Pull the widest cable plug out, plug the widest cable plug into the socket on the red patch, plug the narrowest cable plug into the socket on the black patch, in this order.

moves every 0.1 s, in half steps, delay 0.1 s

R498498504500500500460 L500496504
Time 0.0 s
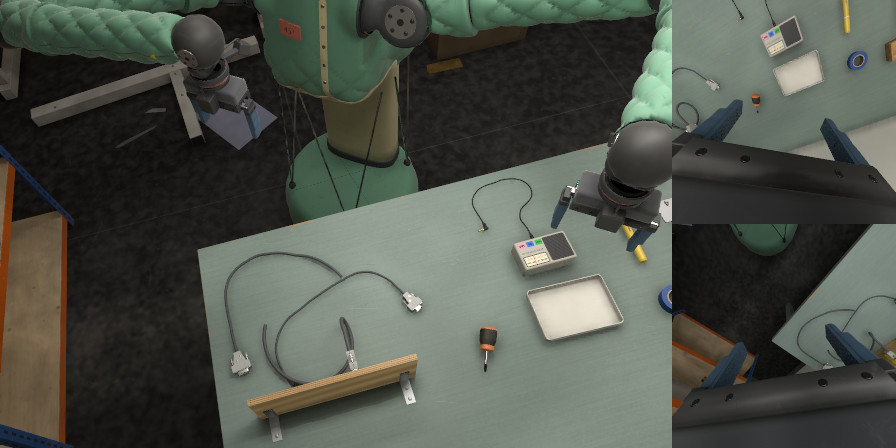C559 R429707428500600500591500459110e316671482 L589705355500600500591500459110e645670467

R502500496500492504460
R504502486500482508460
R508504478500474512460
R508506474500468514500e539488465
R507508470500464516500e542462475
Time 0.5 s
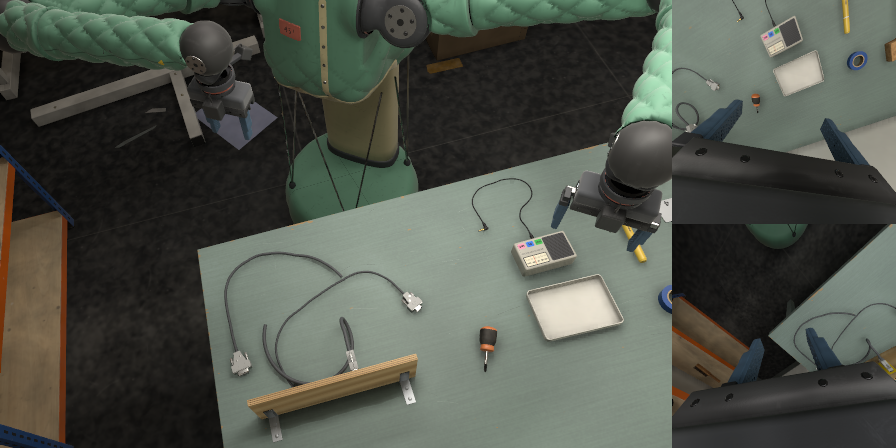C559 R431709424492600500597508475059e321670477 L590705355500600501591500459110e645670467

R505506470500464518500e544460477
R507504470500464516500e544460479
R507506470500464516500e546458481
R507506470500464516500e546466477 L498496504
R507508470500466516500e546478473
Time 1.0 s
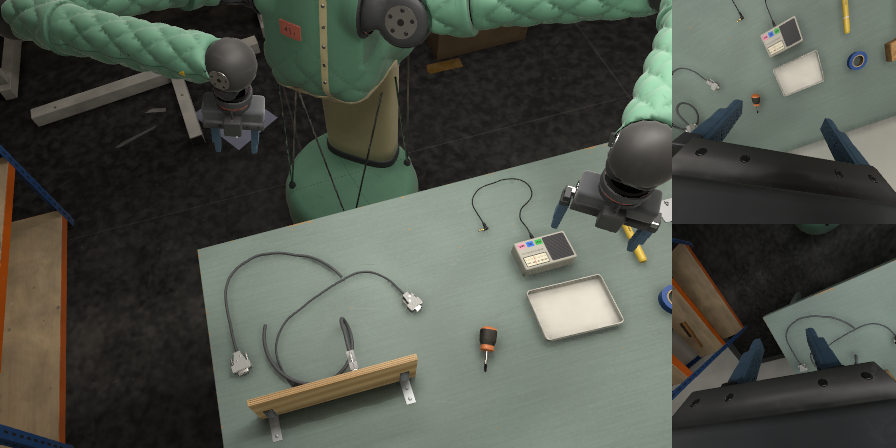C559 R433711415478597496597523508059e331658473 L590705355500600500591500459110e645670467

R507506468500466516500e548464481
R507504466500464516500e550464483
R509504468500464516500e544482477
R509506470500464516500
R507506468500466516500
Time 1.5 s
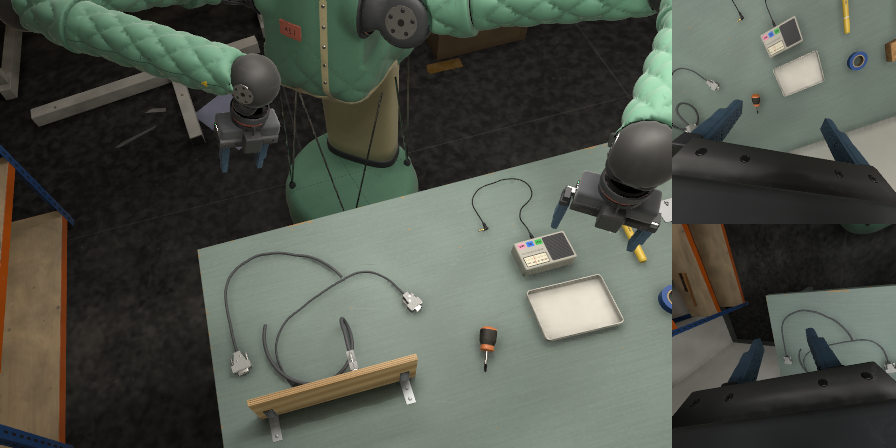C559 R435713406466593489585536538059e341652469 L590705355500600500591500459110e645670467

R507506466500464516500
R509506468500464516500
R509506468500464516500
R511508468500464516500e536502475
R509510466500464518500e534500477
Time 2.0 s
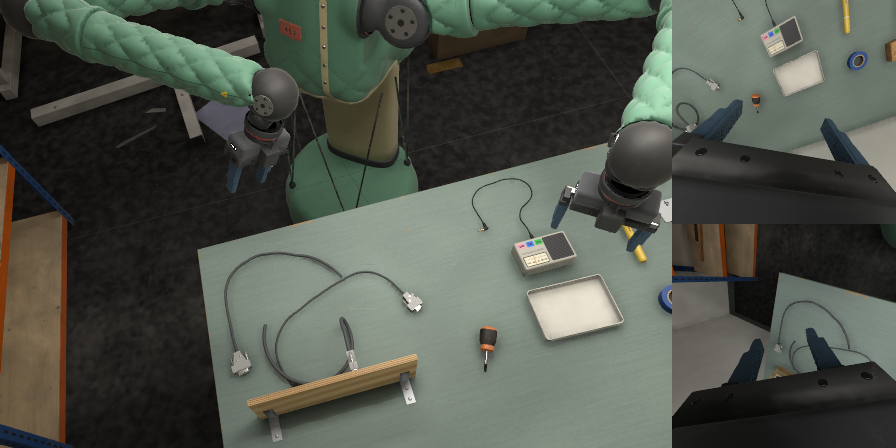C559 R438716396458588478562546563059e348652464 L590705355500600501591500459110e645670467

R511510468500466516500e532504477
R511510468500464516500e528506479
R511510466500464516500e526508480
R511510466500464516500e526506482
R511512468500464516500
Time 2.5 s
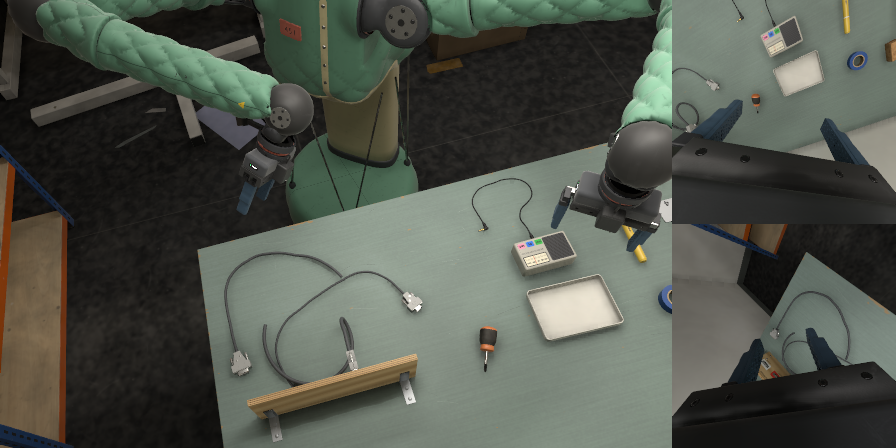C559 R441720386455582464532552579059e354651461 L589705355500600501591500459110e645669467

R511512468500464516500
R513514466500464516500
R513516466500464516500
R513516466500464516500
R511514468500464516500e510528480
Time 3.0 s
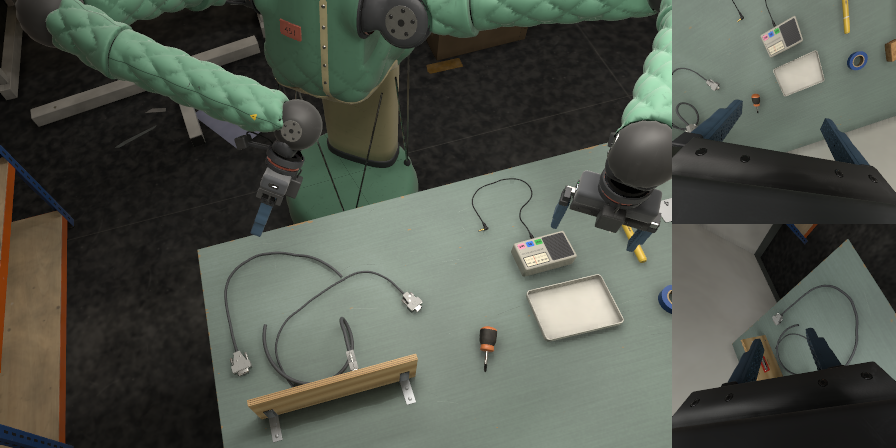C559 R444724377457576451497553585059e357653458 L590705355500600501591500459110e645670467

R513516468500464516500
R513520466500464514500
R513518466500464516500
R513518468500464516500
R517520468500464516500
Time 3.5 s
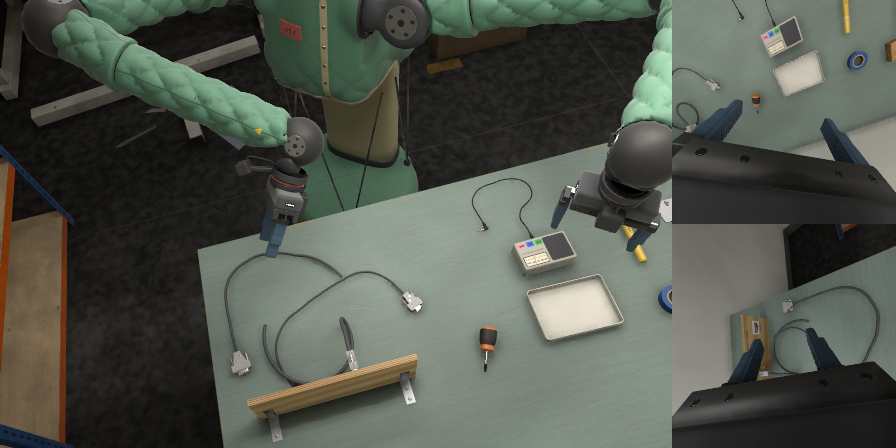C559 R447729368463571440465549580059e358656456 L589705355500600501591500459110e645670467

R515522468500464516500
R515522468500464516500
R513520470500464514500e512514488
R513522470500464514500
R515522470500464516500
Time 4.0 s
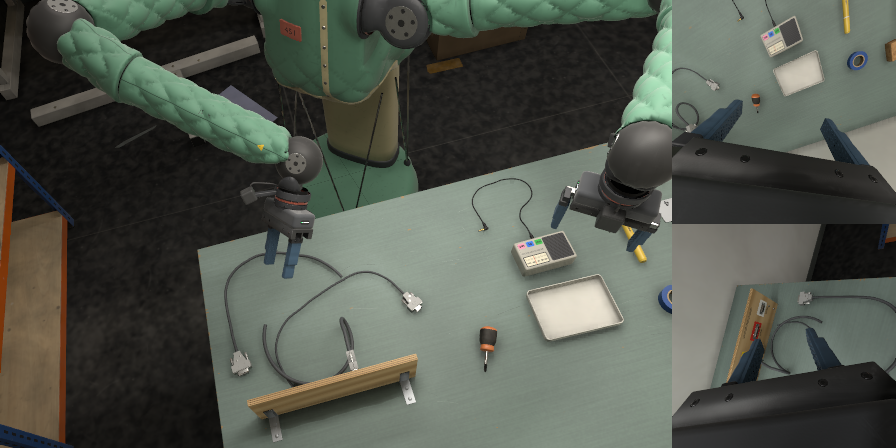C559 R452736358476567430432540562059e359659454 L589705355500600501591500459110e645670467

R515526468500464516500
R515526470500466516500
R515524470500464516500
R515524470500464516500
R515526470500464514500e512518486
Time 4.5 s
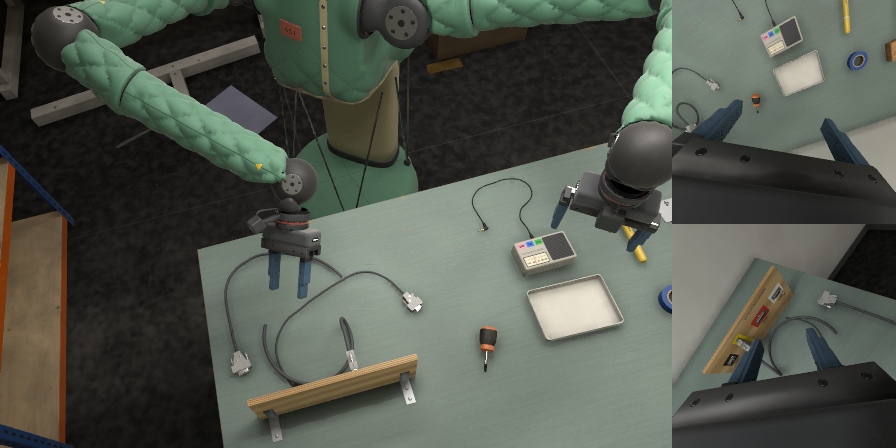C559 R456744349489565425411527537059e360662451 L590705355500600501591500459110e645670467

R517526470502464514500
R517524470500464516500
R517526472500464516500
R513526472500464516500
R513524472500466516500
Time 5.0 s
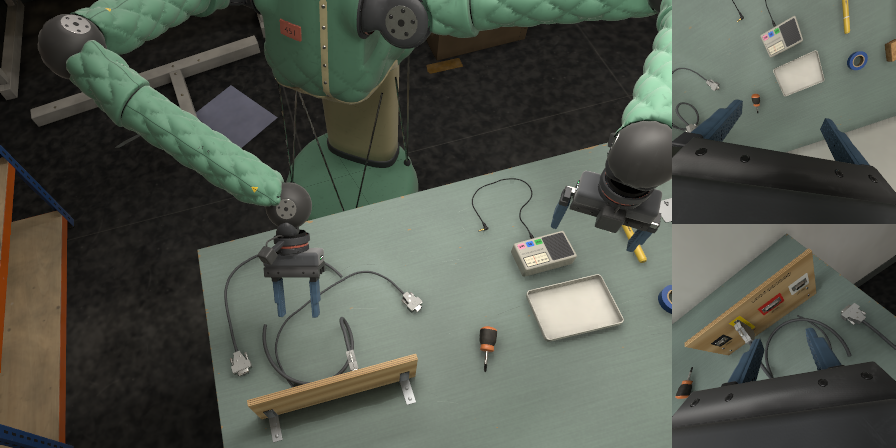C559 R461752340505566425401513506059e363665449 L590705355500600501591500459110e645670467

R515524472500466516500
R518526474502464516500
R514520478502470512500
R508514484500478508500
R504506494500488504500
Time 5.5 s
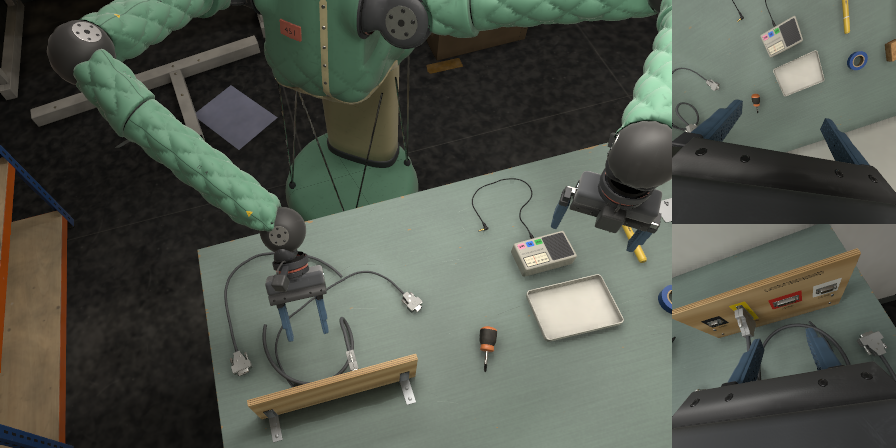C559 R464758333516568429402501479059e367667447 L590705355500600501591500459110e645669468

R502500500
hold
hold
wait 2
R498496504
R498496506
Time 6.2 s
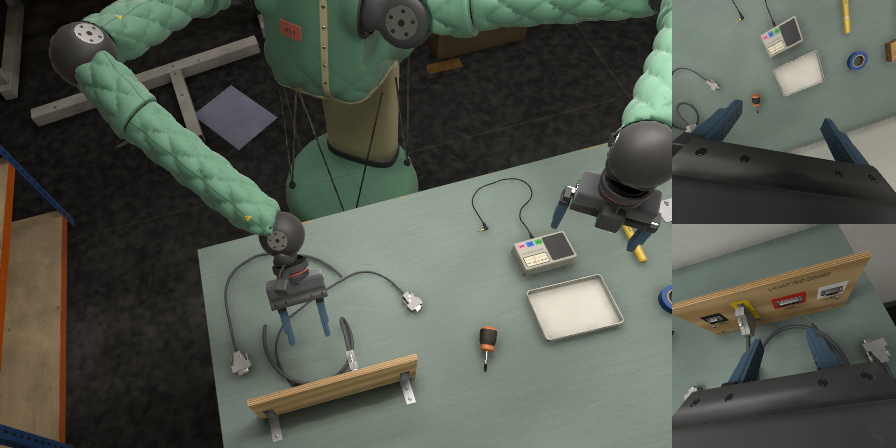C559 R465759333517568429403500477059e367667446 L590705355500600501591500459110e645669468

hold
R498496504
hold
hold
R522500502496500500478
R546504497492500500500
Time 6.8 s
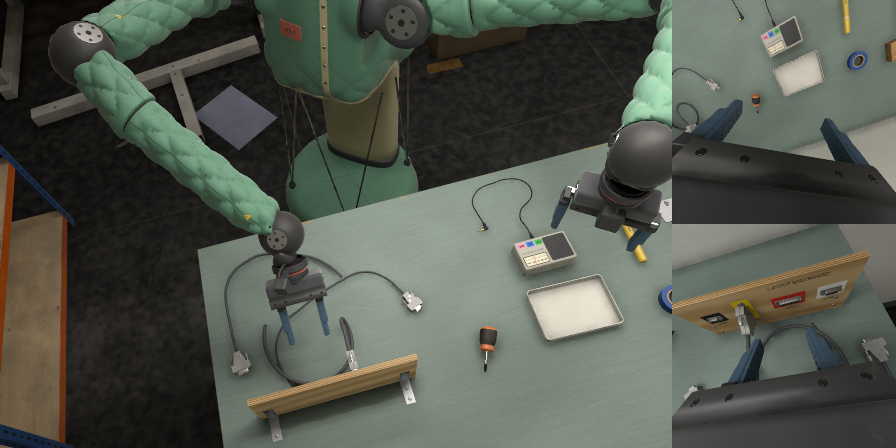C559 R465758333517568429403500477059e367666447 L590705355500600501591500459110e645669468

R574510493490500498500
R582510486488500498500e567544463
R570518481490500498500e567544465
R547524471
R521526466
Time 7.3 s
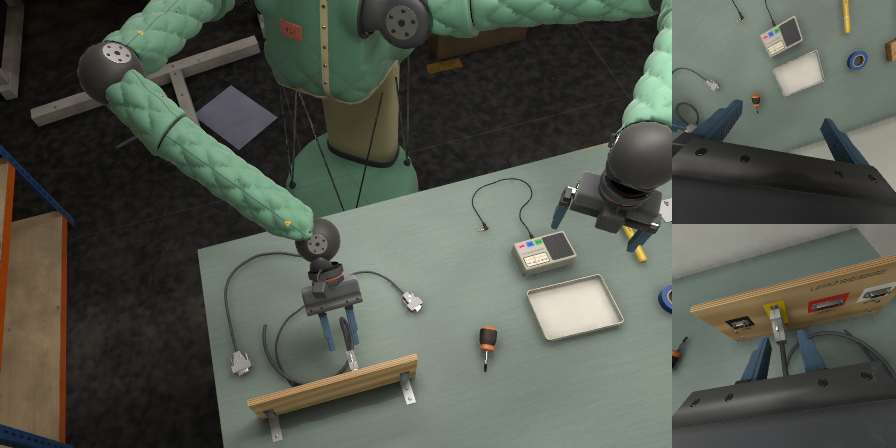C559 R484764327518562424403499477037e381675439 L590705355500600501591500459110e645669467

R509526468
R505522472
R506516476 L498496504
R504508488
hold
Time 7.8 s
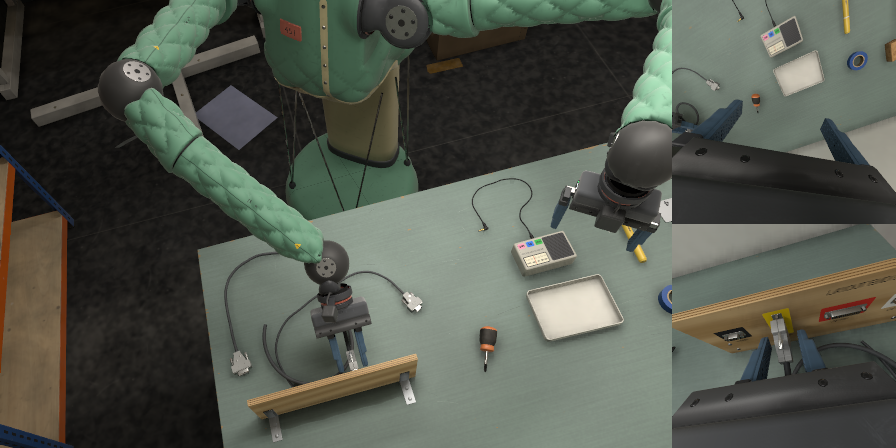C559 R486770320518562424403500477037e386682436 L589705355500600501591500459110e645669468

R498496504498500500500
R498496504498500500462
hold
R500496502 L500496504
hold
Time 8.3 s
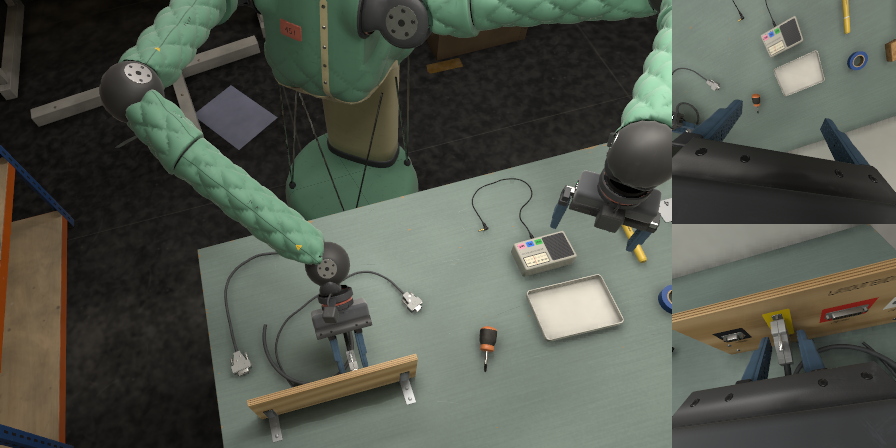C559 R486770320518561423403499477016e386682436 L589705355500600501591500459110e645669468

hold
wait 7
R496494510
R494494520
R491494532
R489494542502500498500
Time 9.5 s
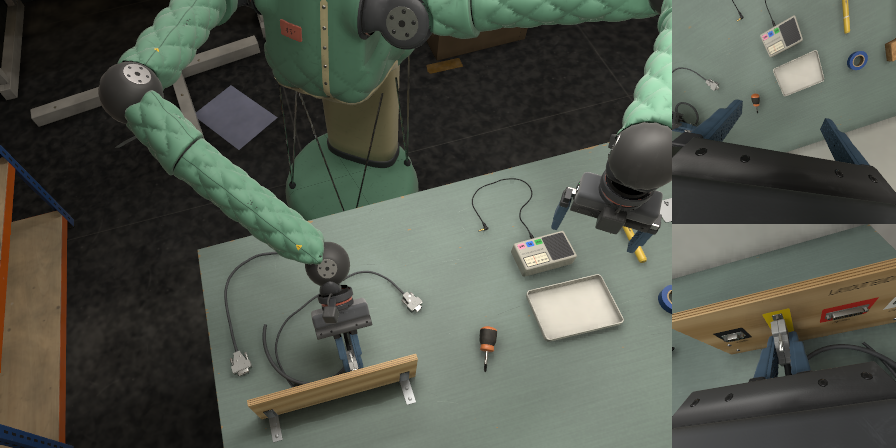C559 R485770321518561423403499477015e384682436 L590705354500600501591501459110e645669468

R483494540506500486500
R480496520507500472500
R482504504509500464500
R484504498509498462500 L500502498
R484498498509498462500
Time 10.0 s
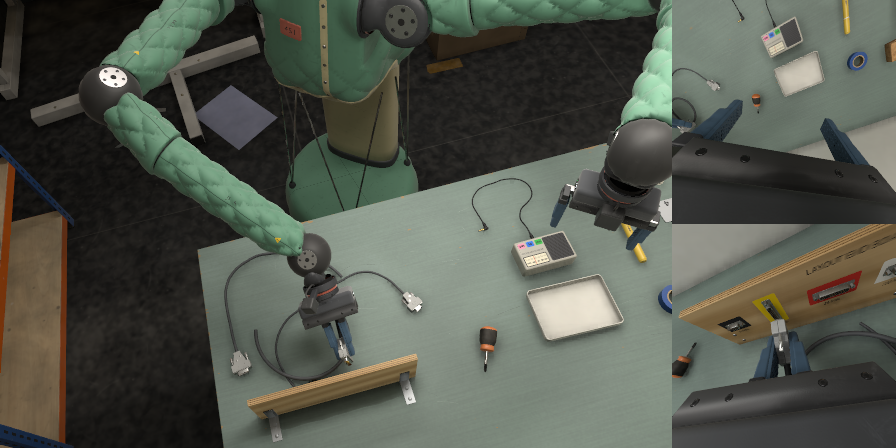C559 R482769326530560426405520477015e373687438 L589705355500600500591500459110e645669468

R482494502509500462500
R482494502509500462500
R482494502509500462500 L500494506
R484496500509500460500
R484496498509500462500
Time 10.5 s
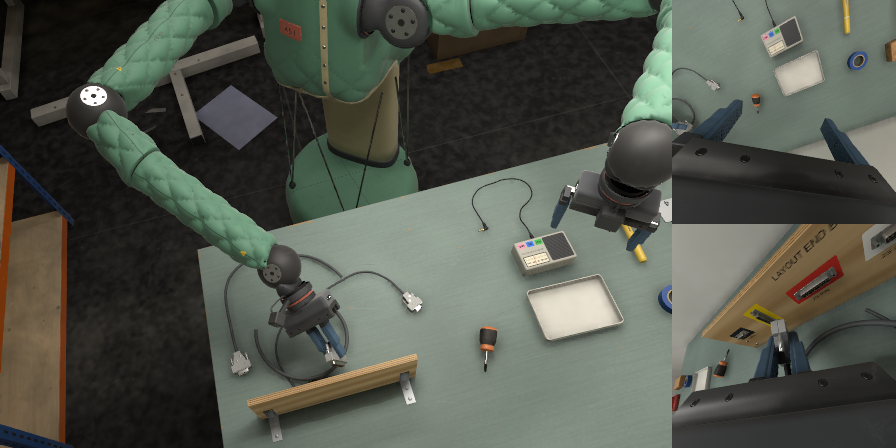C559 R477769326552551431419556481015e356704443 L589705355500600500591500459110e645669468

R484498498509500462500
R482492496507500460500
R484494498507498462500
R482494498509498462500
R486494498509500462500
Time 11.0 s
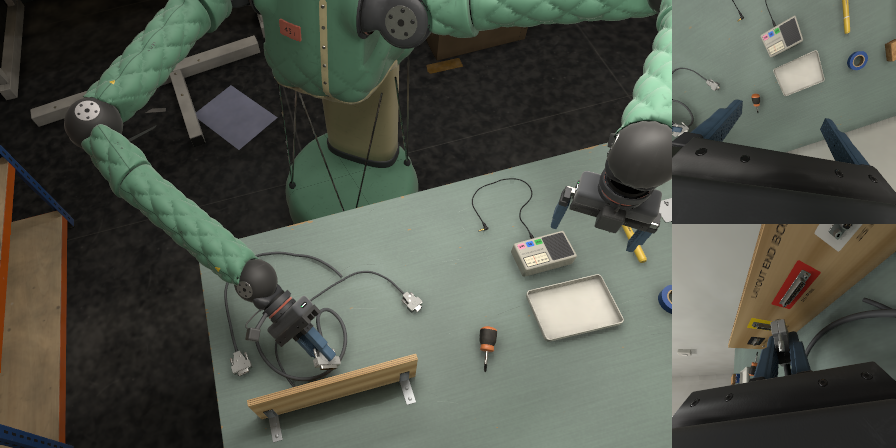C559 R472768324567536435443581486015e348714446 L589705355500600500591500459110e645670468

R486496498509500462500
R484496496509500462500
R482492496509500460500
R482494496509500462500
R482496496509500462500
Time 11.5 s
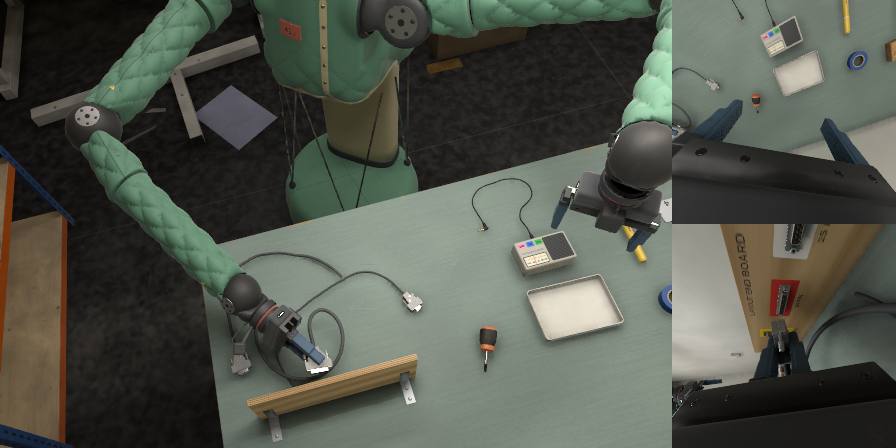C559 R468768322576516438475597494015e346720448 L590705355500600500591500459110e645670468

R484494496509500462500
R484494494507500464500e516524494
R490494490506500476500e524510488
R498496488502500488500
R502496494
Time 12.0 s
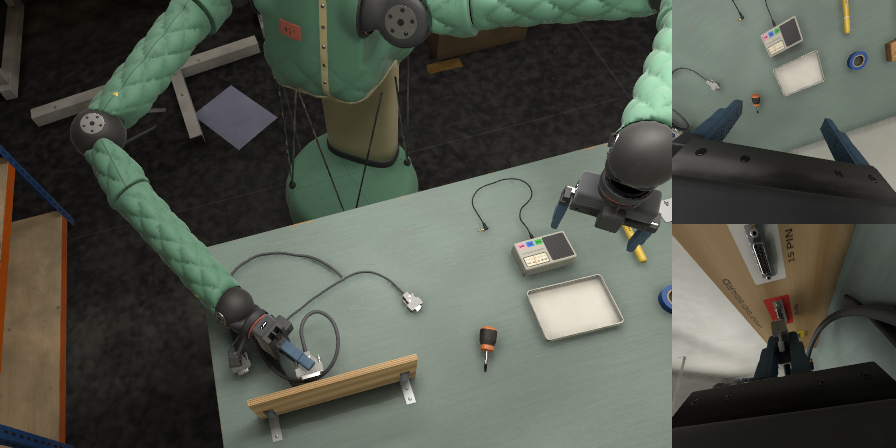C559 R465767320579501438499600499015e346725448 L589705355500600500591500459110e645669468

hold
R498496502
hold
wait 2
R500498496502500500500
R500500490
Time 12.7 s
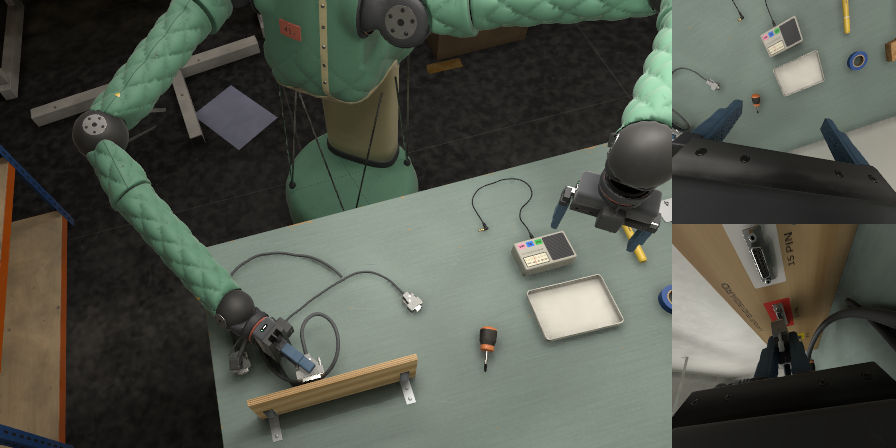C559 R465768319579500438499600500015e348725447 L590705355500600501591500459110e645670468

R502498488
R504498492
R504496494
R504496494
R504496492
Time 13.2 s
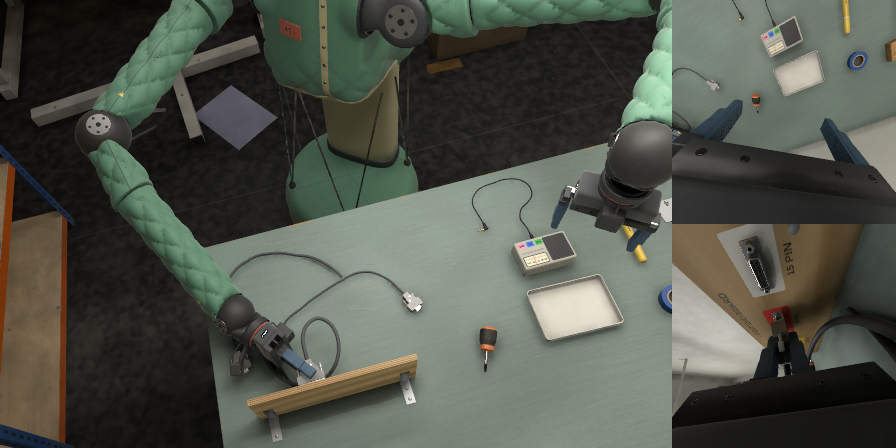C559 R466768316579501438499600500015e351723446 L589705355500600500591500459110e645669468

R504496488
R504496484 L500498502
R504496482
R506496480
R506496478
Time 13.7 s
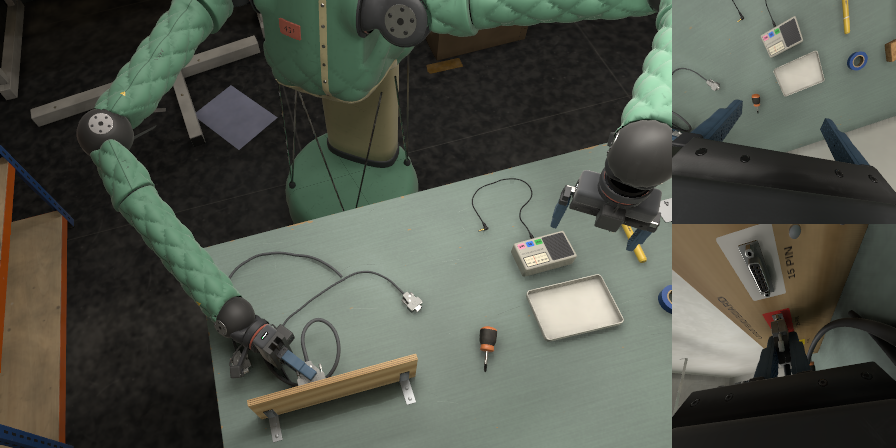C559 R466768315579501439499600500016e353722444 L590705355500600500591500459110e645670467

hold
hold
hold
R502496494
R498496504
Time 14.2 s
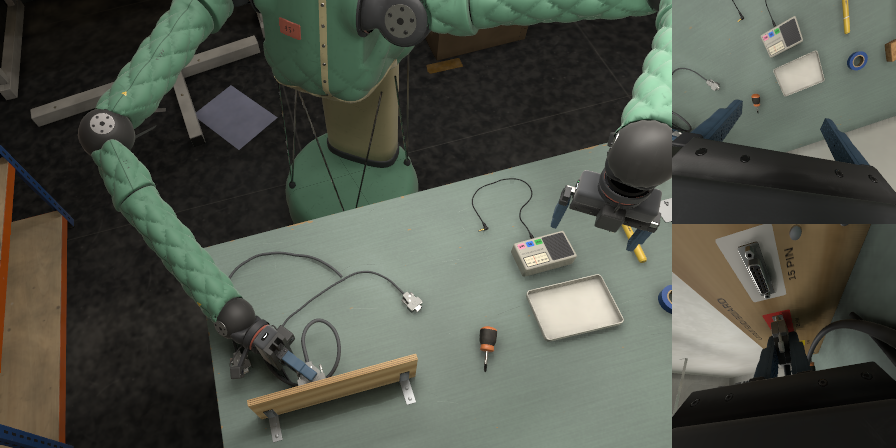C559 R466768315579501439499600500015e353723444 L590705355500600500591500459110e645670467

R498496506
R500496508
hold
L500492508
hold
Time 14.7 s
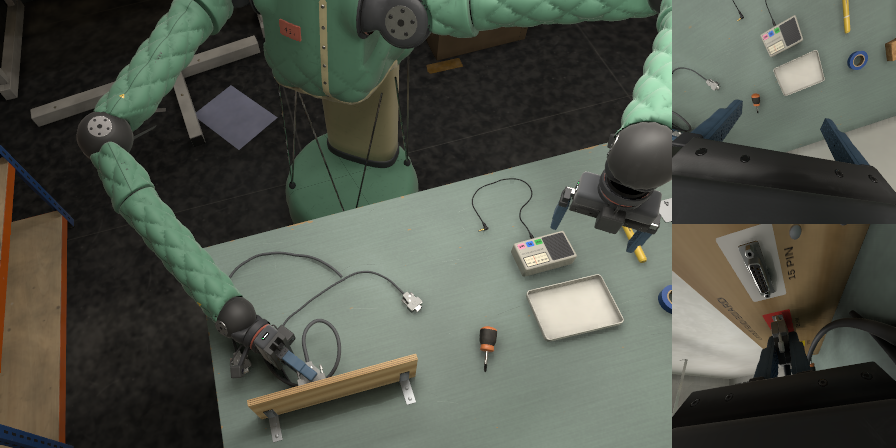C559 R466768315579501438499600500015e351724445 L589705355500600500591500459110e645670468

hold
R500494504
hold
L498496504
R498494506 L498498504
R500496504500500500500
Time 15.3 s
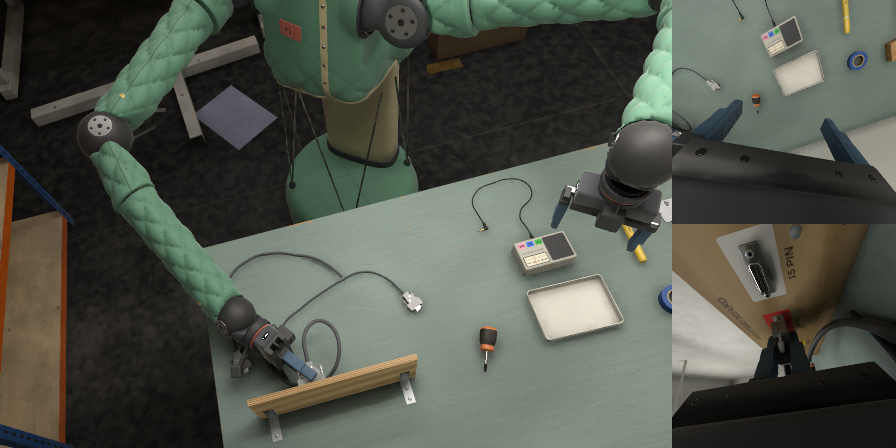C559 R466768315578501438499600501015e351724445 L589705355500600501591500459110e645669468

hold
hold
hold
R500496504500500500527 L496498504500502500460
L484504506500512496460
L470512509500524492460
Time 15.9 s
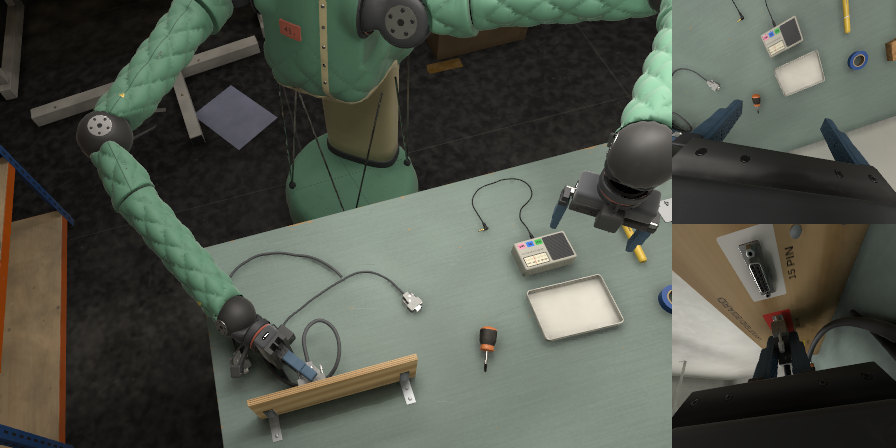C559 R467768315578502438499600501039e351723445 L588705355501600501590500456102e645670467

L460516509502532490460
L456518509502534488480
L454520509502534490500
L454520509500536490500
L454518509502536490500
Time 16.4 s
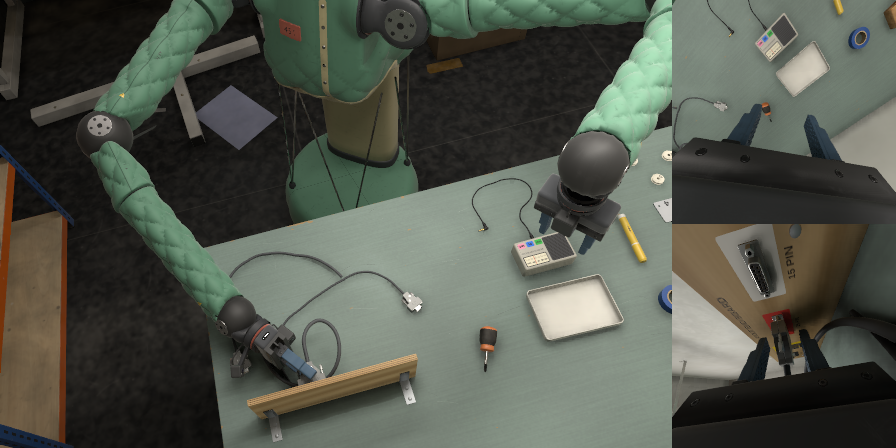C559 R466768315578502438499600501042e351724445 L577711356511599500572492431060e642668462

R496496506 L456518509502536488500
R480494516498500498500 L456520509502536488500
R465492529 L454522507500536490500
R449488541 L454524507500536490500
R445478549e452478527 L454526509502536490500
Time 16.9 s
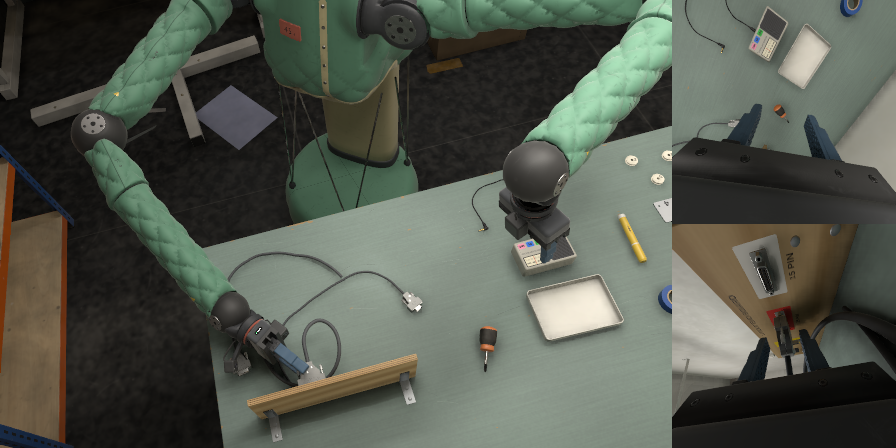C559 R460767320578500438500600500042e344724450 L566718358520598496545487412060e637663456

R449462557e447468533 L454528507502536490500
R457446565e445472535 L456532507502536490500
R465446563e449476537 L456536507502534490500e465476463
R471452555500498500500e461478531 L456538507502534488500
R479460542e474478520 L454536505500536488500
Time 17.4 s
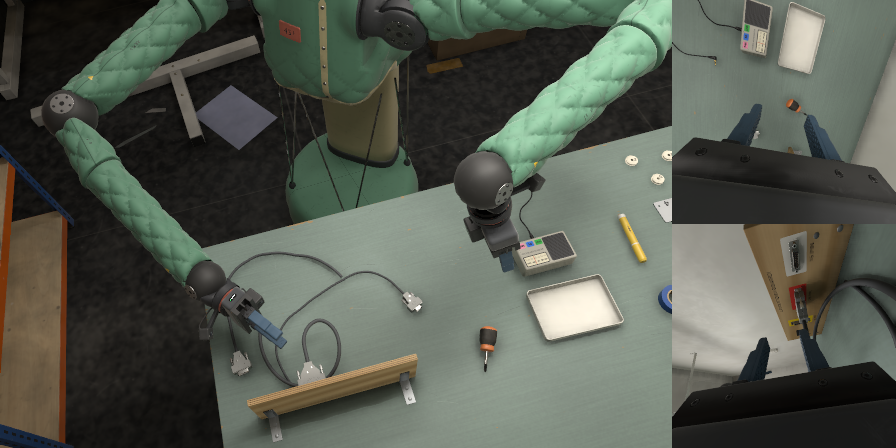C559 R449755334578501438500600500042e327719461 L554727359528595490513486402060e631656450

R485478530 L454544507500536490500
R494488516 L454548505502536490500
L456546505502534490500
L452552507502536490500
L454552507502536490500
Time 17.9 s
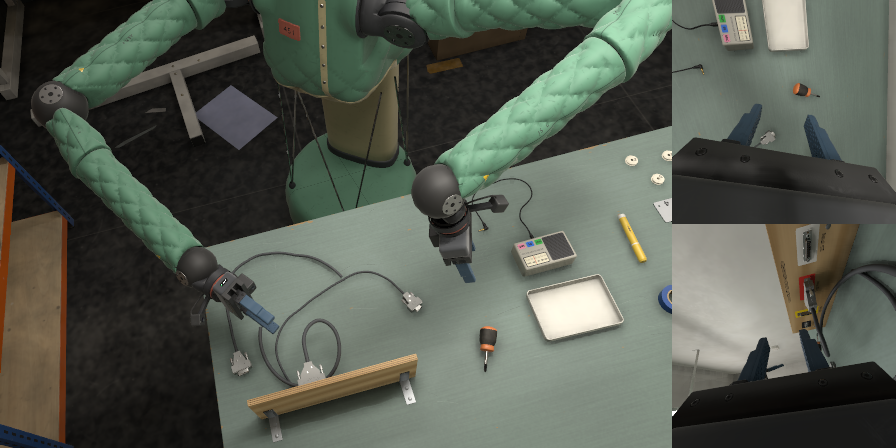C559 R447753338579501438499600500042e324718464 L543739359533593482483487402060e624653443

R498496504 L454554505500536490500
L452556505500536490500
L452560507502536490500
L452560505502536490500
L452560505502536490500
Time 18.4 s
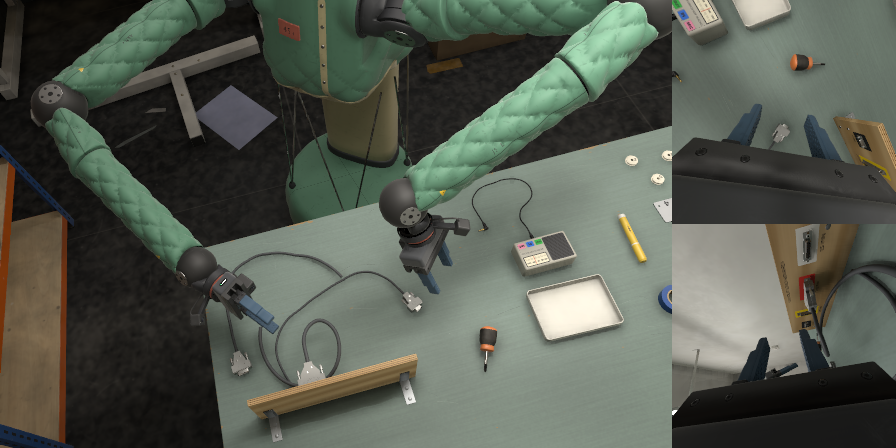C559 R447753338579501438500600500042e324717464 L530756360535589472448493415060e610649430

L452560507502536490500
L454554505500534490500
L458550505500532490500
L466538505500524494500
L480524504500514496500
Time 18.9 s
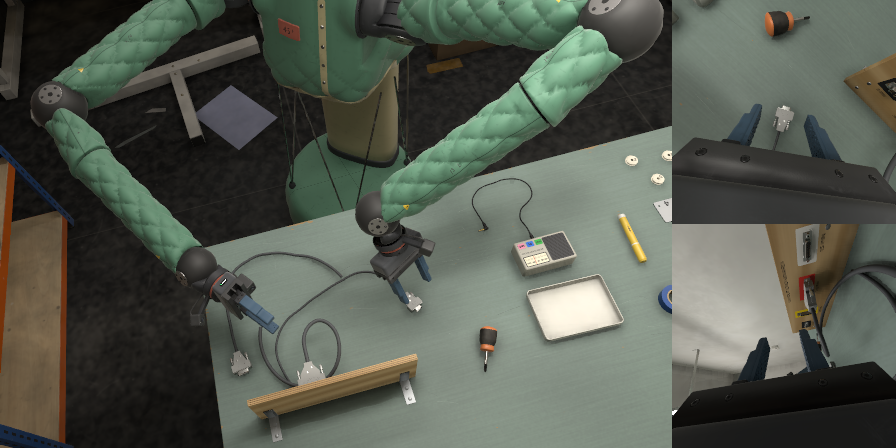C559 R447753338579501438500600500042e324718464 L519771361533587463426499433060e596648418

L490508504
R502496504 L496500504500502500500
hold
hold
hold
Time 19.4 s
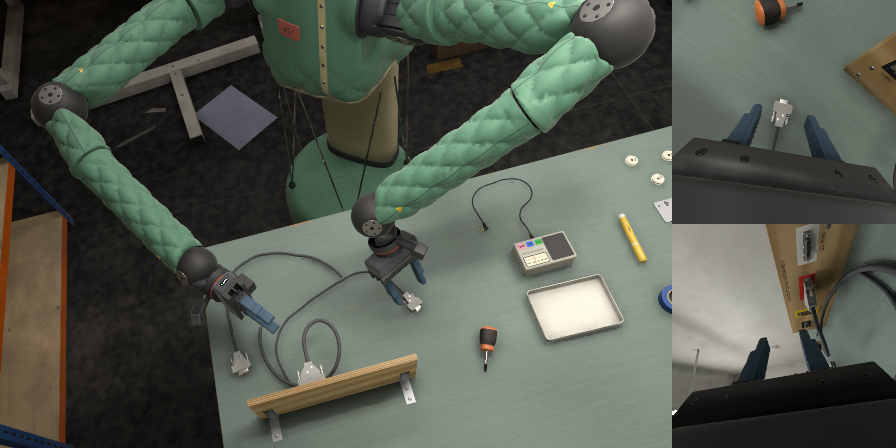C559 R447753338579501438499600500042e324718464 L517773361533586462424500435060e594648417

hold
L500494502
R500498504 L502492504
hold
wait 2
R500498502 L504514496500504500492e494520484
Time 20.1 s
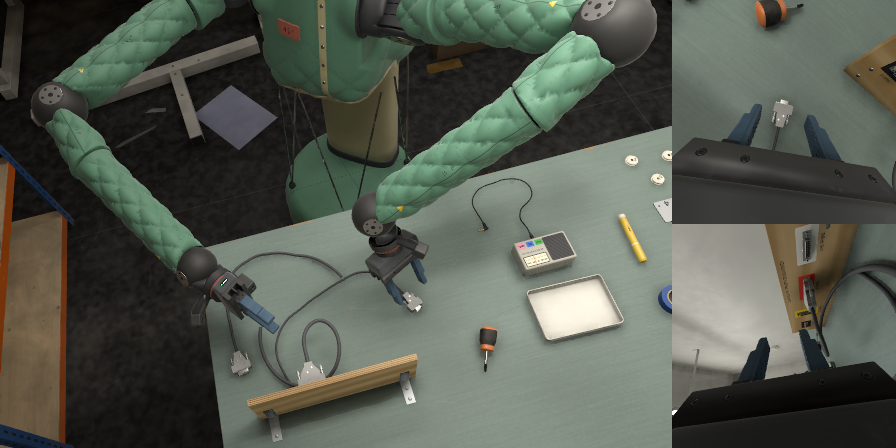C559 R447753338579501438499600500042e324718464 L518772361533586462424500435060e595648418

L510530492502506500500e498530480
L512540492
L508534492500502500500
L504530496
L502522498
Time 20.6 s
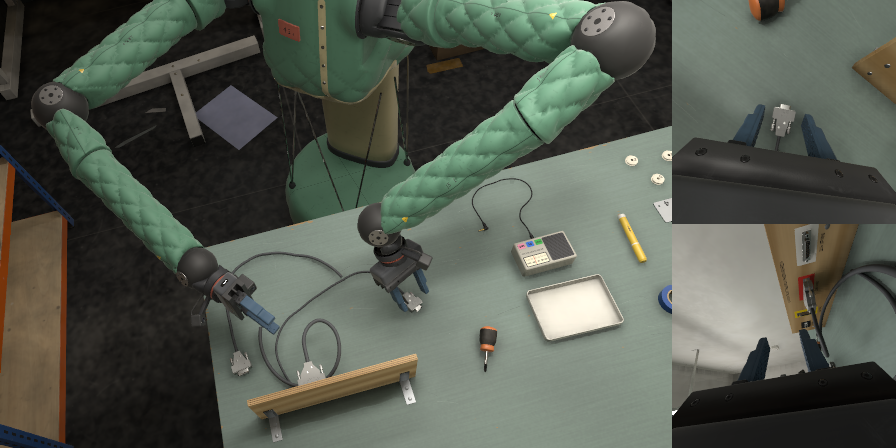C559 R448753338579501438499600500042e324718464 L520781359532587462422501437052e595653414

L502512500
hold
hold
L498496502500502500460
L498496502500502500460
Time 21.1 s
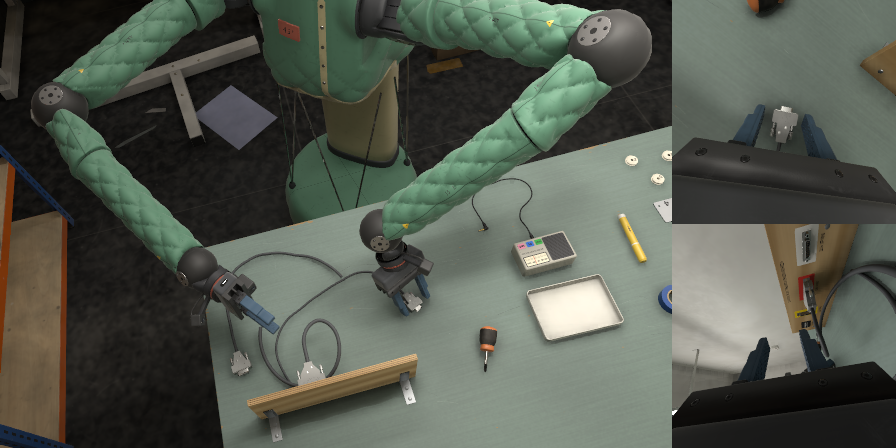C559 R447753338579501438499600500042e324718464 L520784358531587462422500437052e594654414

L500496502500500500460
L500496504500500500460
L500496504500500500490
L500496502498500500490
L500496502498500500490
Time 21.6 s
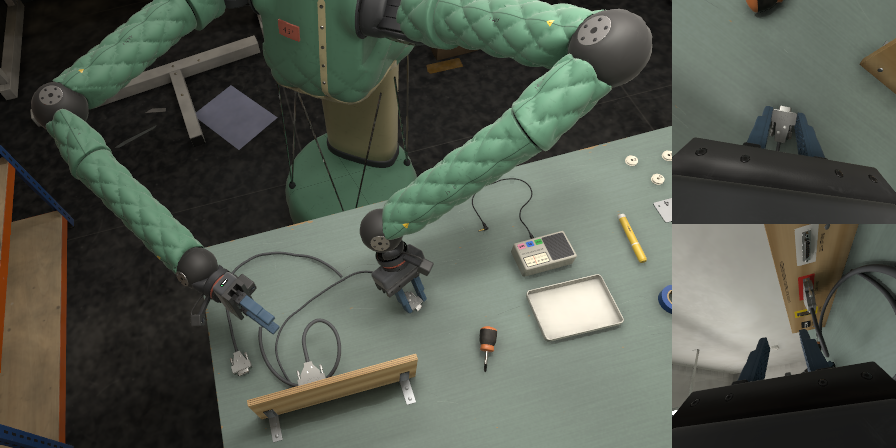C559 R447753338579501438500600500042e324718464 L520784358531587461422501438032e595654414

hold
hold
hold
hold
L498472500
L494448494500502500500
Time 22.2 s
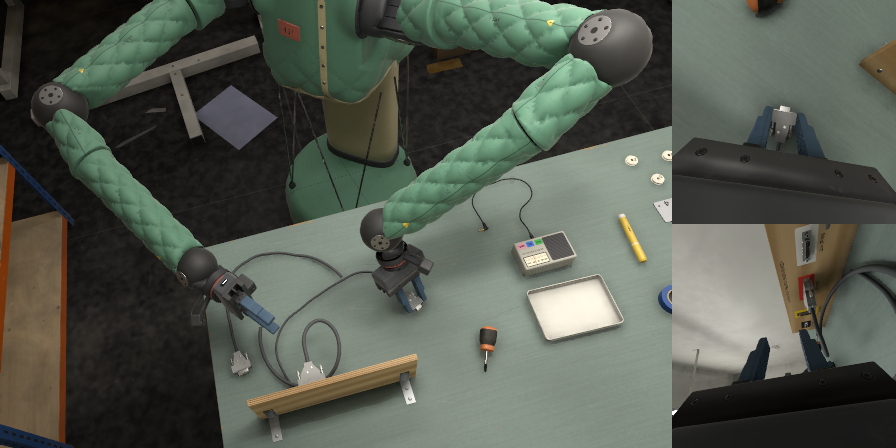C559 R447753338579501438500600500042e324718464 L520782358531587461422500438032e595653414

L475442470500514500500
L457450445500528500500
L445464427500536500500e462496477
L440472419500538500500e459504471
L442478421498538500500
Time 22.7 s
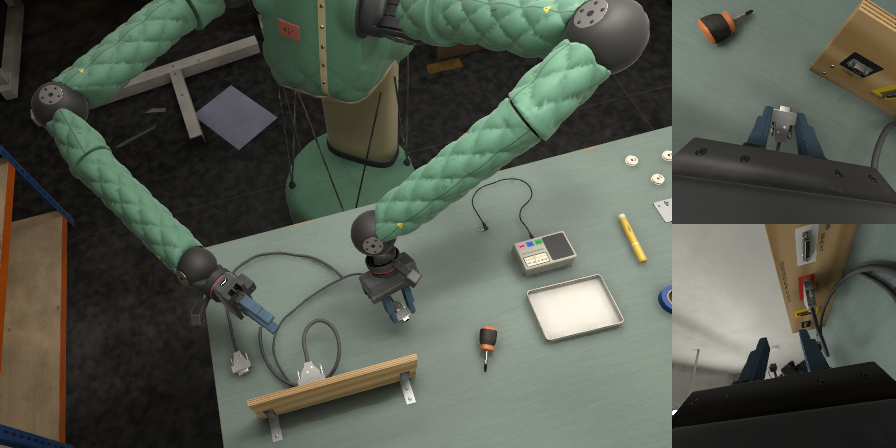C559 R447753338579501438500600500042e324718464 L509771344522587456409501458032e590649414

L447478425498536500500
L463482439498526502500
L481488454498516502500
L495492468
L504494478500502500500
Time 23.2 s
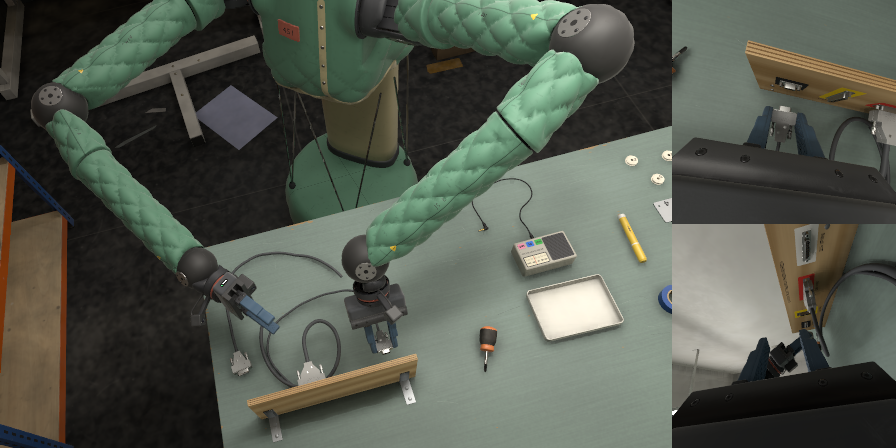C559 R447753338579501438500600500042e324718464 L501768329512587451403500476032e586649411

L504496488
hold
hold
hold
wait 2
L502494498500502500500
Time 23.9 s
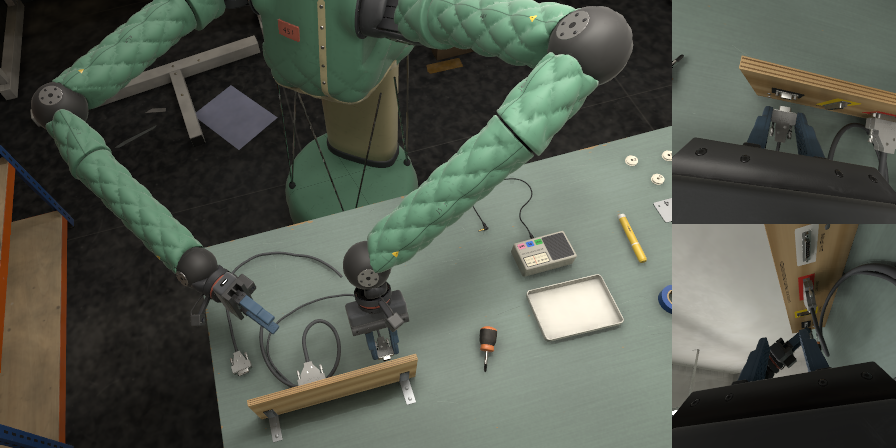C559 R447753338579501438500600500042e324718464 L502768327512587452403500477032e585649411

L506492492
L506492488498502500500
L504494490
L502498494
L502500494
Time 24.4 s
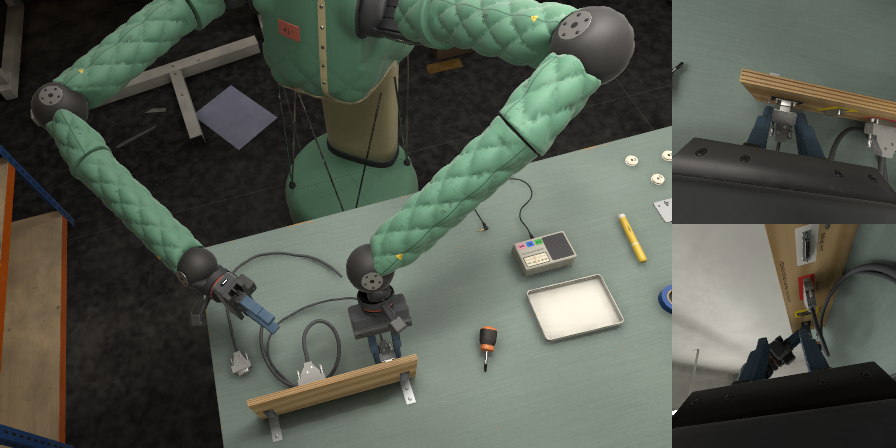C559 R447753338579501438500600500042e324718464 L503768324511586451402500478032e586650411

L502498492
L502498490
L504498486
L504498486
hold
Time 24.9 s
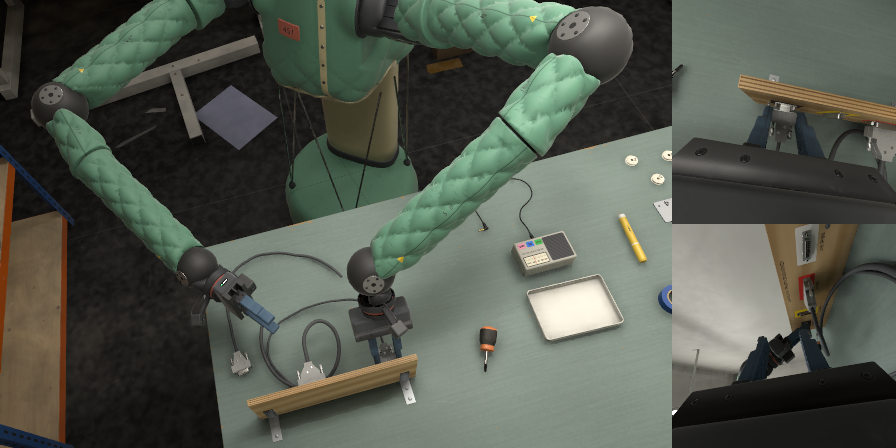C559 R447753338579501438500600500042e324718464 L503768323511587452402500478032e585650410

hold
L500498498
L500498504
L498498504
L498498506
hold
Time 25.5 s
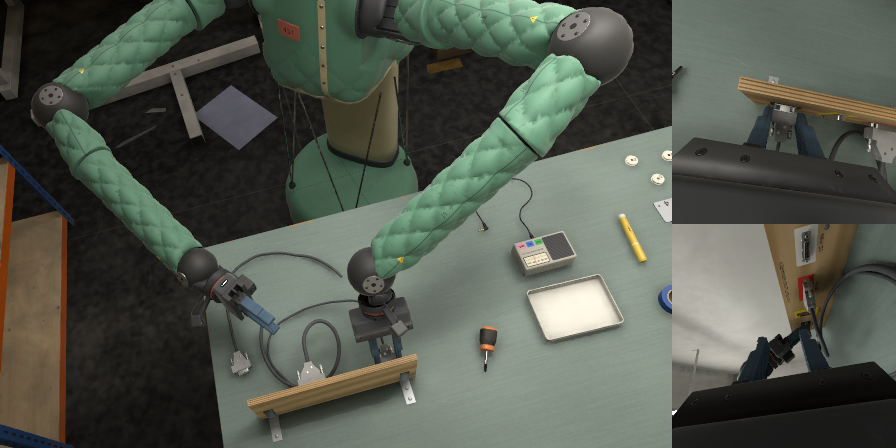C559 R447753338579501438499600500042e324718464 L503768323511586451402500478032e585650410

hold
L498496504500500500500
R500496504
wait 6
L498496504500500500518
hold
hold
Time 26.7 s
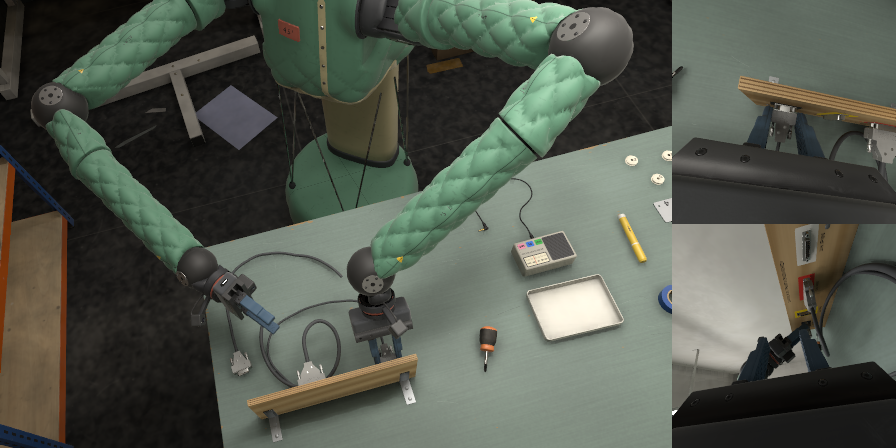C559 R447753338579501438500600500042e324718464 L503768323511586450402500478036e585650410

hold
L500492504
L498476514502500500500
L495458528
L491440538
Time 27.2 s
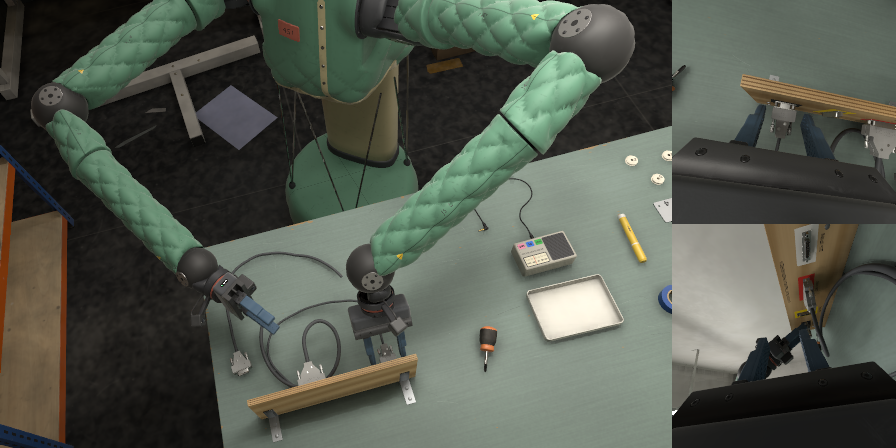C559 R448753338579501438499600500042e324718464 L503764325511587451402500478050e586648412

L489428546
L487420552
L485418558
L485422556
L487434550
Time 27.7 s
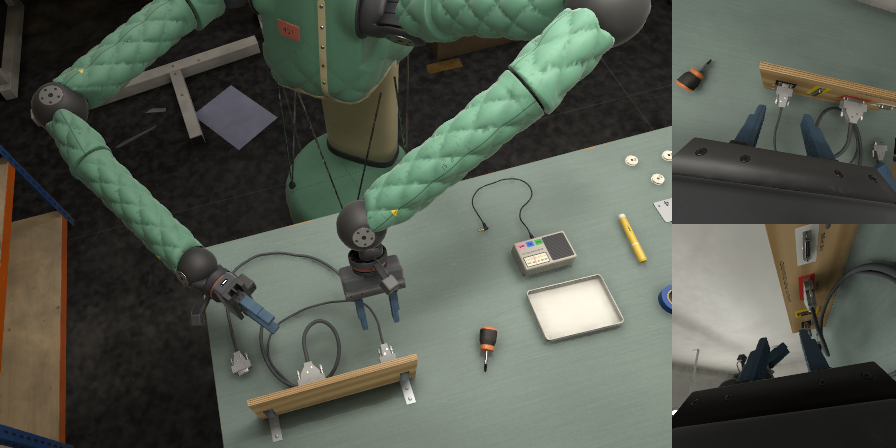C559 R447753338579501438500600500042e324718464 L499745339511586451402500478050e591638422

L491450538
L494468524e498498500
L498484512
hold
hold
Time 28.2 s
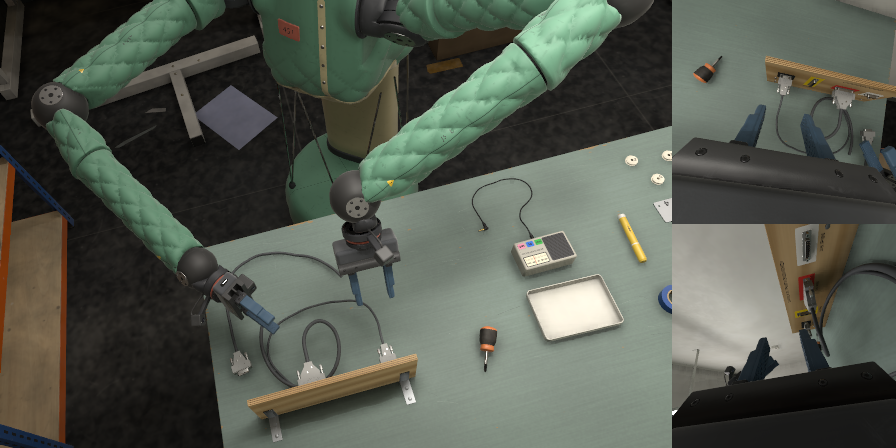C559 R448753338579501438499600500042e324718464 L498738344511587451402500478050e594636426

hold
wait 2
L498496504
L496496504
hold
hold
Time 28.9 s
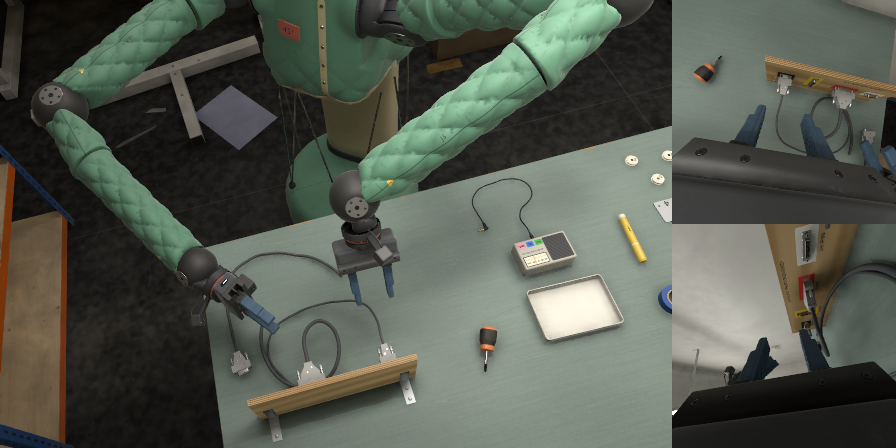C559 R447753338579501438500600500042e324718464 L498738344511587451402500478050e593636426

hold
hold
hold
hold
hold
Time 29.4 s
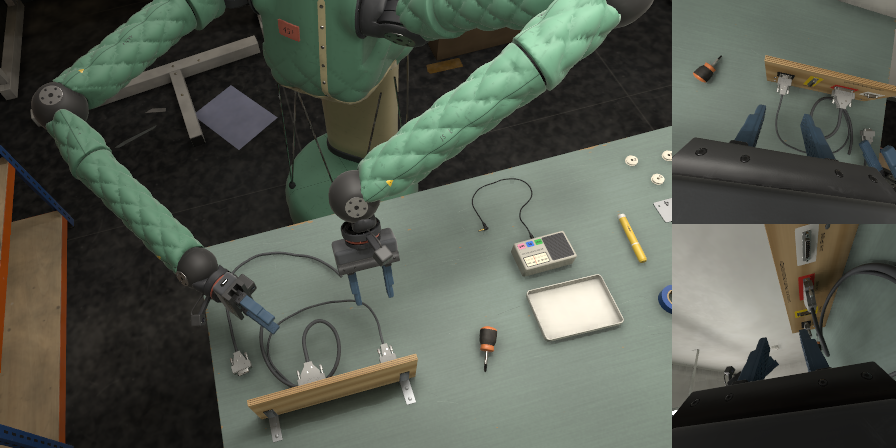C559 R447753338579501438500600500042e324718464 L498738344511587451402500478050e593636426

hold
hold
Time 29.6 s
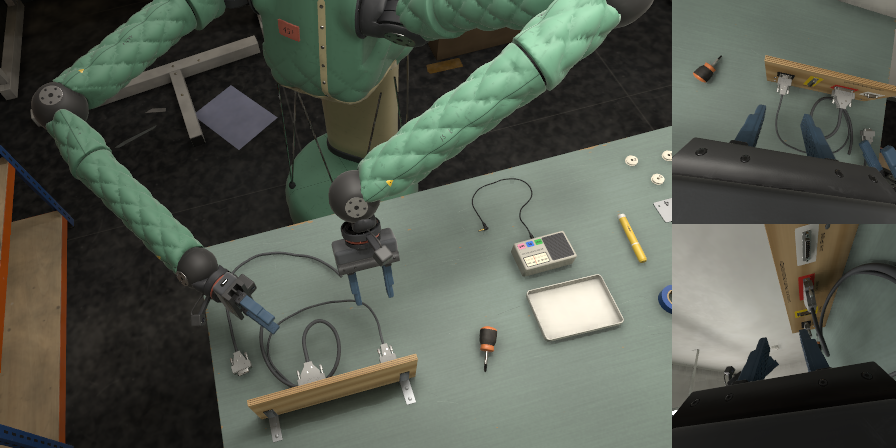C559 R447753338579501438500600500042e324718464 L498738344511587451402500478050e593636426

hold
hold
hold
hold
hold
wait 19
done
